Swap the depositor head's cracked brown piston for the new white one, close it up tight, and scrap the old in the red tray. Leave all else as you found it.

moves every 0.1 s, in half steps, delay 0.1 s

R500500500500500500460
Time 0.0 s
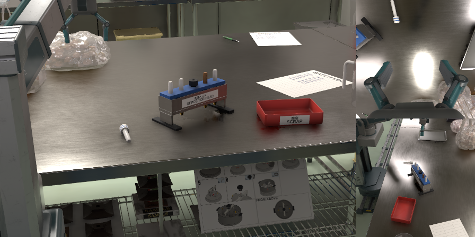C521 R430581628500600500402500481096e425535606

R510502502500502500460
R530504508500508500460
R559508517500530500460
R589510525500560500463
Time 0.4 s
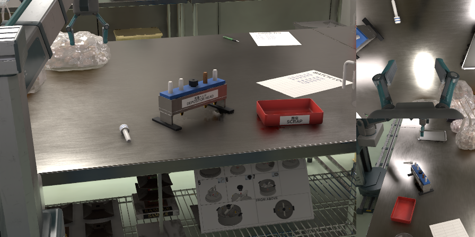C521 R434582629500600500401500486067e429535607

R608514530500592500500
R616516531500616500500
R616516531500630500500
R616516531500636498500
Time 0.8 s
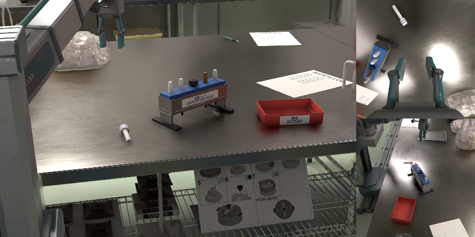C521 R453584634500600500410500544044e445537612

R616518531500638498500
R616520531500640498500
R616520531500640500500
R614522531500640500500
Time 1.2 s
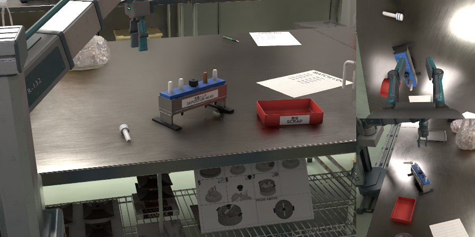C521 R472587639500600500469500595044e462539618

R614522531500638500500
R614524529500638498500
R614530531500630498500
R614536531500618498500
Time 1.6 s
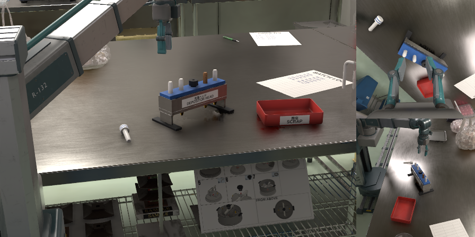C521 R491592645500600500545501589044e479542624

R599538527500590498500
R576538519500556500500
R546530511
R521518505502510500500
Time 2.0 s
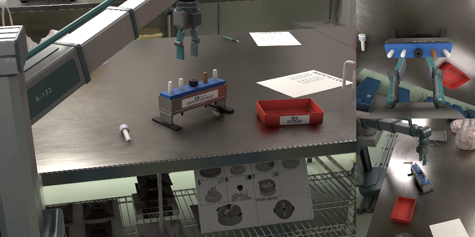C521 R505598648499600499577501564044e492547629

hold
hold
hold
R503516495500510498500
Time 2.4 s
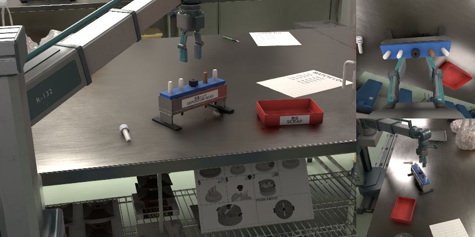C521 R506599649500600500578500563044e493548628

R505536493500526498500
R508562487500550500500
R510578484500564500500
R508580487500554500500
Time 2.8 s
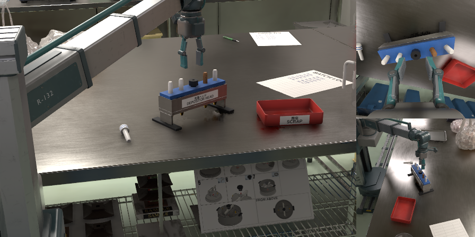C521 R507607647500600500590500544044e493555627

R505570493500532500500
R502552498
R500538500500504500460
R500522500500500500460
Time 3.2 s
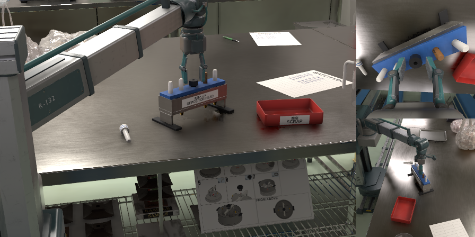C521 R507617646500600500595500531044e494564626

R500510500500500500460
hold
R500500500500500500466
hold
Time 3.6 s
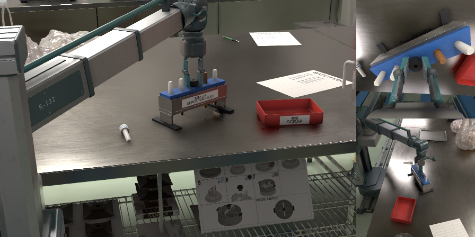C521 R507618646500600500595500531027e494565626

hold
hold
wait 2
R500500500500492500500
R500500500500482500500
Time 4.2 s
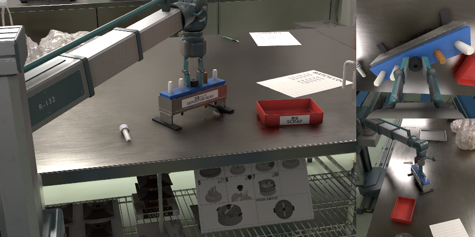C521 R507618646500600500595500531027e494565626

R500500500500470500500
R500500500500458500500
R500500500500440500500
R500500500500422500500
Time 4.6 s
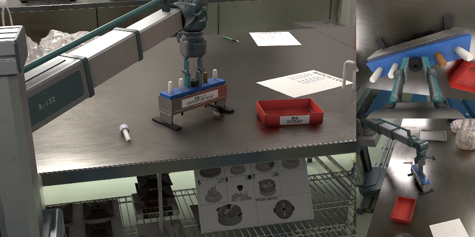C521 R507618646500600500586500551027e494565626

R500500500500398500500
R500500500500382500500
R500500500500370500500
R500500500500366500500
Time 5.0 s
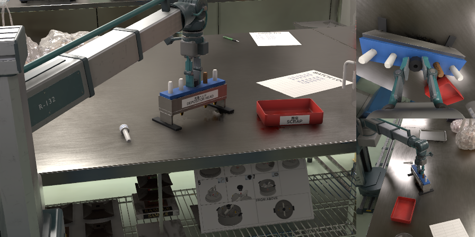C521 R507618646500600500540500592027e494565626

R500500500500364500500
R500500500500364500500
R500500500500364500500
R500500500500364500500
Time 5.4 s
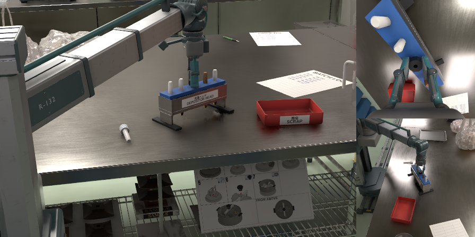C521 R507618646500600500464500593027e494565626

R500500500500364500500
R500500500500362500500
R500500500500362500500
R500500500500364500500
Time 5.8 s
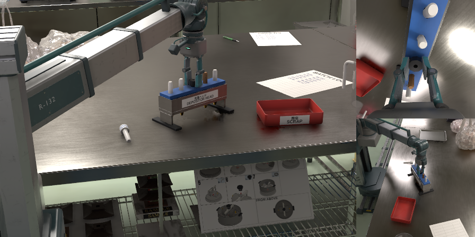C521 R507618646500600500409500541027e494565626

R500500500500364500500
R500500500500364500500
R500500500500364500500
R500500500500364500500
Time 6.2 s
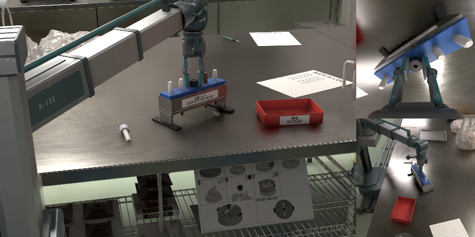C521 R507618646500600500406500465027e494565626

R500500500500364500500
R500500500500362500500
R500500500500362500500
R500500500500364500500
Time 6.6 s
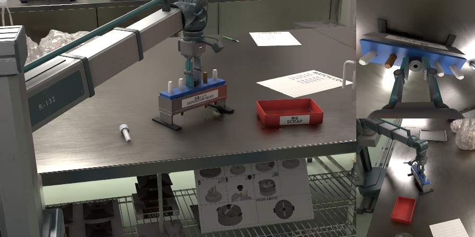C521 R507618646500600500458500409027e494565626

R500500500500364500500
R500500500500364500500
R500500500500364500500
R500500500500370500500
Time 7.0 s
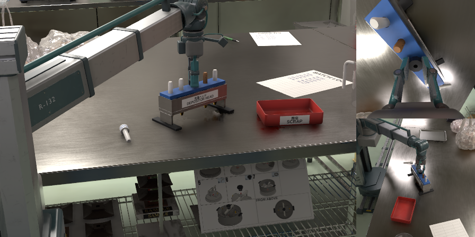C521 R507618646500600500534500406027e494565626

R500500500500406500500
R500500500500448500511
hold
hold
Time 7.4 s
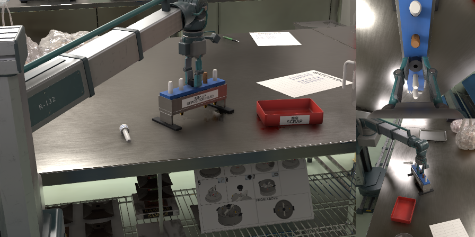C521 R507618646500600500569500428031e494565626

hold
hold
hold
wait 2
R500500500500544500500
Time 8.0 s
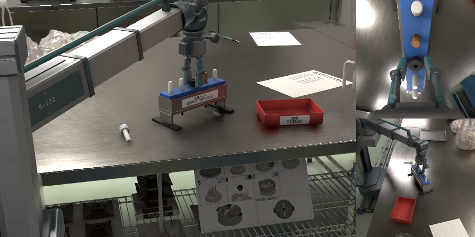C521 R507618646500600500569500428038e494565626

R500500500500588500500
R500500500500622500500
R500500500500632500500
R500500500500636500500
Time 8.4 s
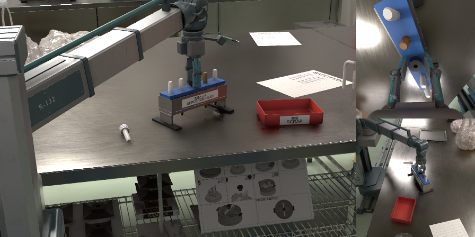C521 R507618646500600500519500402038e494565626

R500500500500636500500
R500500500500638500500
R500500500500638500500
R500500500500638500500
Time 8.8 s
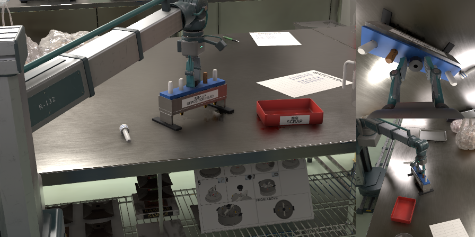C521 R507618646500600500444500417038e494565626

R500500500500636500500
R500500500500636500500
R500500500500638500500
R500500500500638500500
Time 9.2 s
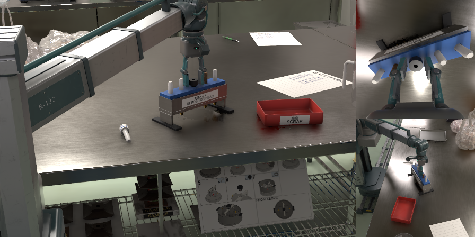C521 R508618646500600500402500480038e494565626

R500500500500638500500
R500500500500636500500
R500500500500636500500
R500500500500638500500
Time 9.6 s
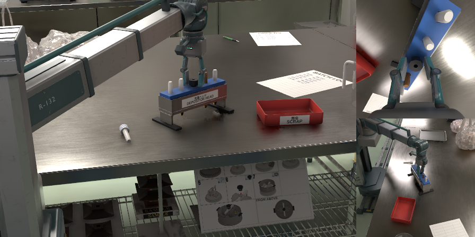C521 R508618646500600500417500555038e494565626

R500500500500638500500
R500500500500638500500
R500500500500636500500
R500500500500636500500
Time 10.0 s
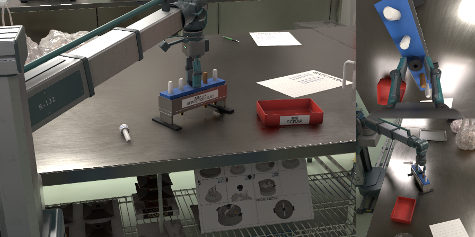C521 R507618646500600500481500598038e494565626

R500500500500638500500
R500500500500638500500
R500500500500638500500
R500500500500636500500
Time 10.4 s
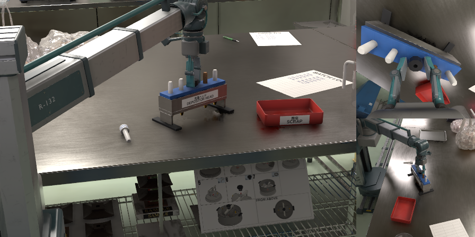C521 R507618646500600500556500583038e494565626

R500500500500636500500
R500500500500638500500
R500500500500630500500
R500500500500594500500
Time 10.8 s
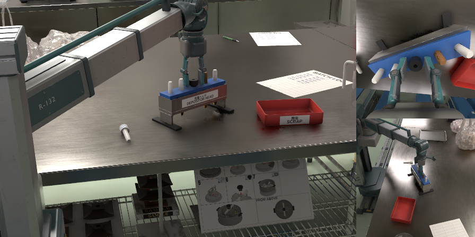C521 R507618646500600500598500520038e494565626

R500500500500552500500
hold
R500500500500504500462
hold
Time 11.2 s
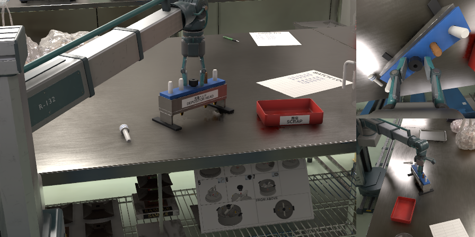C521 R507618646500600500600500497038e494565626

hold
hold
hold
hold
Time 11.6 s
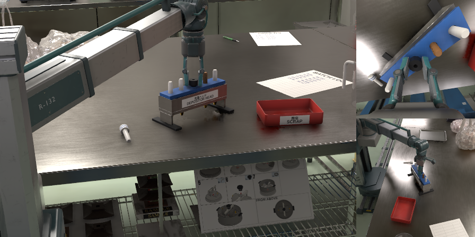C521 R507618646500600500600500498027e494565626

hold
hold
R500500500500494500500
R500500500500456500500
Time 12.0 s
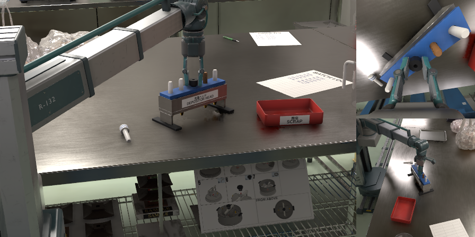C521 R507618646500600500600500498027e494565626

R500500500500414500500
R500500500500382500500
R500500500500368500500
R500500500500364500500
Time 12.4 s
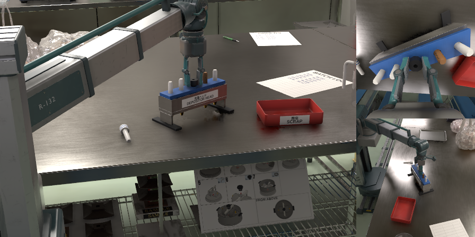C521 R507618646500600500586500552027e494565626

R500500500500364500500
R500500500500364500500
R500500500500362500500
R500500500500362500500
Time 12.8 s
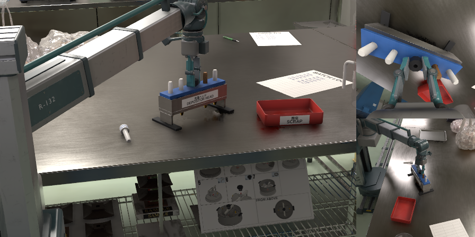C521 R507618646500600500524500597027e493565626

R500500500500362500500
R500500500500362500500
R500500500500362500500
R500500500500364500500
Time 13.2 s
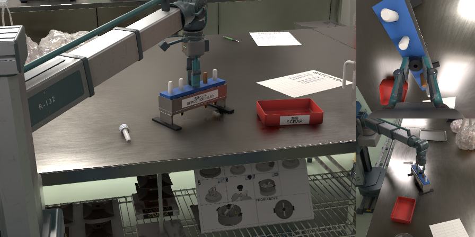C521 R507618646501600500448500586027e493565626

R500500500500364500500
R500500500500362500500
R500500500500362500500
R500500500500362500500
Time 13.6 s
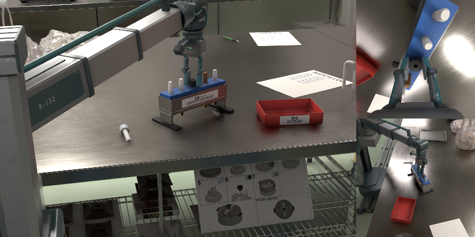C521 R507618646500600500403500524027e493565625

R500500500500362500500
R500500500500362500500
R500500500500362500500
R500500500500364500500
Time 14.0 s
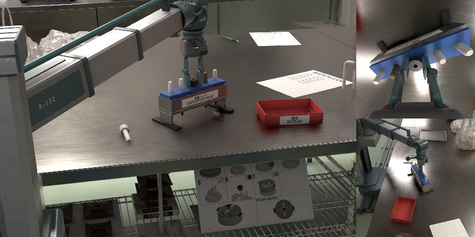C521 R507618646500600501414500448027e494565625

R500500500500364500500
R500500500500364500500
R500500500500362500500
R500500500500362500500
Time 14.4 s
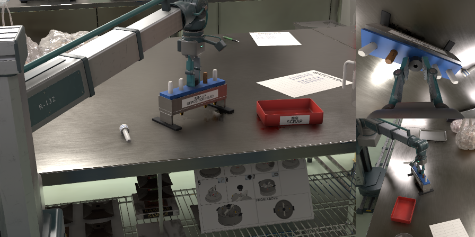C521 R507618646500600500476500403027e494565626

R500500500500362500500
R500500500500362500500
R500500500500370500500
R500500500500406500500
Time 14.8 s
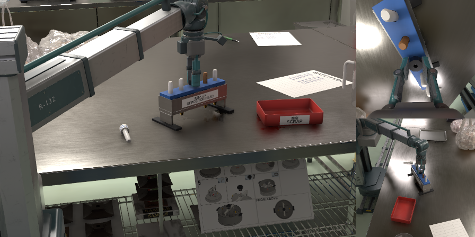C521 R507618646500600500551500414027e494565626

R500500500500448500511
hold
hold
hold
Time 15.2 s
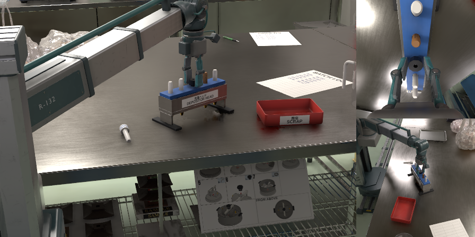C521 R507618646500600500569500428038e494565626

hold
hold
R500500500500544500500
R500500500500588500500
R500500500500622500500
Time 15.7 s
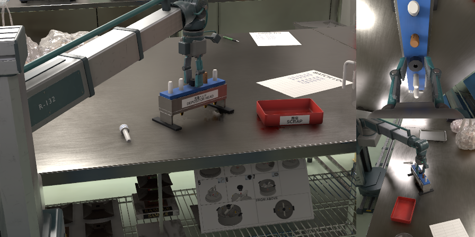C521 R507618646500600500554500416038e494565626

R500500500500632500500
R500500500500636500500
R500500500500638500500
R500500500500638500500
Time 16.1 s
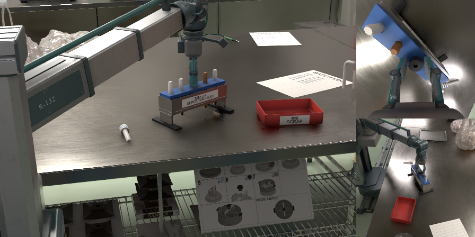C521 R507618646500600500480500402038e494565626

R500500500500638500500
R500500500500636500500
R500500500498636500500
R500500500498636500500
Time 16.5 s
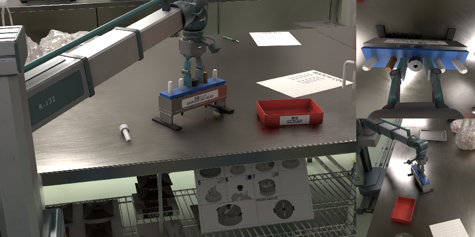C521 R507618646500600500417500444038e494565625

R500500500500638500500
R500500500500638500500
R500500500500638500500
R500500500500638500500
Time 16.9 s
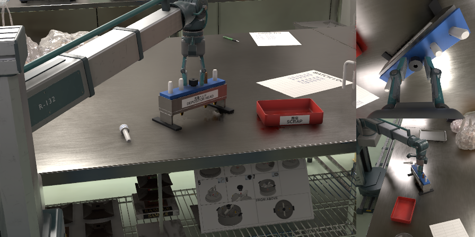C521 R507618646500600500402500520038e494565626

R500500500500636500500
R500500500500636500500
R500500500500636500500
R500500500500638500500
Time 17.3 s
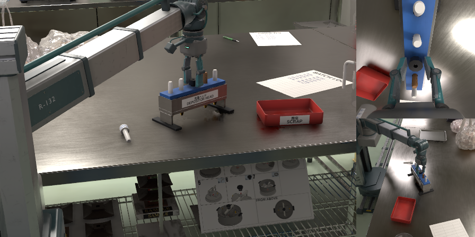C521 R507618646500600500444500583038e494565626

R500500500500638500500
R500500500500638500500
R500500500500638500500
R500500500500638500500
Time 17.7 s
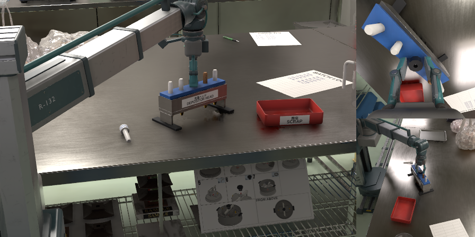C521 R507618646500600500520500598038e494565626

R500500500500636500500
R500500500500636500500
R500500500500636500500
R500500500500638500500
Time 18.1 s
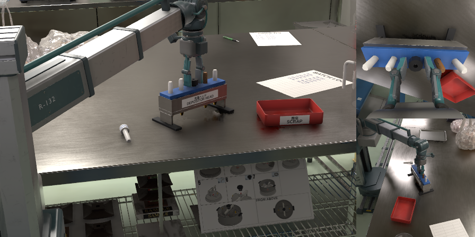C521 R507618646500600500583500556038e494565626

R500500500500630500500
R500500500500594500500
R500500500500552500500
hold
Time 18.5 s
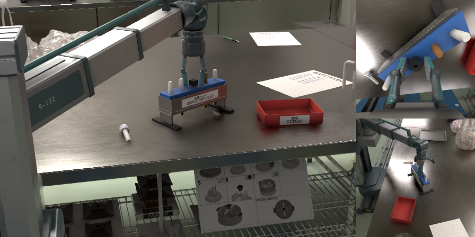C521 R507618646500600500600500500038e494565626

R500500500500504500462
hold
hold
hold
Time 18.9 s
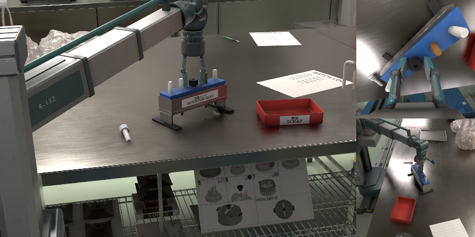C521 R507618646500600500600500498029e494565626

hold
hold
R500500500500494500500
R500500500500458500500
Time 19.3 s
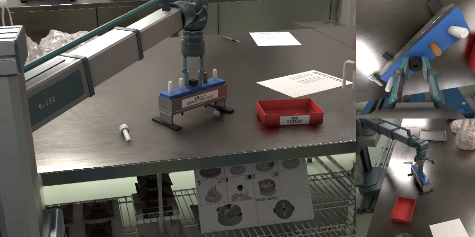C521 R507618646500600500600500498027e494565626

R500500500500414500500
R500500500500382500500
R500500500500368500500
R500500500500364500500
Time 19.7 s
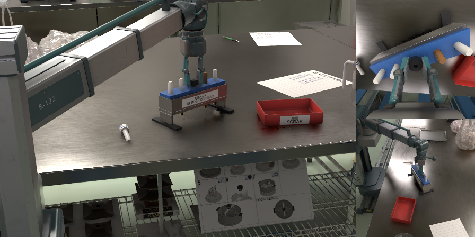C521 R507618646500600500586500552027e494565626

R500500500500362500500
R500500500500362500500
R500500500500362500500
R500500500500364500500
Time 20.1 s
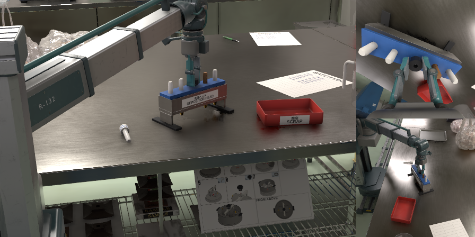C521 R507618646500600500524500597027e493565626

R500500500500364500500
R500500500500362500500
R500500500500362500500
R500500500500362500500
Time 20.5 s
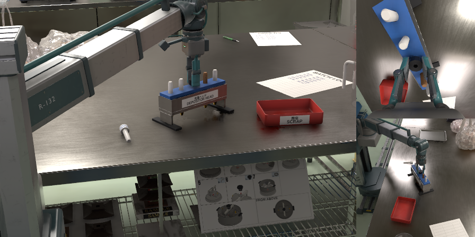C521 R507617646500600500448500586027e493565626

R500500500500362500500
R500500500500362500500
R500500500500362500500
R500500500500364500500
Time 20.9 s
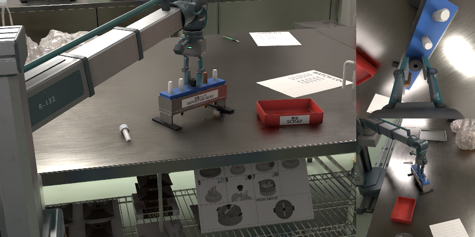C521 R507617646500600500403500524027e494565625

R500500500500364500500
R500500500500364500500
R500500500500362500500
R500500500500362500500
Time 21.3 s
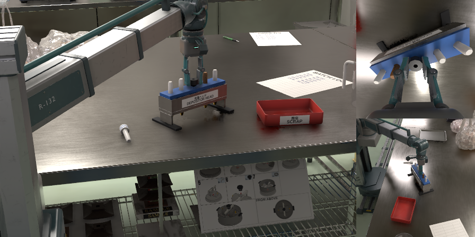C521 R507617646500600500414500449027e494565625

R500500500500362500500
R500500500500362500500
R500500500500362500500
R500500500500362500500
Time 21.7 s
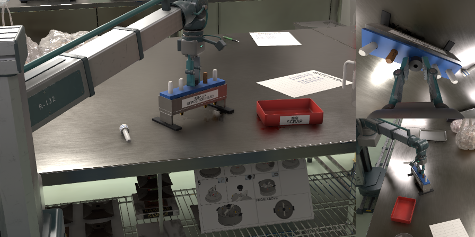C521 R507617646500600500476500403027e494565626

R500500500500362500500
R500500500500364500500
R500500500500370500500
R500500500500406500500
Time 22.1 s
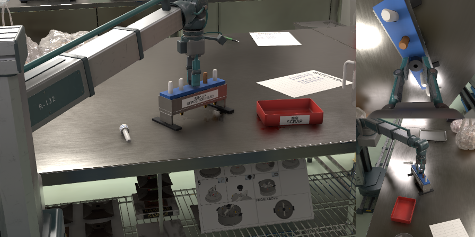C521 R507617646500600500551500414027e494565626

R500500500500448500511
hold
hold
hold
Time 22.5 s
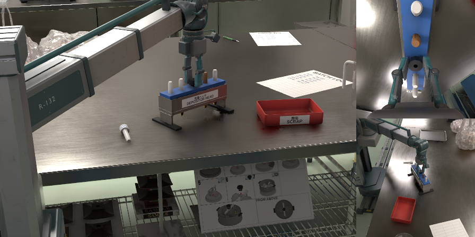C521 R507617646500600500569500428038e494565626

hold
hold
R500500500500544500500
R500500500500588500500
R500500500500622500500
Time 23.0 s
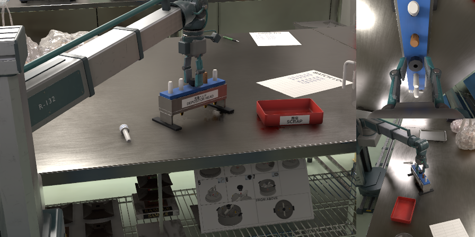C521 R507617646500600500554500416038e494565626

R500502500500632500500
R500502500500636500500
R500500500500636500500
R500500500500638500500
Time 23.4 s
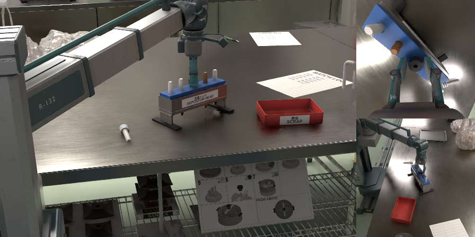C521 R507618646500600500480500402038e494565626

R500500500500638500500
R500500500500638500500
R500500500500636500500
R500500500500636500500
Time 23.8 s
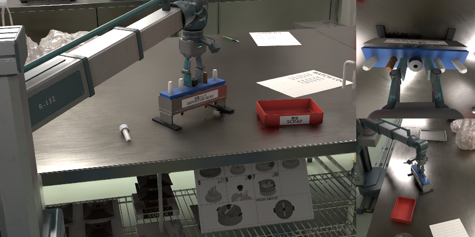C521 R507617646500600501417500445038e494565625

R500500500500636500500
R500500500500638500500
R500500500500638500500
R500500500500638500500
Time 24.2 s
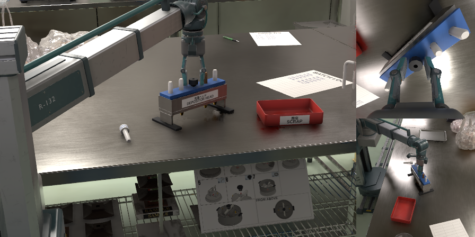C521 R507617646500600501402500520038e494565625

R500500500500638500500
R500500500500638500500
R500500500500636500500
R500500500500636500500
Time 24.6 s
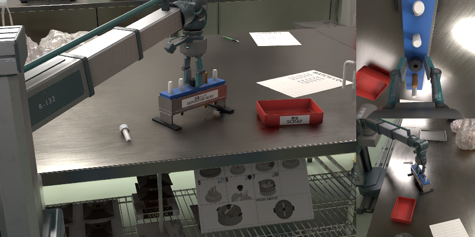C521 R507617646501600500445500583038e493565626

R500500500500636500500
R500500500500638500500
R500500500500638500500
R500500500500638500500
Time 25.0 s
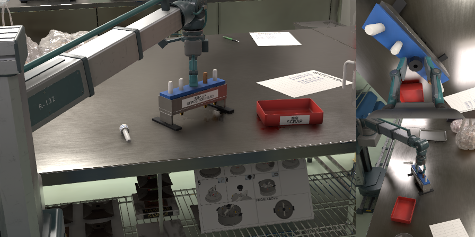C521 R507617646501600500520500598038e493565626

R500500500500630500500
R500500500500594500500
hold
hold
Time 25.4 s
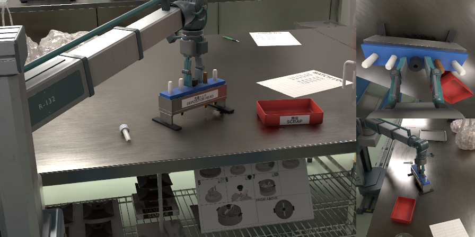C521 R507617646500600499571500570038e494565626

R500500500502504500462
hold
hold
R500500500500500500500
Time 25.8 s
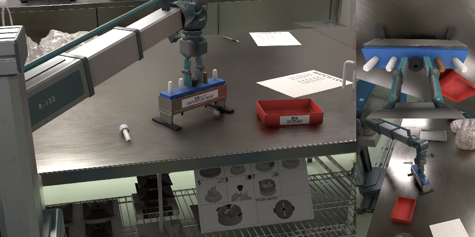C521 R507617646500600500572500569028e493565626

hold
hold
R500500500500492500500
R500500500500456500500
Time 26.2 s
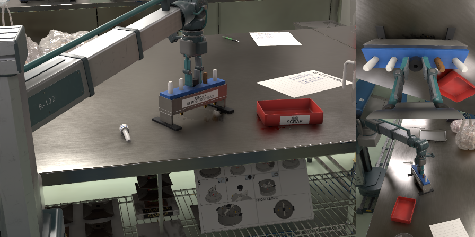C521 R507617646500600500572500570027e494565626

R500500500500414500500
R500500500500382500500
R500500500500368500500
R500500500500364500500
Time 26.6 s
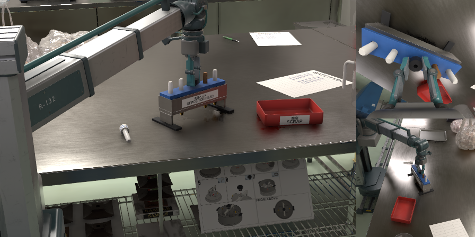C521 R507617646500600500524500597027e494565626

R500500500500364500500
R500500500500364500500
R500500500500362500500
R500500500500362500500
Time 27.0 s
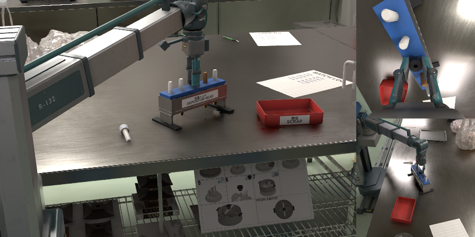C521 R507617646500600500449500586027e494565626

R500500500500362500500
R500500500500362500500
R500500500500362500500
R500500500500364500500
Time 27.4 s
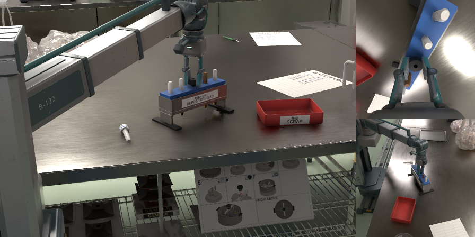C521 R507617646500600500403500524027e494565626

R500500500500364500500
R500500500500362500500
R500500500500362500500
R500500500500362500500
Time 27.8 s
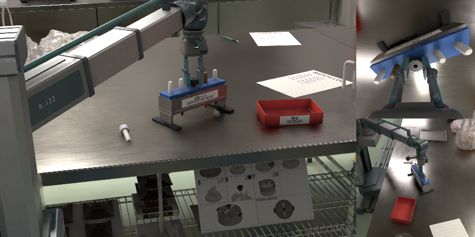C521 R507617646500600500414500448027e494565626

R500500500500362500500
R500500500500362500500
R500500500500362500500
R500500500500364500500
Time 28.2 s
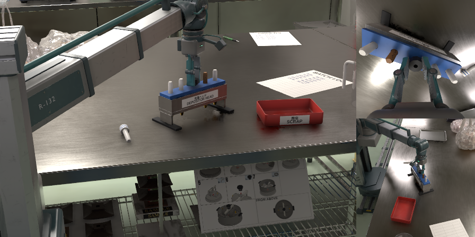C521 R507617646500600500476500403027e494565626

R500500500500364500500
R500500500500364500500
R500500500500370500500
R500500500500406500500
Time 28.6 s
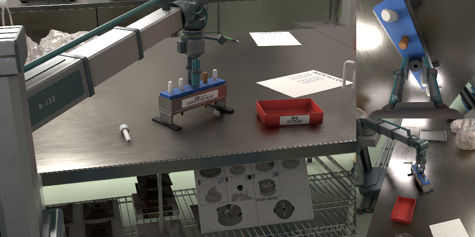C521 R507617646500600500551500414027e494564626

R500500500500448500511
R500500500500480500500
hold
hold
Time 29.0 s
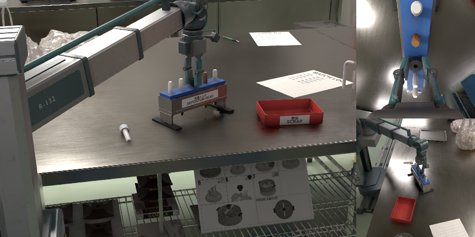C521 R507617646500600500569500428036e494565626

hold
hold
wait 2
R500500500500544500500
R500500500500588500500
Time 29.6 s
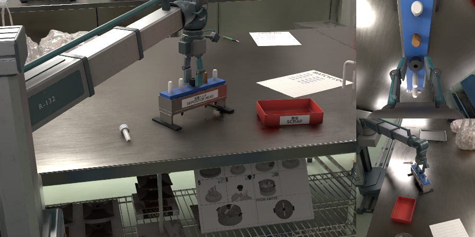C521 R507617646500600500566500425038e494564626

R500500500500622500500
R500500500500632500500
R500500500500636500500
R500500500500636500500
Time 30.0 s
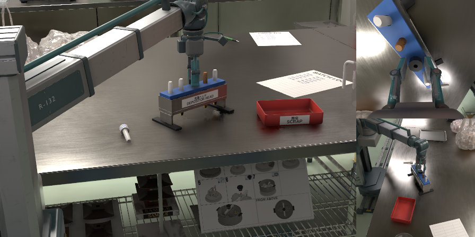C521 R507617646500600500500500400038e494564626

R500500500500638500500
R500500500500638500500
R500500500500638500500
R500500500500636500500
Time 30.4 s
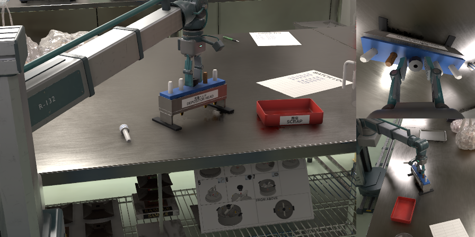C521 R507617646500600500429500430038e494564626

R500500500500636500500
R500500500500638500500
R500500500500638500500
R500500500500638500500
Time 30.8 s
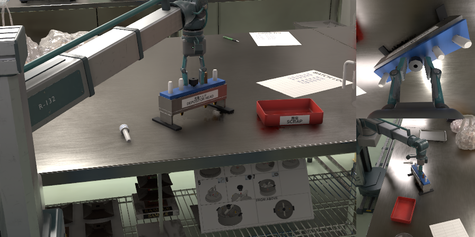C521 R507617646500600500400500500038e494564626

R500500500500636500500
R500500500500636500500
R500500500500636500500
R500500500500638500500
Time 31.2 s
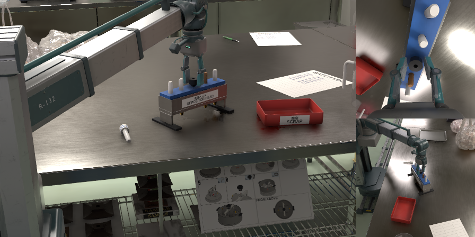C521 R507617646500600500429500571038e494564626

R500500500500638500500
R500500500500638500500
R500500500500638500500
R500500500500638500500
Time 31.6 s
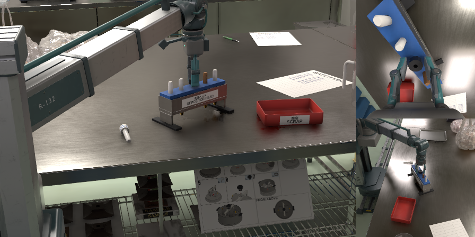C521 R507617646500600500500500600038e493564626

R500500500500636500500
R500500500500630500500
R500500500500594500500
hold
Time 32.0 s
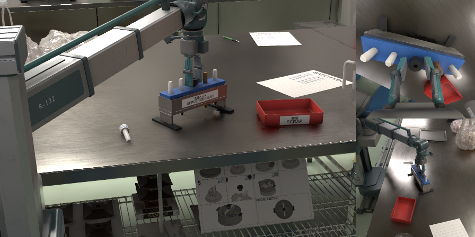C521 R507617646500600500567500575038e494564626

hold
R500500500500504500462
hold
hold
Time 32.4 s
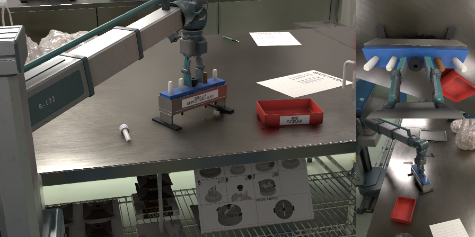C521 R507617646500600500572500569036e494564626

hold
hold
hold
R500500500500492500500
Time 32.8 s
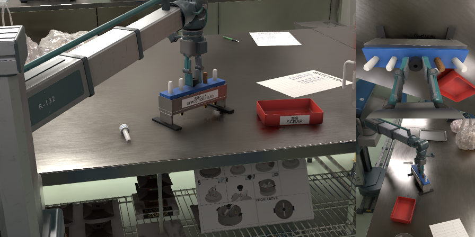C521 R507617646500600500572500569027e494564626

R500500500500456500500
R500498500500414500500
R500498500500382500500
R500496500500370500500
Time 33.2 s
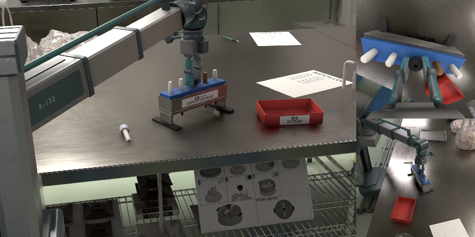C521 R507617646500600500533500594027e493564626

R500496500500364500500
R500496500500364500500
R500496500500362500500
R500496500500362500500
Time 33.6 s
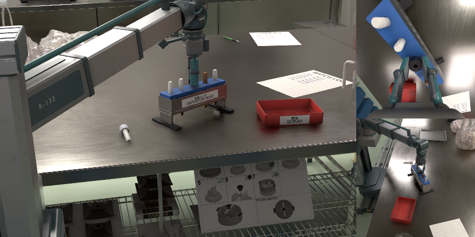C521 R507617646500600500466500594027e493564626

R500496500500362500500
R500496500500362500500
R500496500500364500500
R500496500500364500500
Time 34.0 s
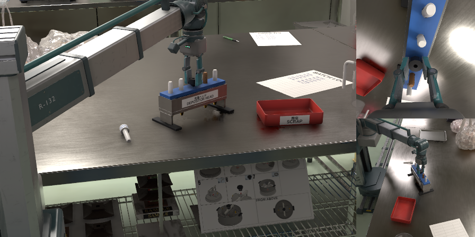C521 R507617646500600500409500542027e493564626

R500496500500362500500
R500496500500362500500
R500496500500362500500
R500496500500362500500
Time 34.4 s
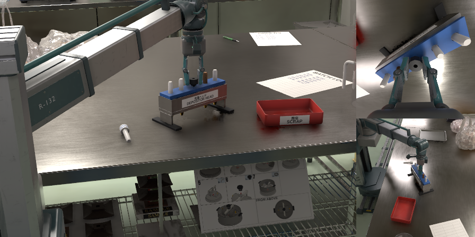C521 R507617646500600500406500466027e494564625

R500496500500362500500
R500496500500362500500
R500496500498364500500
R500496500498364500500
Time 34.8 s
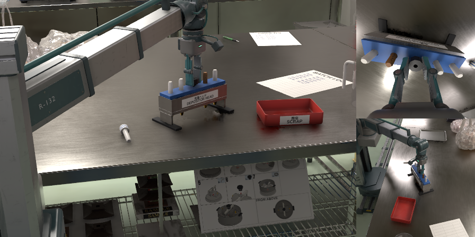C521 R507617646500600500458500409027e494564625

R500496500500364500500
R500496500500362500500
R500496500500362500500
R500496500500370500500
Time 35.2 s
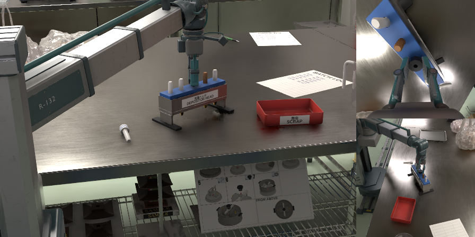C521 R507617646500600500534500406027e494564626

R500496500500406500500
R500498500500448500500
hold
hold
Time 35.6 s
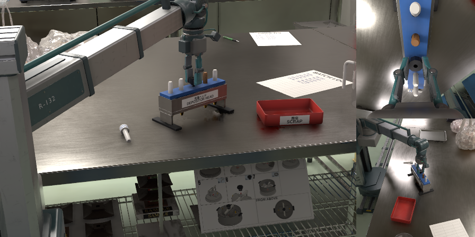C521 R507616646500600500569500427027e494564626

hold
hold
R500486500
R500472498500502500500
R505464493500510500500
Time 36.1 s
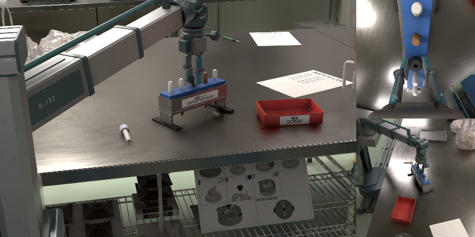C521 R507615646500600500569500427027e494562626

R512464484500522500500
R522478474500548500500
R529494465498574500500
R533510463498600500500
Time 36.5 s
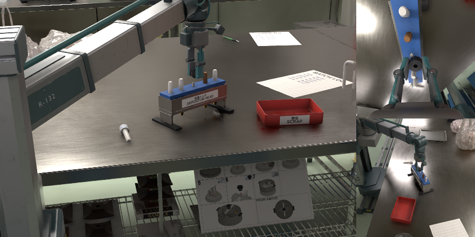C521 R510610643500600500551500414027e496558623

R532518461500618500500
R533524463500628500500
R529528463500632498500
R529532465500632500500
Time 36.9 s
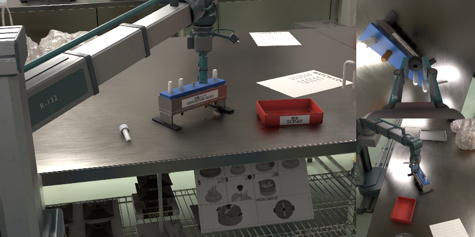C521 R516614636500600500474500403027e501562617

R527536467500632500500
R526536470500632500500
R526540470498632500500
R524542472498632500500
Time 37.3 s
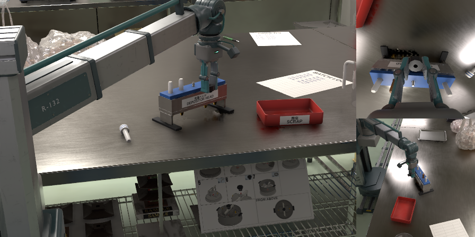C521 R520620631500600500420500440027e505567612

R522544474500632500500
R519544477500632498500
R517548479500632498500
R515552481500632500500
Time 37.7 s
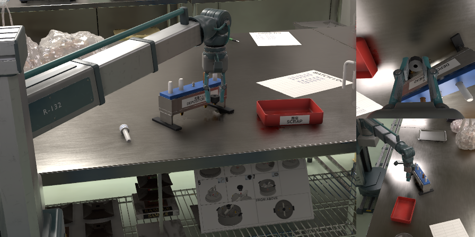C521 R524627627500600500401500511027e507574608

R514556484500628500500
R510562488500608500500
R507568491500582500500
R503558495500550500500
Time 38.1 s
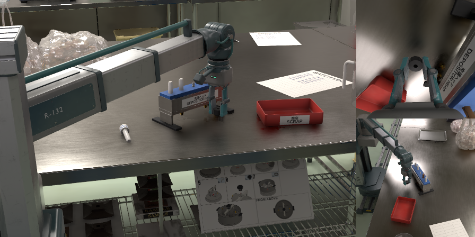C521 R526638625500600500427500568027e509582606

R502542498
R500524500
R500512500500502500519
hold
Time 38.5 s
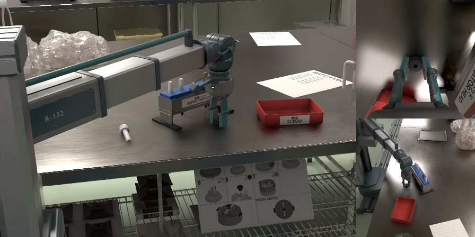C521 R526643625500600500435500576027e509587606

hold
hold
hold
hold
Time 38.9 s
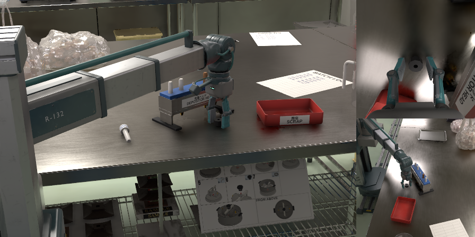C521 R526643625500600500435500576046e509587606

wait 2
R500480500
R500458500500500500522
R498424502
R493398507
R479376523
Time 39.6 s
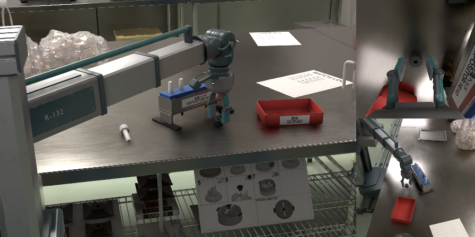C521 R526636625500600500435500576049e509579606

R464368542
R444384567
R430416586
R423462593
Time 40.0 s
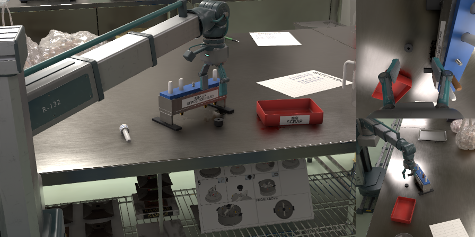C521 R519615632500600500435500576068e502562615

R428502586
R449534561
R469550537
R486550516
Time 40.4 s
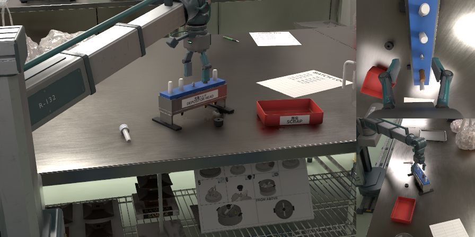C521 R508615645500600500435500576068e494564625

R495540505502500500460
R498526500502500500460
R500512498500500500460
R502502500500500500460
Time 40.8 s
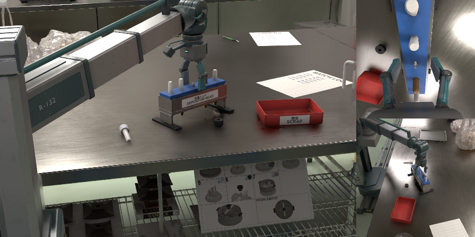C521 R507622646500600500435500576055e493568625

R500500500500500500460
R500500500500500500490
R500500500500500500490
R500500500500500500490
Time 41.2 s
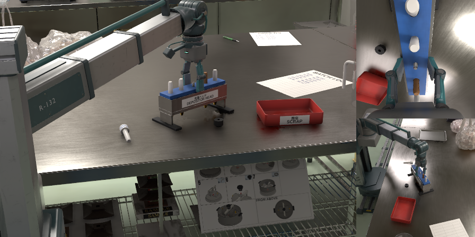C521 R507622646500600500435500576050e493568626

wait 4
R500482500
R500464500
R500442500
R500430500
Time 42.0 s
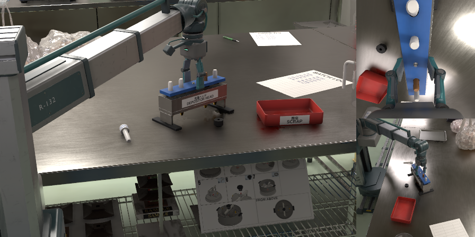C521 R507617646500600500435500576050e493564626

R498430502
R495434507
R481452523
R464474544
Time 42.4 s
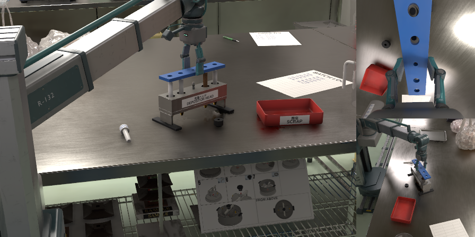C521 R506606647500600500435500576050e493555627

R442510570
R427544588
R422580595
R425604591
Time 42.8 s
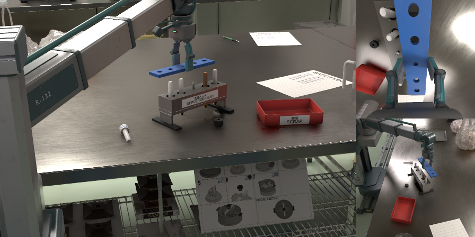C521 R496611660500600500435500576050e484559639

R438628572
R454636554
R471628533
R485608519
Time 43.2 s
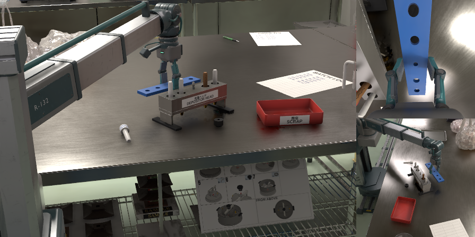C521 R487633670500600500435500576050e476578648

R493578507
R496550503
R498526500
R500512500500500500516
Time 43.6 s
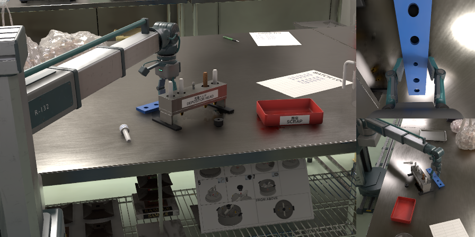C521 R486644671500600500435500576050e475588649

hold
hold
hold
hold
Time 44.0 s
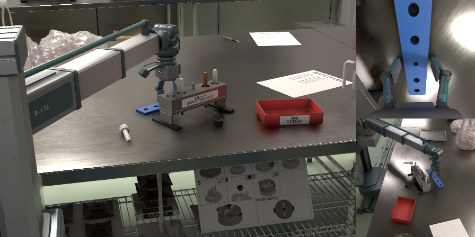C521 R486644671500600500435500576066e475588649

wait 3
R500482500500500500472
R500462498
R506426497
R513400492
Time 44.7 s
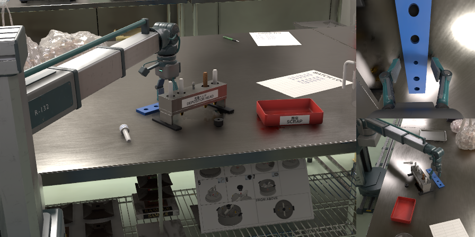C521 R486641671500600500435500576062e475584649

R532376483
R552368470
R576372456
R597386446
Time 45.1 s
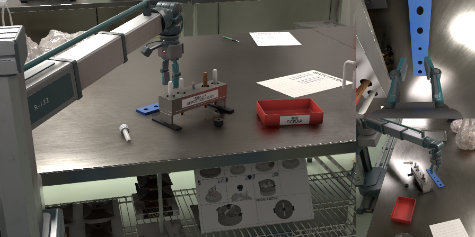C521 R492621668500600500435500576038e482565645

R608414439
R612442438
R595478445
R572506458
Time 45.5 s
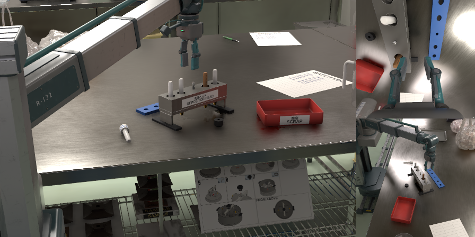C521 R509607659500600500435500576038e498555637

R543532475
R522546488
R508550497
R502542500500500500462
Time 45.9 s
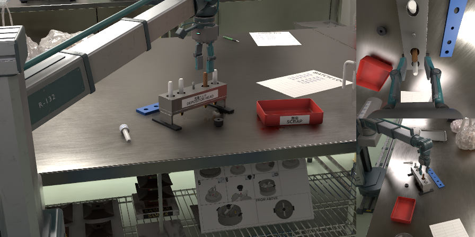C521 R517611654500600500435500576038e503560634

R500526500
hold
hold
hold
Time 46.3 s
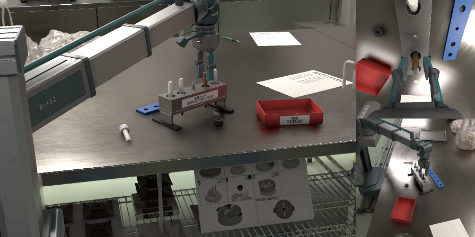C521 R517616654500600500435500576021e503563634

hold
hold
hold
hold
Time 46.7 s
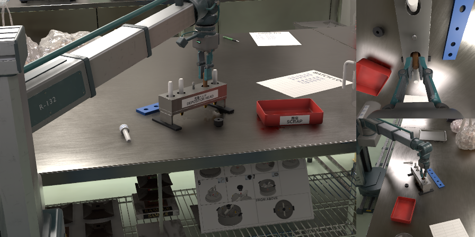C521 R517616654500600500435500576012e503563634

hold
R500482500
R500460500
R500436500
R502420500500502500500
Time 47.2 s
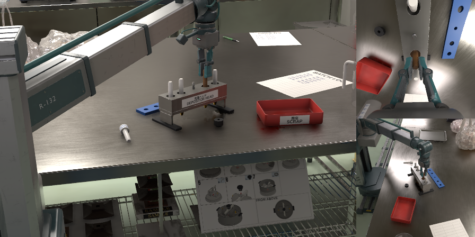C521 R517611654500600500435500576012e503559634

R512408496500514500500
R525404494500530500500
R552414486500558500500
R582434481500586500500
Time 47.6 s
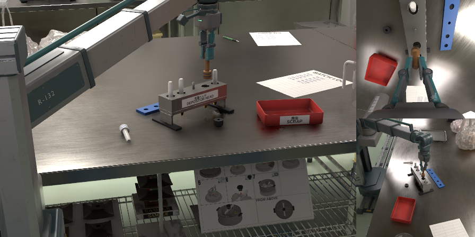C521 R520596654500600500447500585012e506545634

R609464473500610500500
R625490470500626500500
R633514469500634500500
R635530469500636500500
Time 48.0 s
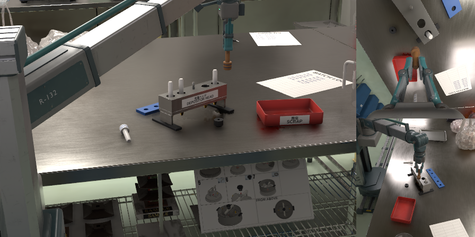C521 R540592649500600500511500599012e524541631

R631542470500638500500
R629552468500638498500
R625558468500638498500
R621566471500634498500
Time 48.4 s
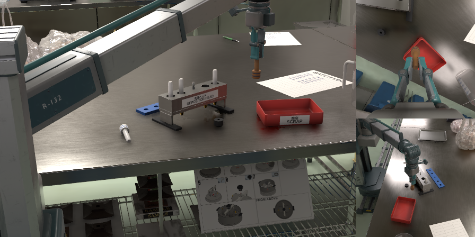C521 R561600644500600500578500562012e544548627

R615572472500618500500
R604576476500596500500
R576576482500562500500
R549572488
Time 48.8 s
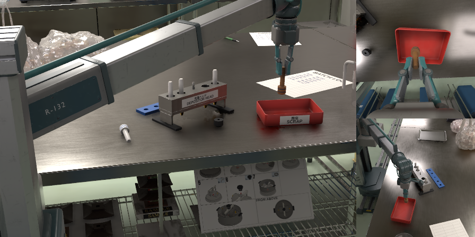C521 R579612640500600500600500508012e561559624

R521574495500512498500
R508574497
R502564498
R500546500
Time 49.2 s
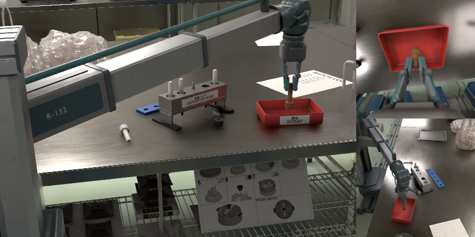C521 R582624640500600500600500502012e563570624

R500524500
R500512500500500500527
R500506500
hold
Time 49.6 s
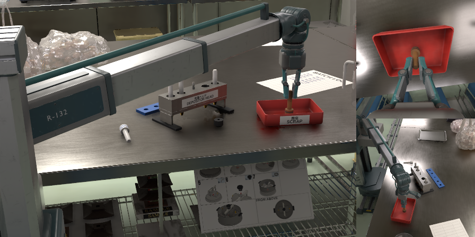C521 R582627640500600500600500502013e563573623

hold
hold
hold
hold
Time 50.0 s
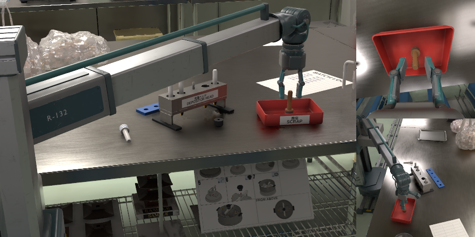C521 R582627640500600500600500502040e563573623

hold
R500482500
R498466500500500500504
R491452497
R481450495
R457454486502498502500
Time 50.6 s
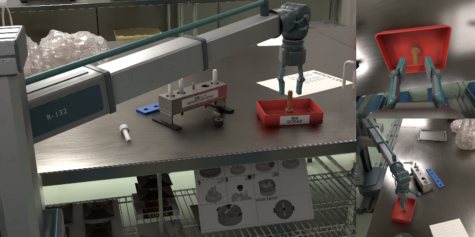C521 R581622639500600500600500502043e562567623

R430462479502496502500
R394474468505494503500
R369482462507490503500
R354490456510488502500
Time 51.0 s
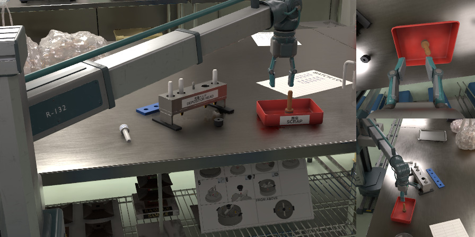C521 R569616636499600501600501505044e548563617

R347494453513486504500
R345502453513486504500
R345506453513484504500
R345510453513484504500
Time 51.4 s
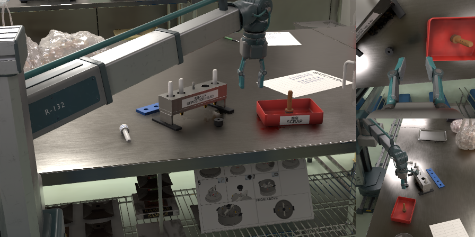C521 R544615628497600508599502513044e524563604

R345510453513484504500
R345512455513484504500
R345514455513484504500
R347518453513484504500
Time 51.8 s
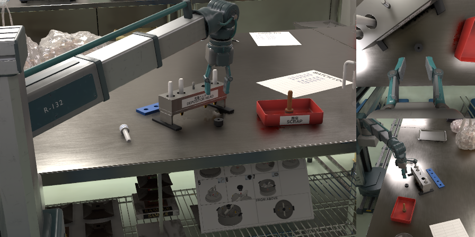C521 R518617620494599515598502522044e501566592

R345520453513484504500
R345522453512486502500
R345524453514486502500
R347528455512486502500
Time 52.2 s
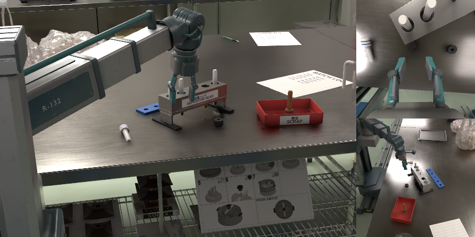C521 R492621612491597522595502531044e478570579

R351530454512486502500
R364532458
R383534464506494501500
R413534473
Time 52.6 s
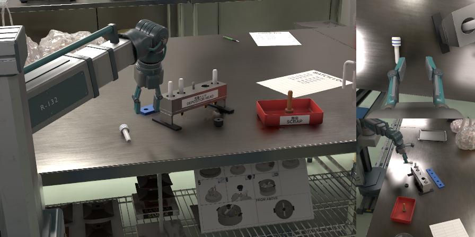C521 R468626604489596527593500537044e458576568

R443530483502498502500
R468520491
hold
hold
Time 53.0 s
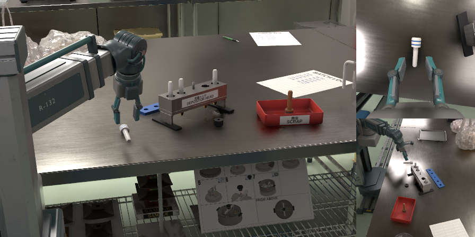C521 R458630601489595529592500538044e451580564

hold
hold
R505512493500504500493
R508522485500510500500
R509536478500516500500
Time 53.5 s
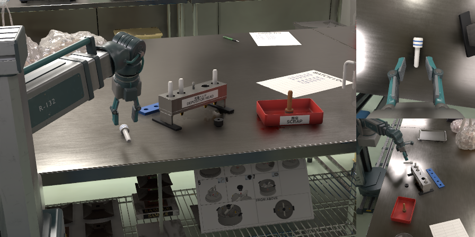C521 R459631601489595529593500537044e451581563

R509544478500518500500
R506546485
R503544491
R502536498
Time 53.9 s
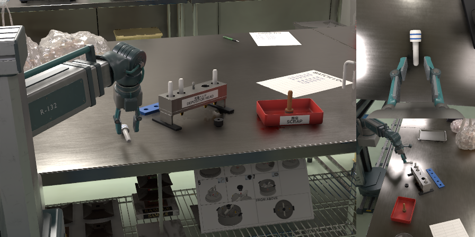C521 R460638598491595530596500529037e451587560

R500528500
R500518500
hold
hold
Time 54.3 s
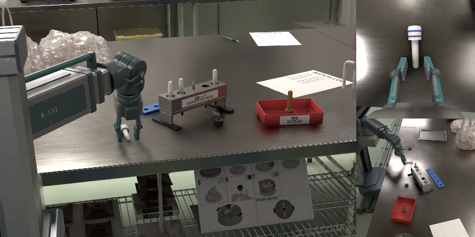C521 R460643597491595530596500529037e451590560

R500500500500500500463
hold
hold
hold
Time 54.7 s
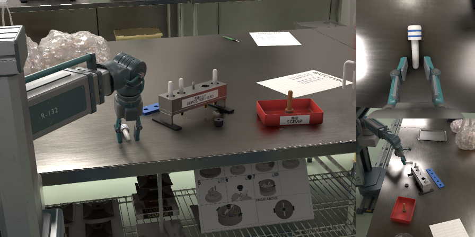C521 R460643597491595530596500529028e451590560

hold
hold
hold
hold
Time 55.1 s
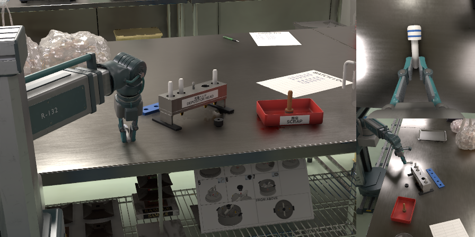C521 R460643597491595530596500529013e451590560

hold
hold
R500482500
R502462500498500498500
R505430505495498493500
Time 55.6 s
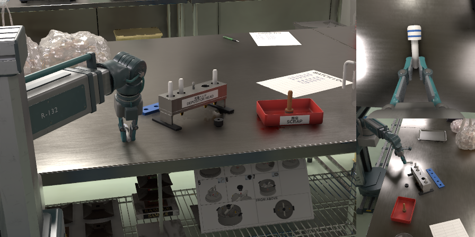C521 R460641597491595529596500529012e451588560

R512406512490494485500
R526380526479486469500
R545366542466480453500
R562362561454472438500
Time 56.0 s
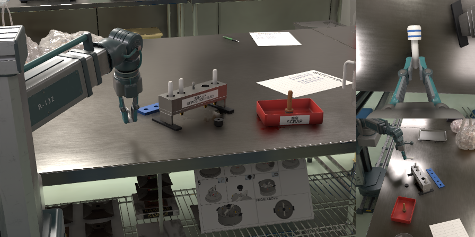C521 R464623601504598520593489536012e449572569

R577366577445470432500
R589378591437468431500
R597390602433470432500
R604406611429470434500
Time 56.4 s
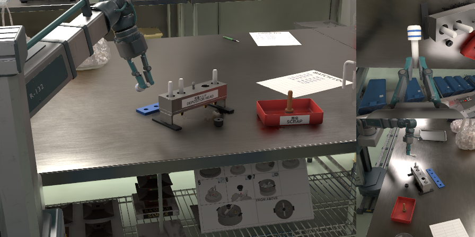C521 R477602614540591492577472558012e445557597

R609422619425472437500
R614440624422476441500
R617458628420478444500
R615484626421482446500
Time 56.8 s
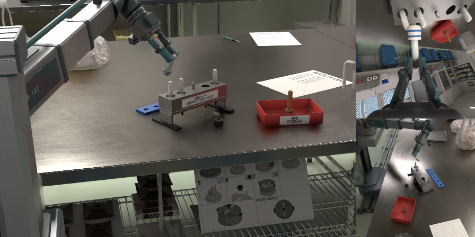C521 R495591634570563466557478579012e447560630

R610510621423486449500
R593544603437492459500
R572568584453494471500
R544576552471496484500
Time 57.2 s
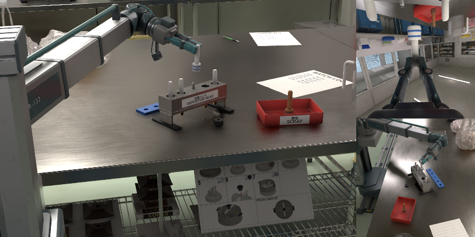C521 R511595652584527453549496587012e455582655

R524568527485498492500
R510544511
hold
hold
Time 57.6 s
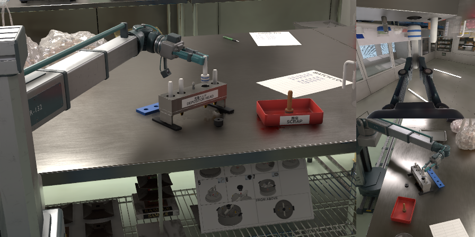C521 R514604656585521452548500587012e457592659

hold
hold
R500508500
R500514500
R500522500502500498500
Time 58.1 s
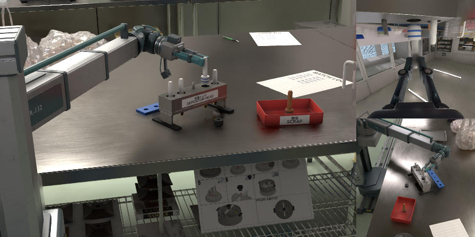C521 R514605656585521453548500587012e458593659

R500524500
R500526500
R500528500500500500500
R500536500
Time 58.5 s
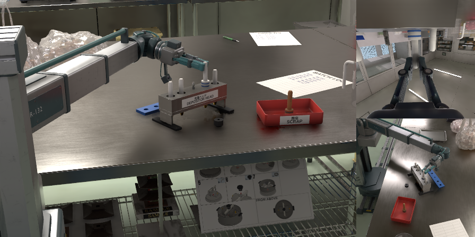C521 R514609656586521453549499587012e457597659

R500542500
R500542500
R500532500
R500518500
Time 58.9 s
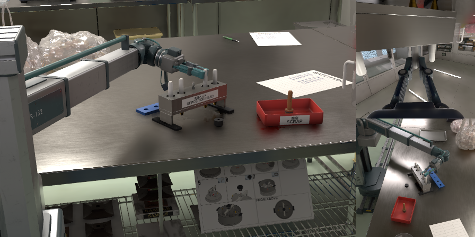C521 R514616656586520453549500587012e457603659

R500508500
hold
hold
R500504500500500500518
hold
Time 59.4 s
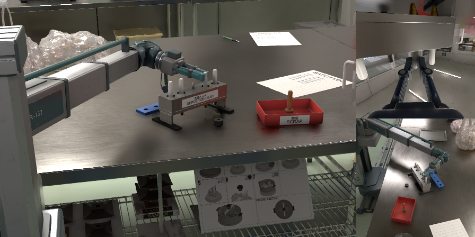C521 R514617656586520453549499587012e457604659

hold
hold
hold
hold
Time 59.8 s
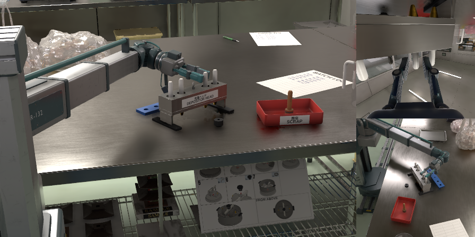C521 R514617656586521453548499587031e457604659

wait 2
R500480500
R500464500500500502540
R494450503499500506540
R487452506498498512540
R474468516493492533540
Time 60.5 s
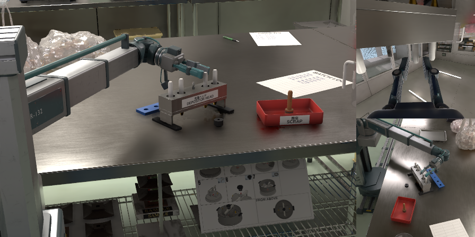C521 R514612656585522453548501587034e457597659

R461488522489486556533
R452506528486478577500
R446518531487472587500
R446524531490464591500
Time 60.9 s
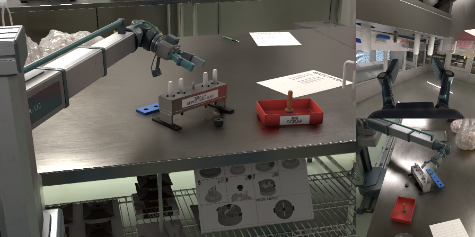C521 R508610660578545457537521590071e455583660

R448528530492458590500
R450532528495452588500
R450532528501448585500
R450536528507444582500
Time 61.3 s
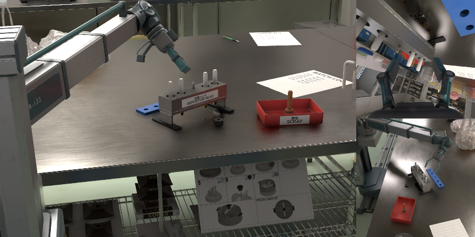C521 R499615664555578470500536593072e460572657

R450536528513440581500
R453540525518436576500
R455544525521438572500
R463548520521448555500
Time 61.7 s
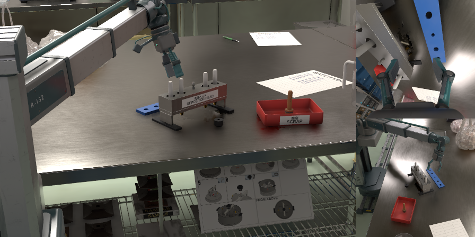C521 R491621669521597489455520587072e470569651

R472548516516464538500
R483534511511480521500
hold
R496506501503498504500
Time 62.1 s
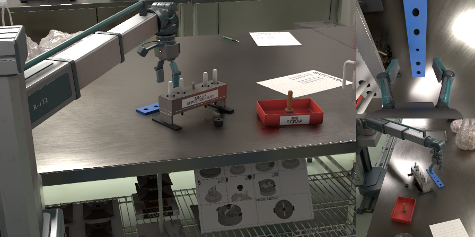C521 R486628671501600500435501576072e475574649

hold
R500502500
hold
R500506500500500500496
R500520500
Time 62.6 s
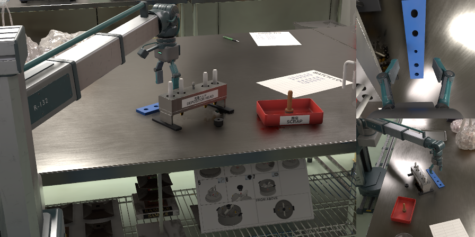C521 R486628671500600500435500576072e475574649

R500540500
R500560502
R500568502
R500562502
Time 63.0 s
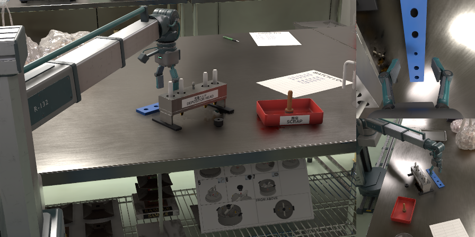C521 R486635671500600500435500576068e475581649

R500550500
R500538500
R500524500
hold
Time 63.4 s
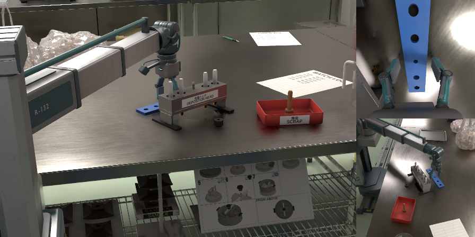C521 R486643672500600500435500576068e475588649

hold
hold
R500500500500500500460
R500500500500500500460
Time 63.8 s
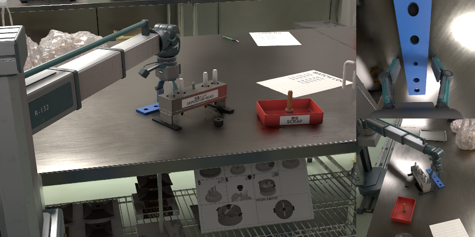C521 R486644672500600500435500576068e475588649

R500500500500500500460
R500500500500500500460
R500500500500500500460
R500500500500500500490
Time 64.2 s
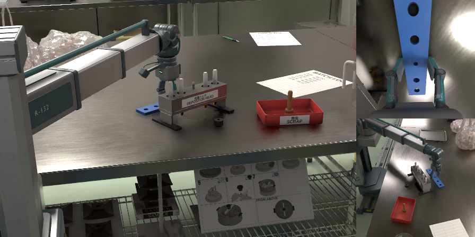C521 R486644672500600500435500576050e475588649

R500500500500500500490
R500500500500500500490
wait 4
R500482500
R502462498
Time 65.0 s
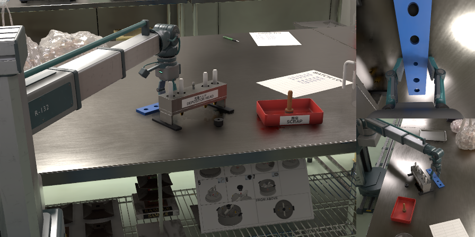C521 R486644672500600500435500576050e475588649

R505426493
R512396486
R526368470
R541358451
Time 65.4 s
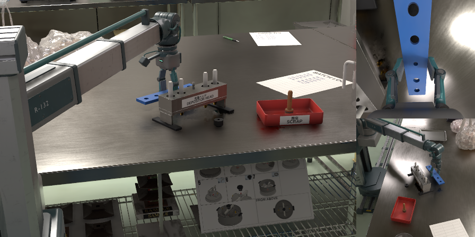C521 R488629670500600500435500576050e477575647

R559364426
R575382409
R580414403
R577448407
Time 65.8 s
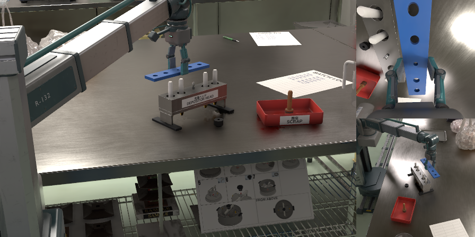C521 R499608656500600501435499576050e487557635

R560486428
R539510451
R520516475
hold
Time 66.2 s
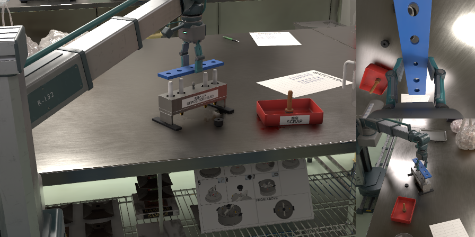C521 R507608647500600500435500576050e494556626

hold
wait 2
R498506500
R498514500
R500520500
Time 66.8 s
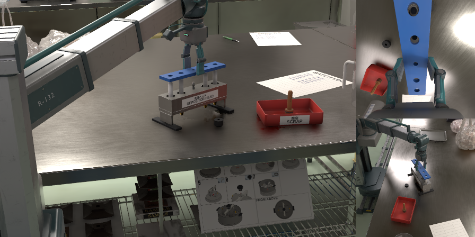C521 R507609646500600500435500576050e494557626

R500522500
R500528500
R500534500
R500542500
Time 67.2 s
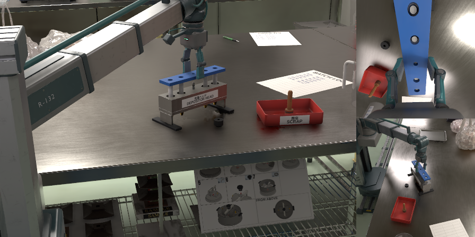C521 R507613646500600500435500576050e494561626

R500546500
R500540500
R500532500
R500518500
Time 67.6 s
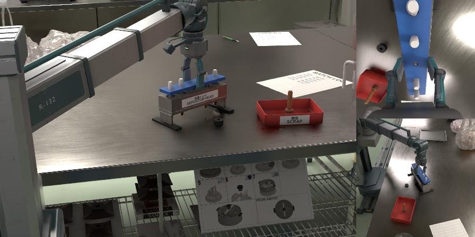C521 R507620646500600500435500576050e494568626

hold
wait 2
R500500500500500500514
hold
hold
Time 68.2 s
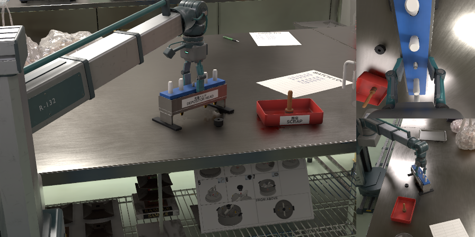C521 R507622646500600500435500576050e494568626

hold
hold
hold
hold
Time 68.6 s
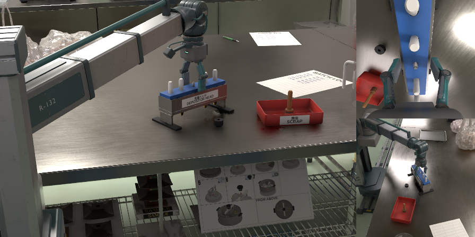C521 R507622646500600500435500576064e494568626

hold
R500486500500500500486
R502470498
R510454486
R522452472
R544462447
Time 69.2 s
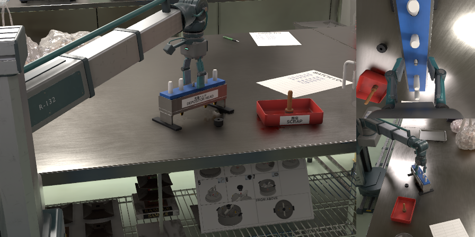C521 R508617645500600500435500576050e495563624

R563478425
R573506412
R571534412
R560564428
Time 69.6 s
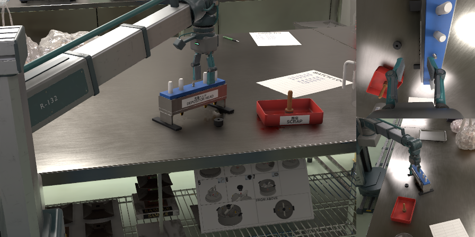C521 R518614633500600501435500576050e504563612

R544580447
R526578470
R514564484
R505538495
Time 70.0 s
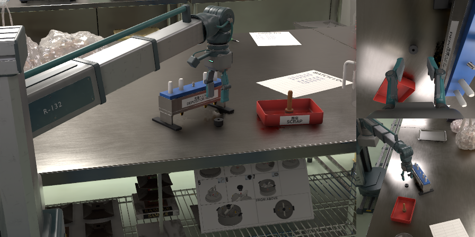C521 R526626625500600501435499576050e509573606

R502518498
hold
hold
hold
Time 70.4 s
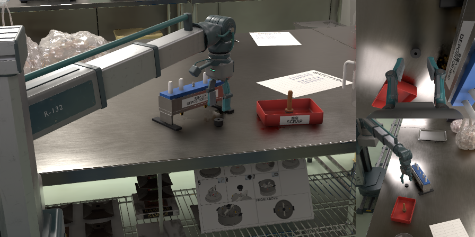C521 R526630625500600500435500576050e509575606

R500520500498500500496
R500540500
R500560500
R500566500
R500558500
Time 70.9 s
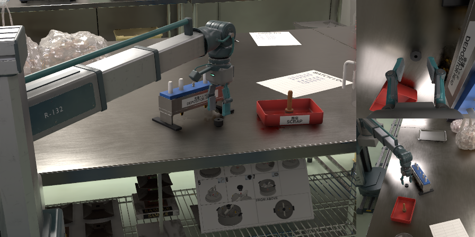C521 R526636625500600499435500576049e509582606

R500544500
R500526500
hold
hold
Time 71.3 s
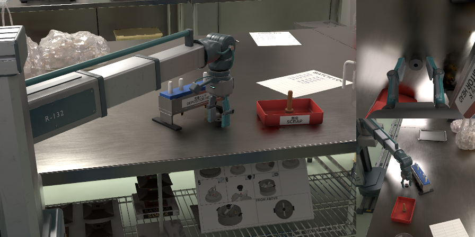C521 R526643625500600499435500576046e509587606

R500500500500500500460
R500500500500500500460
R500500500500500500460
R500500500500500500460
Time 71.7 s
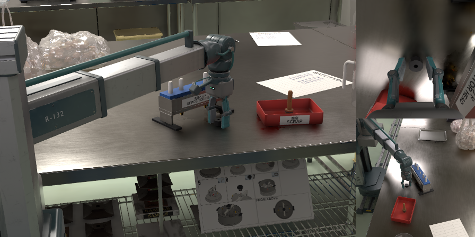C521 R526643625500600499435500576035e509587606

hold
hold
hold
hold
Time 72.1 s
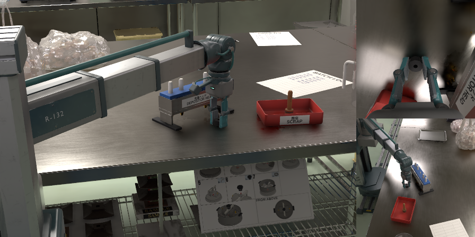C521 R526643624500600499435500576027e509587606

R500484500
R498468502500492500500
R497448505500466500500
R493438507500434500500
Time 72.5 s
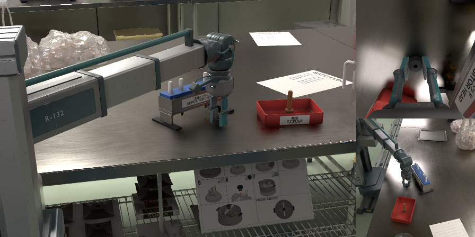C521 R526640625500600499433500574027e509584606

R491436509500404500500
R490442514500386500500
R486448516500376500500
R485452519500372500500
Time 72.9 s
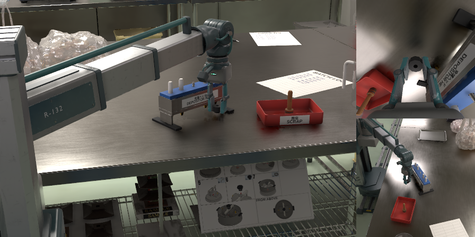C521 R524630626500600500405500530027e508575608

R483454521500372500500
R481454521500372500500
R480458525500372500500
R478460528500372500500
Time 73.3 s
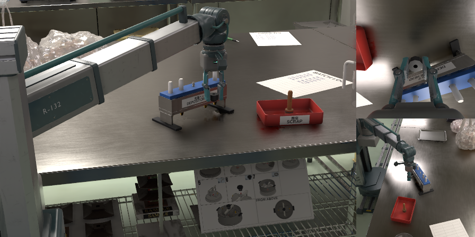C521 R522622630501600500409500459027e505568611

R476462530500372500500
R474464530500372500500
R472468531500370502500
R471470533500370502500
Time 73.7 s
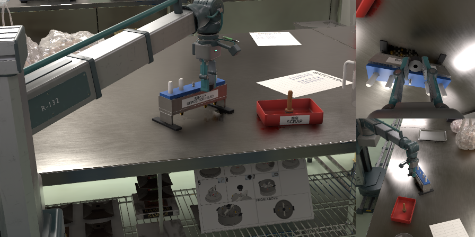C521 R518616635501600500460500408027e502563616

R471472535500372500500
R469476537500374500500
R468482539500384500500
R466490540500398500500
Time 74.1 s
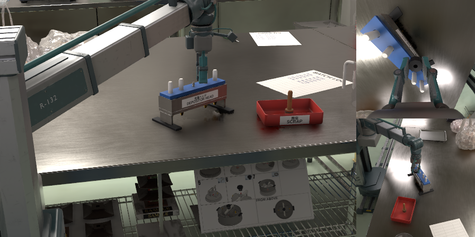C521 R513612640500600500532500405027e497559621

R471504535500428500500
R480516525500454500500
R488516516
hold
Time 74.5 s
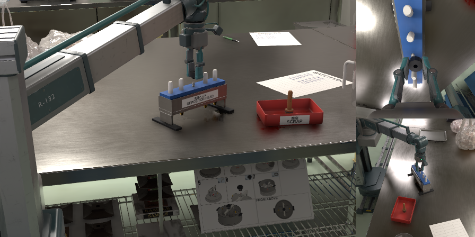C521 R508612646500600500567500426027e494560626

hold
hold
R500506500
R500512498
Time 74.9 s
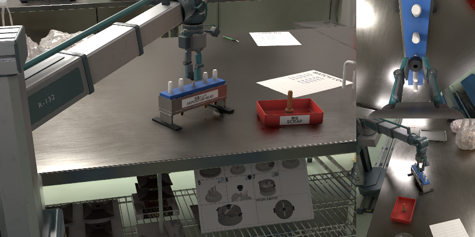C521 R507613646500600500568500427027e494561626

R500518498
R500518500500498500500
R500518500
R500516500500506500500
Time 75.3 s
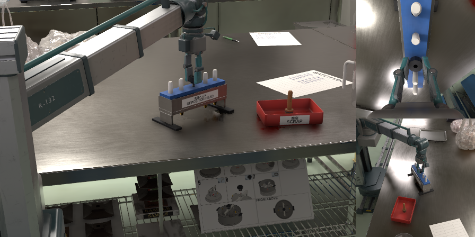C521 R507616646500600500569500427027e494563626

R500512500500544500500
R500506500500586500500
R500504500500618500500
R500504500500630500500
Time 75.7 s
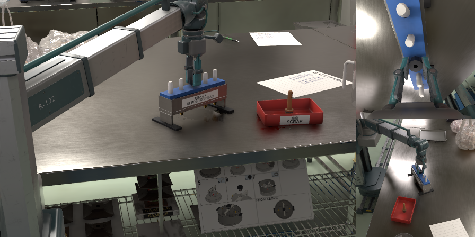C521 R507617646500600500538500407027e494564626

R500504500500634500500
R500504500500636500500
R500504500500638500500
R500504500500638500500
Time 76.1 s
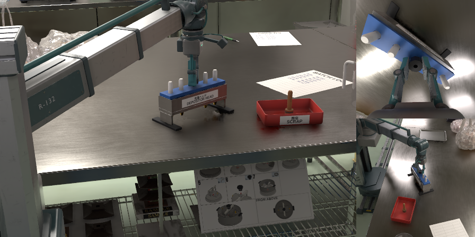C521 R507617646500600500463500407027e494564626

R500504500500638500500
R500504500500636500500
R500504500500636500500
R500504500500638500500
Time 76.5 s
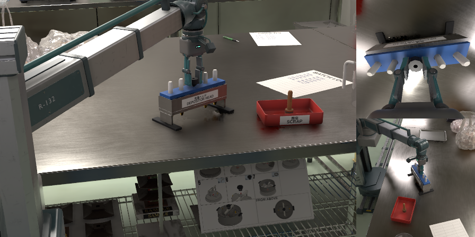C521 R507617646500600500408500460027e494565626

R500504500500638500500
R500504500500638500500
R500504500500636500500
R500504500500636500500
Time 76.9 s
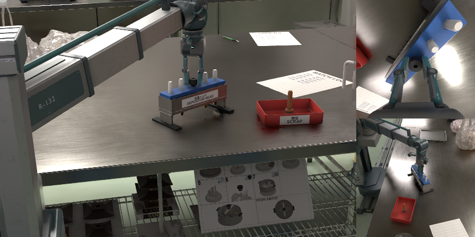C521 R507617646500600500407500536027e494565626

R500504500500638500500
R500504500500638500500
R500504500500638500500
R500504500500636500500
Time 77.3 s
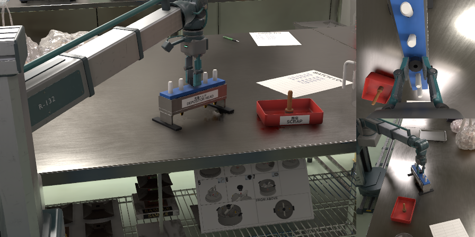C521 R507617646500600500459500591027e494565626

R500504500500636500500
R500504500500638500500
R500504500500638500500
R500504500500638500500
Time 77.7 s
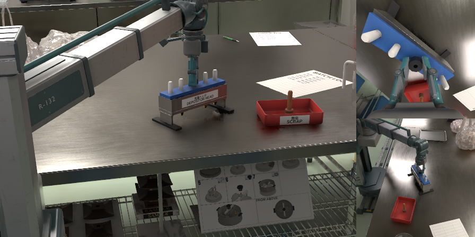C521 R507617646500600500535500594027e494565626

R500504500500636500500
R500504500500636500500
R500504500500638500500
R500504500500638500500
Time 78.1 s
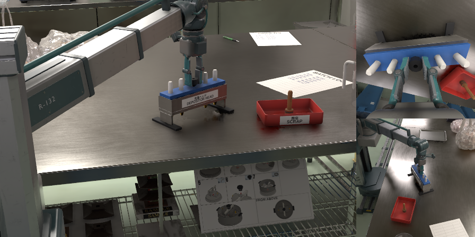C521 R507617646500600500591500542027e494565626

R500504500500638500500
R500504500500630500500
R500504500500594500500
hold
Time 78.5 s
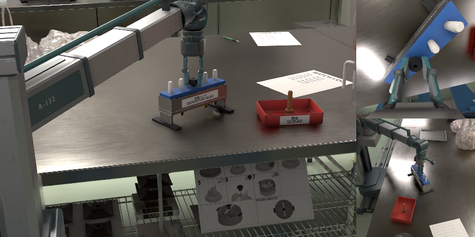C521 R507617646500600500596500472027e494565626

R500504500500520500500
hold
hold
hold
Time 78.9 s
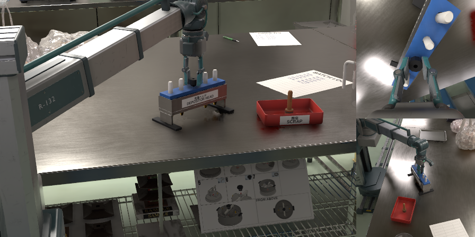C521 R507617646500600500593500464027e494565626

R500504500500500500511
hold
hold
hold
hold
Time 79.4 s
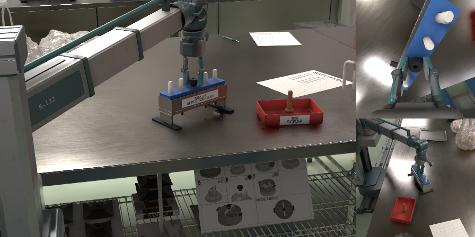C521 R507618646500600500593500464038e494565625

hold
R500500500500476502500
R500500500500434500500
R500498500500396500500
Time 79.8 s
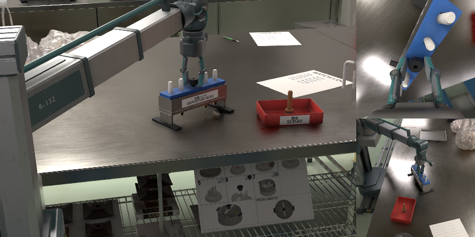C521 R507618646500600501597500476038e494565625

R500498500500374500500
R500498500498366500500
R500500500500364500500
R500500500500362500500
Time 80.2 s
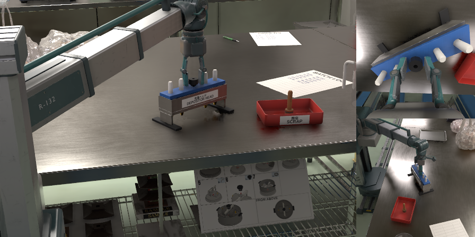C521 R507618646500600500588500547038e494565626

R500498500500362500500
R500498500500362500500
R500498500500364500500
R500500500500364500500
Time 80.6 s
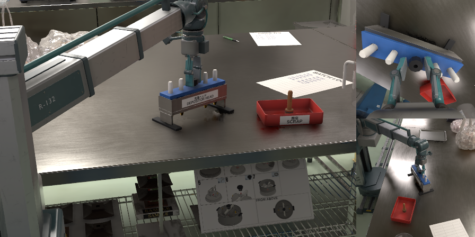C521 R507617646500600500529500596038e494565626

R500500500500364500500
R500500500500362500500
R500500500500362500500
R500500500500362500500
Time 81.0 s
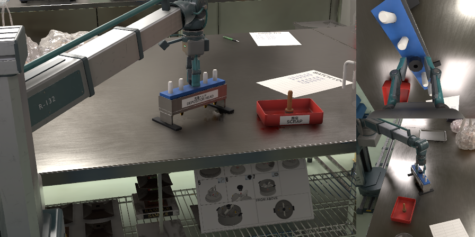C521 R507617646500600500453500588038e494565626

R500500500500362500500
R500500500500362500500
R500500500500364500500
R500500500500364500500
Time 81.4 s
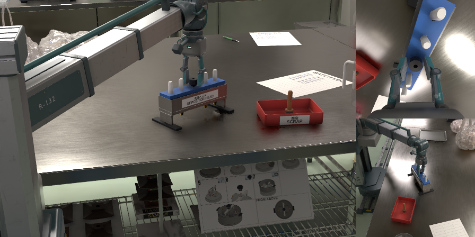C521 R507617646500600500404500529038e494565626

R500500500500364500500
R500500500500362500500
R500500500500362500500
R500500500500362500500
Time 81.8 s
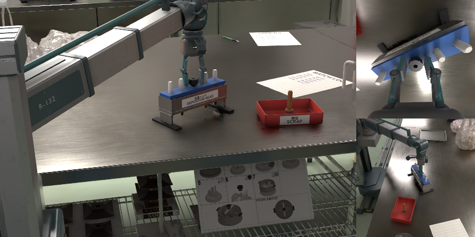C521 R507617646500600500412500453038e494565626

R500500500500362500500
R500500500500364500500
R500500500500364500500
R500500500500364500500
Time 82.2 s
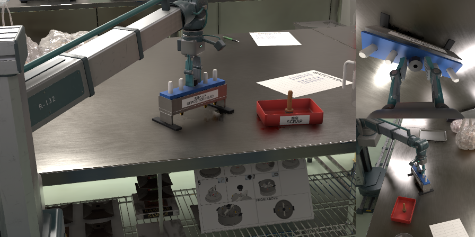C521 R507617646500600500471500404038e494565626

R500500500500362500500
R500500500500386500500
R500500500500428500500
hold
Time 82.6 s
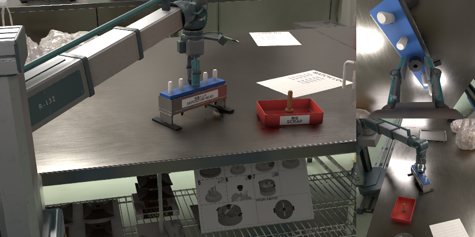C521 R507617646500600500536500407038e494565626

R500500500500490500500
R500500500500498500462
hold
hold
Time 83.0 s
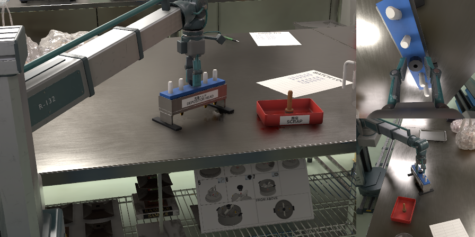C521 R507617646500600500540500409034e494565626

hold
hold
hold
R500502500500522500500
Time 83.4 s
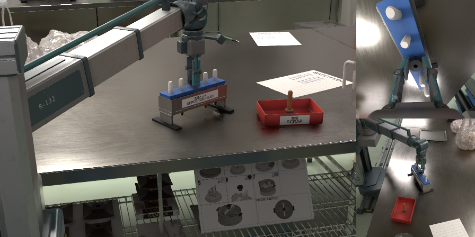C521 R507617646500600500540500408027e494565626

R500502500500564500500
R500502500500604500500
R500502500500628500500
R500502500500634500500
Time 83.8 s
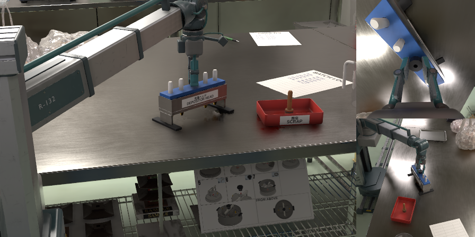C521 R507617646500600500495500400027e494565626

R500502500500636500500
R500502500500636500500
R500502500500638500500
R500502500500638500500
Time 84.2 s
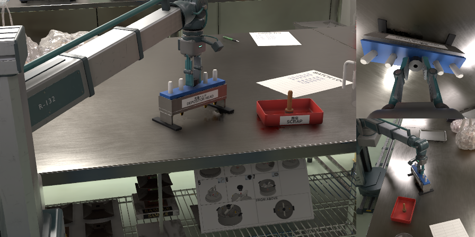C521 R507617646500600500426500433027e494565626

R500502500500638500500
R500502500500638500500
R500502500500638500500
R500502500500638500500
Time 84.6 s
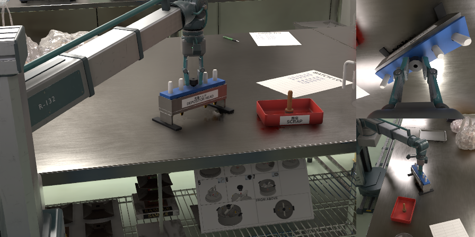C521 R507617646500600500400500505027e494565626

R500502500500636500500
R500502500500636500500
R500502500500638500500
R500502500500638500500
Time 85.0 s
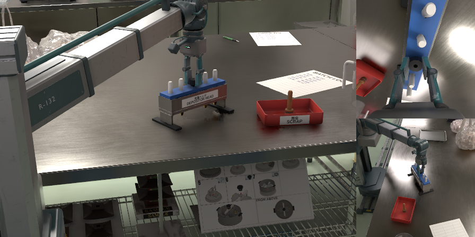C521 R507617646500600500433500574027e494565626

R500502500500638500500
R500502500500638500500
R500502500500638500500
R500502500500636500500
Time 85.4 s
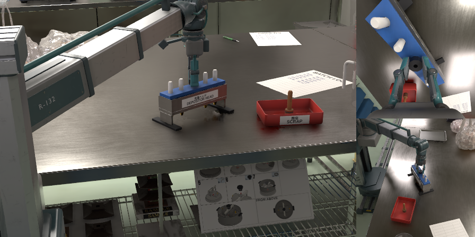C521 R507617646500600500505500600027e494565626

R500502500500636500500
R500502500500638500500
R500502500500638500500
R500502500500638500500
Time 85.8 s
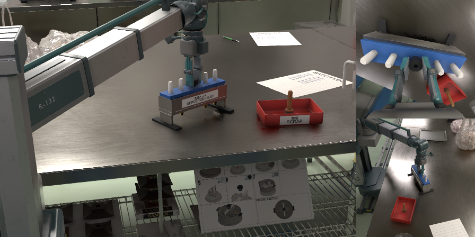C521 R507617646500600500574500567027e494565626

R500502500500636500500
R500502500500638500500
R500502500500638500500
R500502500500614500500
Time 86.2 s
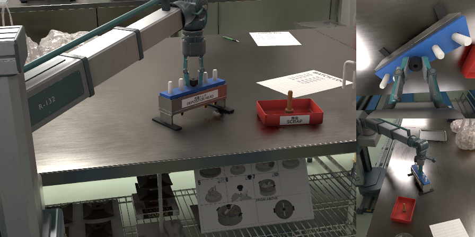C521 R507618646500600500600500495027e494565626

R500502500500572500500
R500502500500532500511
hold
hold
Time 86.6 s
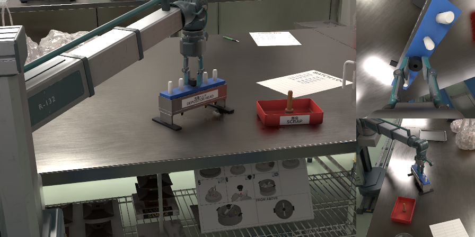C521 R507618646500600500593500464031e494565626

hold
hold
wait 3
R500500500500458500500
R500500500500414500500
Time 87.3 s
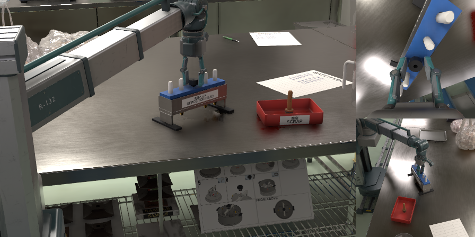C521 R507618646500600500594500465038e494565626

R500500500500378500500
R500500500500366500500
R500500500500364500500
R500500500500364502500
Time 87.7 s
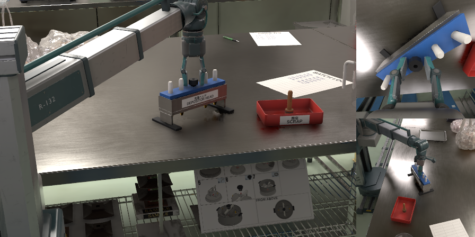C521 R507618646500600500596500530038e494565626

R500500500500364500500
R500500500500362500500
R500500500500362500500
R500500500500362500500
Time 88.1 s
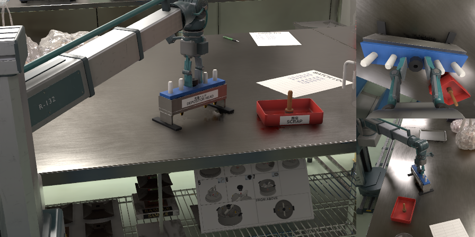C521 R507618646500600500547500588038e494565626

R500500500500364500500
R500500500500364500500
R500500500500362500500
R500500500500362500500
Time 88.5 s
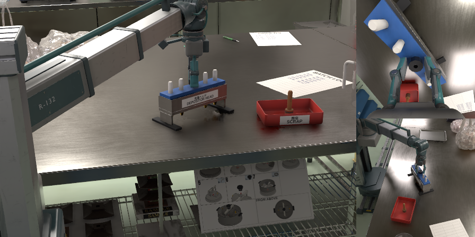C521 R507618646500600500471500596038e494565626

R500500500500362500500
R500500500500364500500
R500500500500364500500
R500500500500362500500
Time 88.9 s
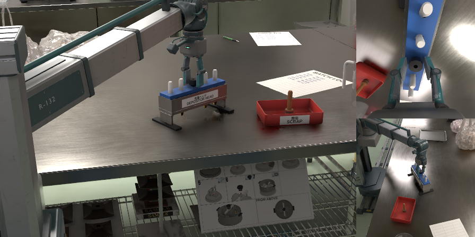C521 R507618646500600500412500547038e494565626

R500500500500362500500
R500500500500362500500
R500500500500364500500
R500500500500364500500
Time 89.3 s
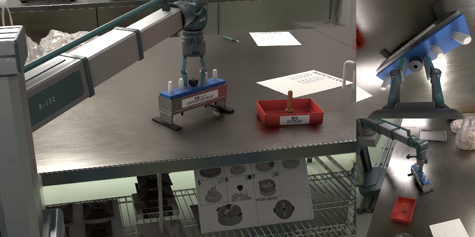C521 R507618646500600500404500471038e494565626

R500500500500362500500
R500500500500362500500
R500500500500362500500
R500500500500364500500
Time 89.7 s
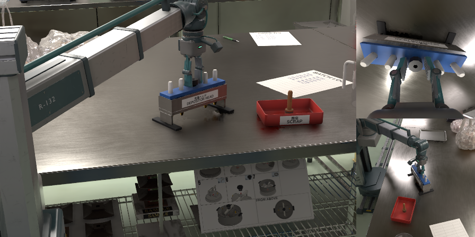C521 R507618646500600500453500412038e494565626

R500500500500364500500
R500500500502370500500
R500500500502406500500
R500500500500448500500
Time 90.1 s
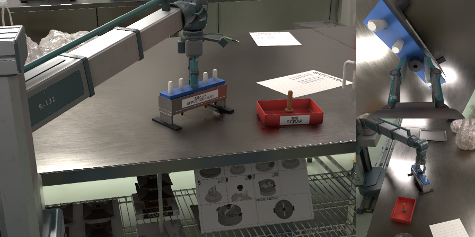C521 R507618646500600500527500404038e494565625

hold
R500500500500496500462
hold
R500500500500500500500
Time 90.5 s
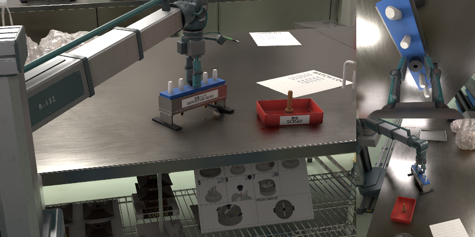C521 R507618646500600500541500409033e494565625

hold
hold
hold
R500500500500508500500
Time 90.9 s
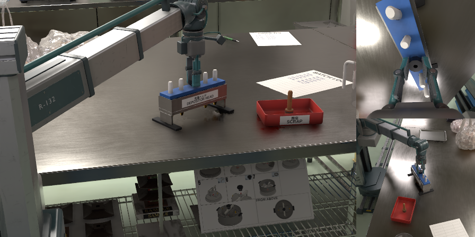C521 R507618646500600500541500409027e494565626

R500500500500544500500
R500500500500586500500
R500500500500618500500
R500500500500632500500
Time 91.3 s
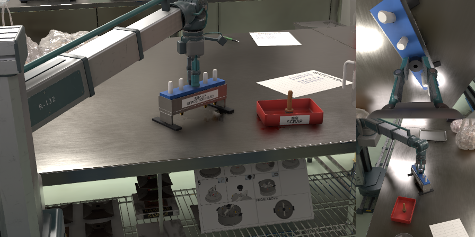C521 R507618646500600500513500401027e494565625

R500500500500636500500
R500500500500636500500
R500500500500636500500
R500500500500638500500
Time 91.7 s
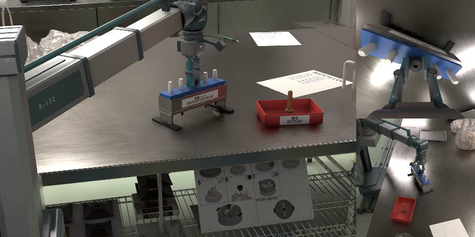C521 R507618646500600500440500420027e493565626

R500500500500638500500
R500500500500638500500
R500500500500638500500
R500500500500638500500
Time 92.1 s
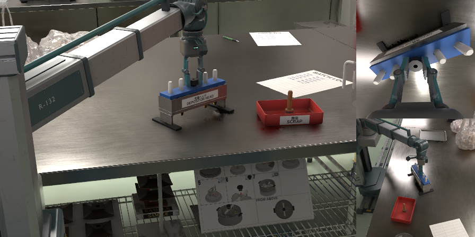C521 R507618646500600500401500485027e493565626

R500500500500636500500
R500500500500636500500
R500500500500638500500
R500500500500638500500
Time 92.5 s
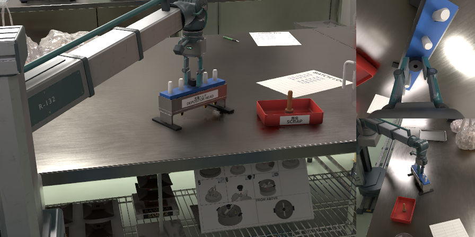C521 R507618646500600500420500559027e494565626

R500500500500638500500
R500500500500638500500
R500500500500638500500
R500500500500636500500
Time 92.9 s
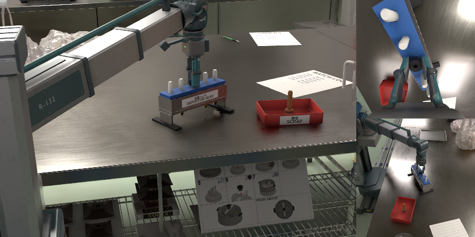C521 R507618646500600500486500599027e494565626

R500500500500636500500
R500500500500638500500
R500500500500638500500
R500500500500638500500
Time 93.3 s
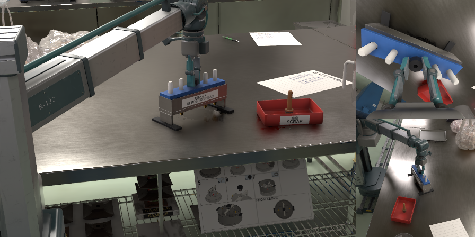C521 R507618646500600500560500580026e494565626

R500500500500638500500
R500500500500638500500
R500500500500638500500
R500500500500630500500
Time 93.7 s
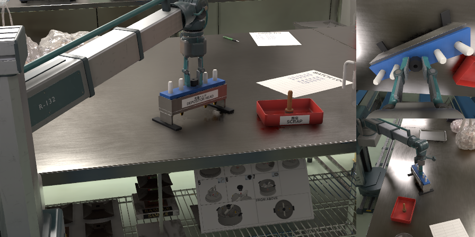C521 R507618646500600500600500505026e494565626

R500500500500594500500
R500500500500552500511
hold
hold
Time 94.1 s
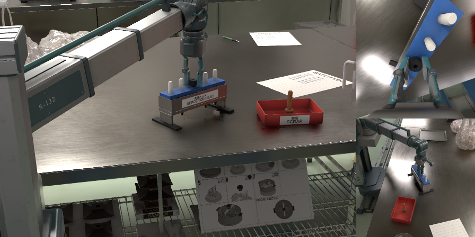C521 R507618646500600500594500465027e494565625

hold
hold
hold
R500500500500456500500
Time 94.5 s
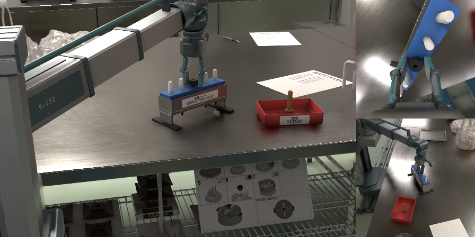C521 R507618646500600500593500464038e494565625

R500500500500412500500
R500500500500378500500
R500500500500366500500
R500500500500364500500
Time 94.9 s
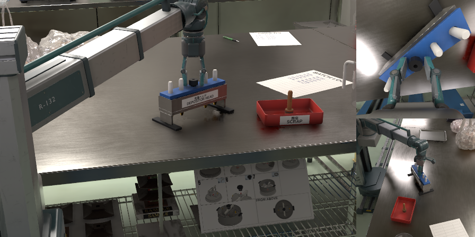C521 R507618646500600500598500520038e494565626

R500500500500362500500
R500500500500362500500
R500500500500362500500
R500500500500364500500
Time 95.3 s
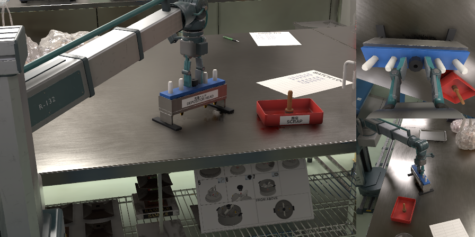C521 R507618646500600500555500583038e494565626

R500500500500364500500
R500500500500364500500
R500500500500362500500
R500500500500362500500
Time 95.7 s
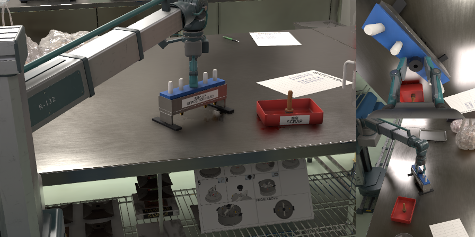C521 R507618646500600500480500598038e494565626

R500500500500362500500
R500500500500362500500
R500500500500364500500
R500500500500364500500
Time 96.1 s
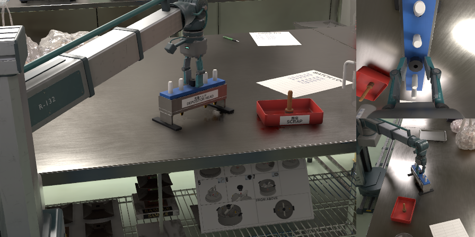C521 R507618646500600500417500555038e494565626

R500500500500364500500
R500500500500362500500
R500500500500362500500
R500500500500362500500
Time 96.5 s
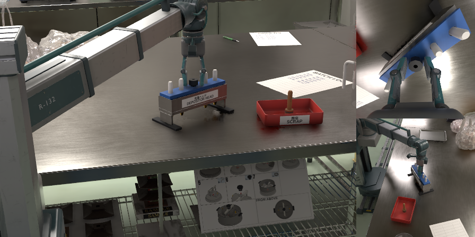C521 R507618646500600500402500480038e494565626

R500500500500362500500
R500500500500362500500
R500500500500364500500
R500500500500364500500
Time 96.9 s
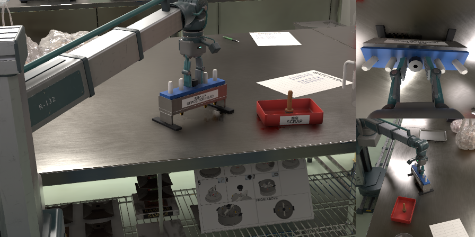C521 R507618646500600500445500417038e494565626

R500500500500364500500
R500500500500362500500
R500500500500370500500
R500500500500406500500
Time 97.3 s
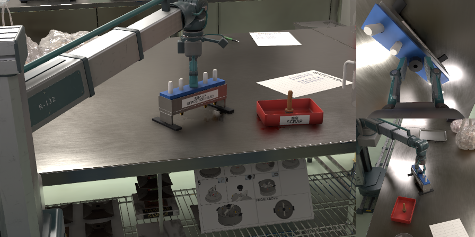C521 R507618646500600500519500402038e494565626

R500500500500448500500
hold
R500500500500496500462
hold
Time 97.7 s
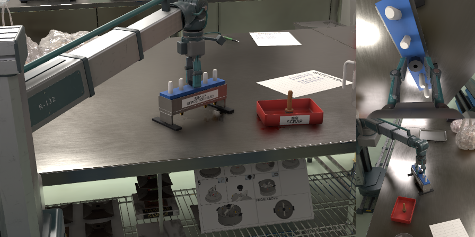C521 R507618646500600500541500409038e494565626

hold
hold
hold
hold
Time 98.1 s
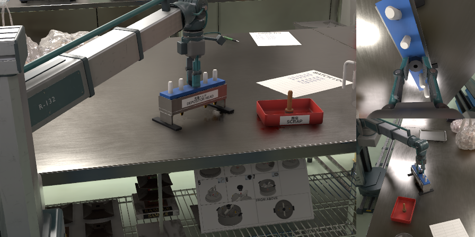C521 R507618646500600500540500409027e494565626

R500500500500506500500
R500500500500542500500
R500500500500586500500
R500500500500618500500
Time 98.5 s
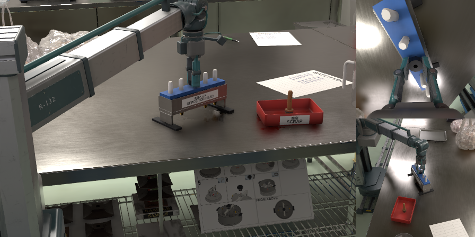C521 R507618646500600500522500402027e494565626

R500500500500632500500
R500500500500636500500
R500500500500638500500
R500500500500638500500
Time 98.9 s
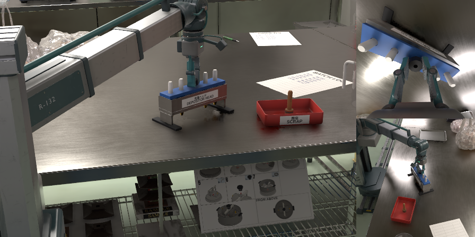C521 R507618646500600500448500414027e494565626

R500500500500638500500
R500500500500636500500
R500500500500636500500
R500500500500638500500
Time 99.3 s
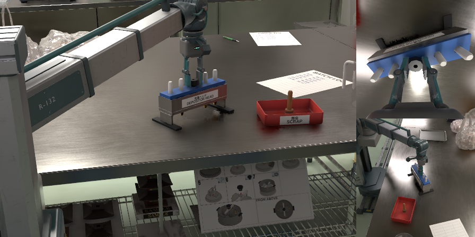C521 R507618646500600500401500485027e494565626

R500500500500638500500
R500500500500638500500
R500500500500638500500
R500500500500638500500
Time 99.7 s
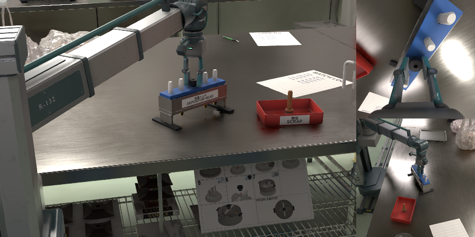C521 R507618646500600500414500552027e494565626

R500500500500638500500
R500500500500636500500
R500500500500636500500
R500500500500636500500
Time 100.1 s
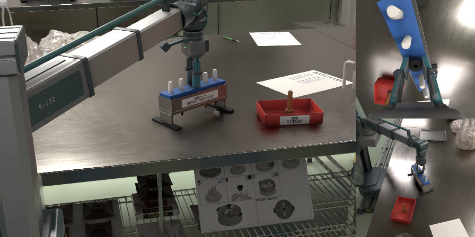C521 R507618646500600500476500597027e494565626

R500500500500638500500
R500500500500638500500
R500500500500638500500
R500500500500638500500
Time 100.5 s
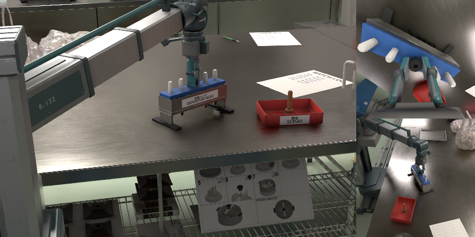C521 R507618646500600500551500586027e494565626

R500500500500638500500
R500500500500638500500
R500500500500638500500
R500500500500638500500
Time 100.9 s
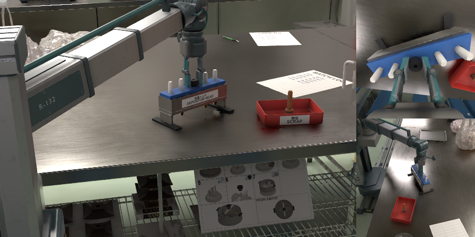C521 R507618646500600500597500524027e494565626

R500500500500630500500
R500500500500594500500
R500500500500552500511
hold
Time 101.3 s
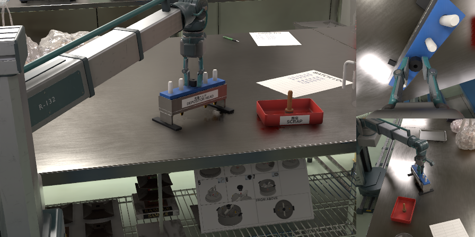C521 R507618646500600500594500466027e494565626

hold
hold
hold
hold
R500500500500456500500
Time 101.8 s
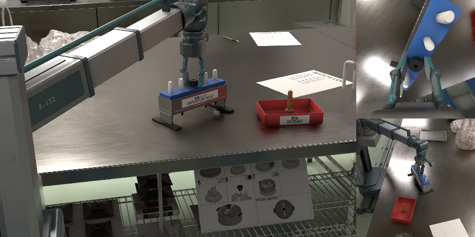C521 R507618646500600500593500464038e494565626

R500500500500412500500
R500500500500378500500
R500500500500366500500
R500500500500364500500
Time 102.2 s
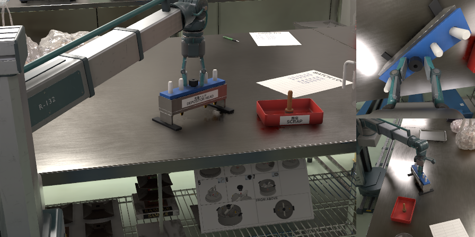C521 R507618646500600500596500529038e494565626

R500500500500362500500
R500500500500362500500
R500500500500362500500
R500500500500364500500
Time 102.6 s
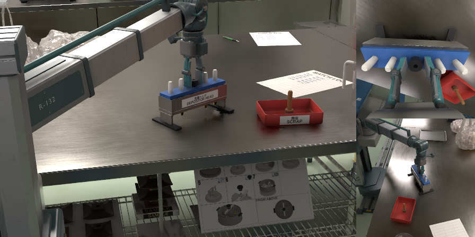C521 R507618646500600500547500588038e494565626

R500500500500364500500
R500500500500364500500
R500500500500362500500
R500500500500362500500
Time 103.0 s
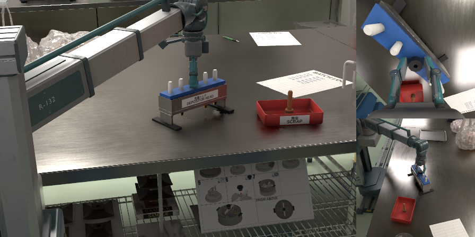C521 R507618646500600500480500598038e494565626

R500500500500362500500
R500500500500362500500
R500500500500364500500
R500500500500364500500
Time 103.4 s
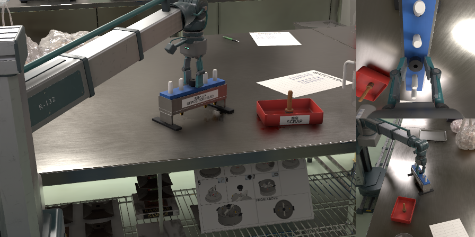C521 R507618646500600500417500555038e494565626

R500500500500364500500
R500500500500362500500
R500500500500362500500
R500500500500362500500
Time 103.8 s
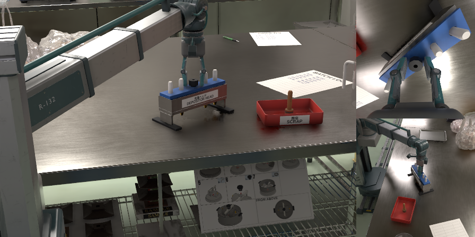C521 R507618646500600500402500480038e494565626

R500500500500362500500
R500500500500362500500
R500500500500370500500
R500500500500406500500
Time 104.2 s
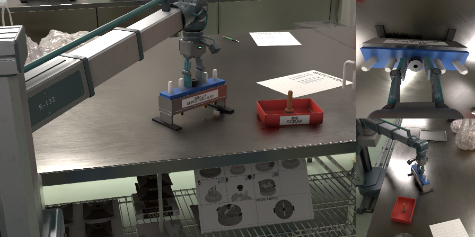C521 R507618646500600500444500417038e494565626

hold
hold
R500500500500496500462
hold
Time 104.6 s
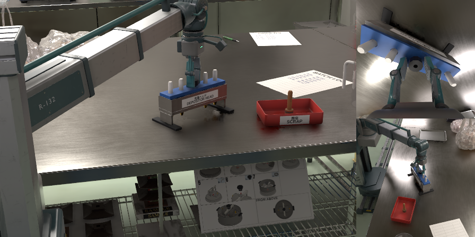C521 R507618646500600500464500407038e494565626

hold
hold
hold
hold
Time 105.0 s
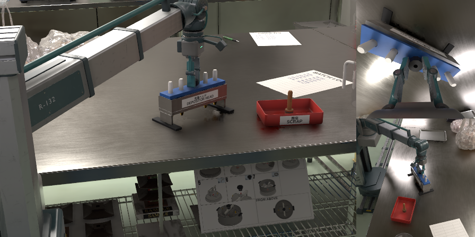C521 R507618646500600500464500407027e494565626

R500500500500508500500
R500500500500544500500
R500500500500588500500
R500502500500620500500
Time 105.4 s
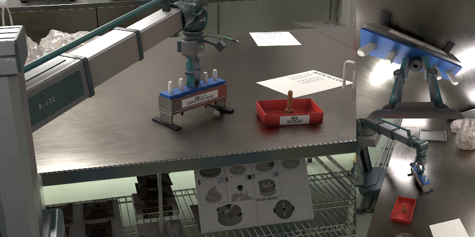C521 R507618646500600500446500416027e494565626

R500502500500634498500
R500502500500638498500
R500500500500640498500
R500500500500640498500
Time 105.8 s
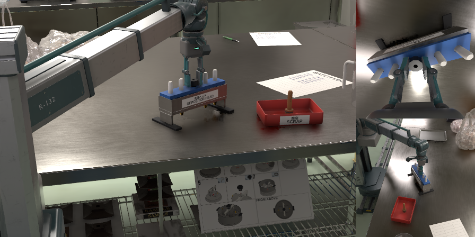C521 R507618646500600500403500477027e494565626

R500500500500640498500
R500500500500640498500
R500502500500640498500
R500502500500640498500
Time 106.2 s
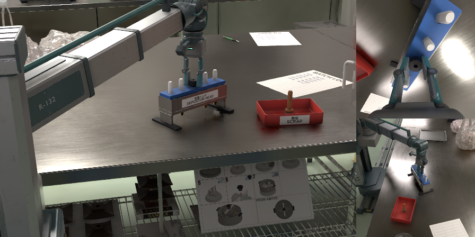C521 R507618646500600500416500554027e494565626

R500502500498640500500
R500502500498640500500
R500502500498636500500
R500502500498616500500
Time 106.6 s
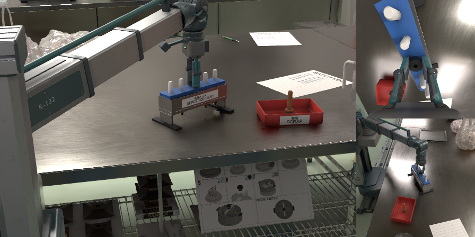C521 R507618646500600500480500598027e494565626

R500500500498592500500
R500500500498574500500
R500500500498566500500
R500500500498564500500
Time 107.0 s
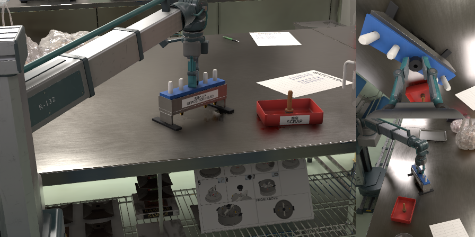C521 R507618646500600500527500596027e494565625

R500500500498566500500
R500500500498566500500
R500500500498566500500
R500500500500568500500
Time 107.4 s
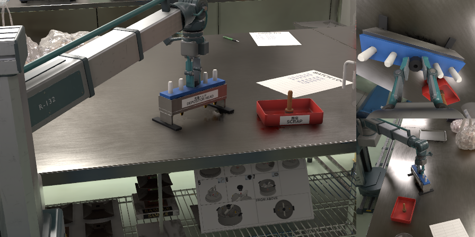C521 R507618646500600500558500581027e494565626

R500500500500566500500
R500500500500550500500
hold
hold
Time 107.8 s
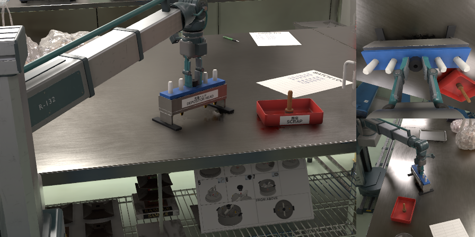C521 R507618646500600500578500562027e494565626

R500500500
hold
hold
R500500500500504500517
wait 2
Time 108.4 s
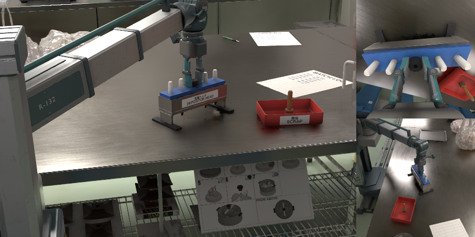C521 R507618646500600500579500561027e494566626

hold
hold
hold
R500490500
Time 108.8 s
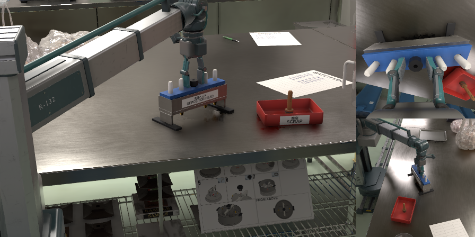C521 R507618646500600500580500560044e494565626

R500474500
R500446500500500500540
R500414500500500500540
R500390500500500500540
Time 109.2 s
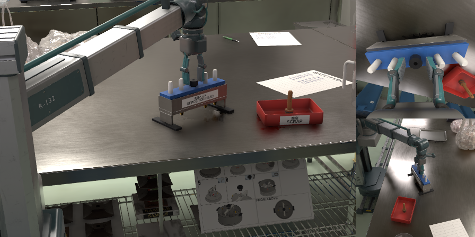C521 R507613646500600500580500560046e494559626

R500378500500500500540
R500388500500500500535
R500410500
R500440500
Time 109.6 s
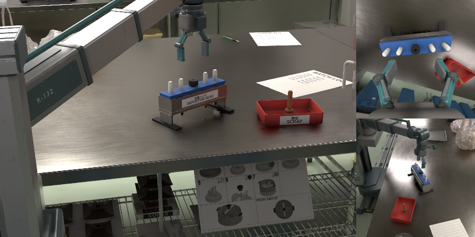C521 R507594646500600500580500560094e494543626

R500468500
hold
hold
hold
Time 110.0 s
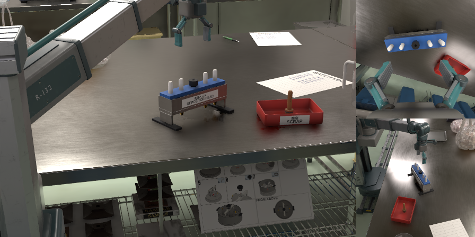C521 R507588646500600500580500560096e494539626

hold
hold
hold
hold
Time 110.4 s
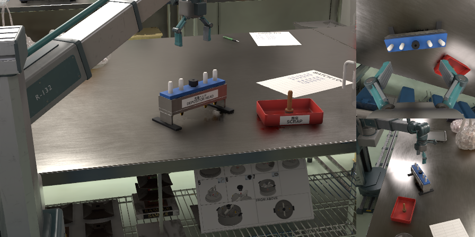C521 R507588646500600500580500560096e494539626

hold
hold
hold
hold
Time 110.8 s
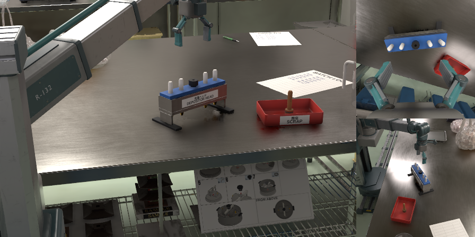C521 R507588646500600500580500560096e494539626

done
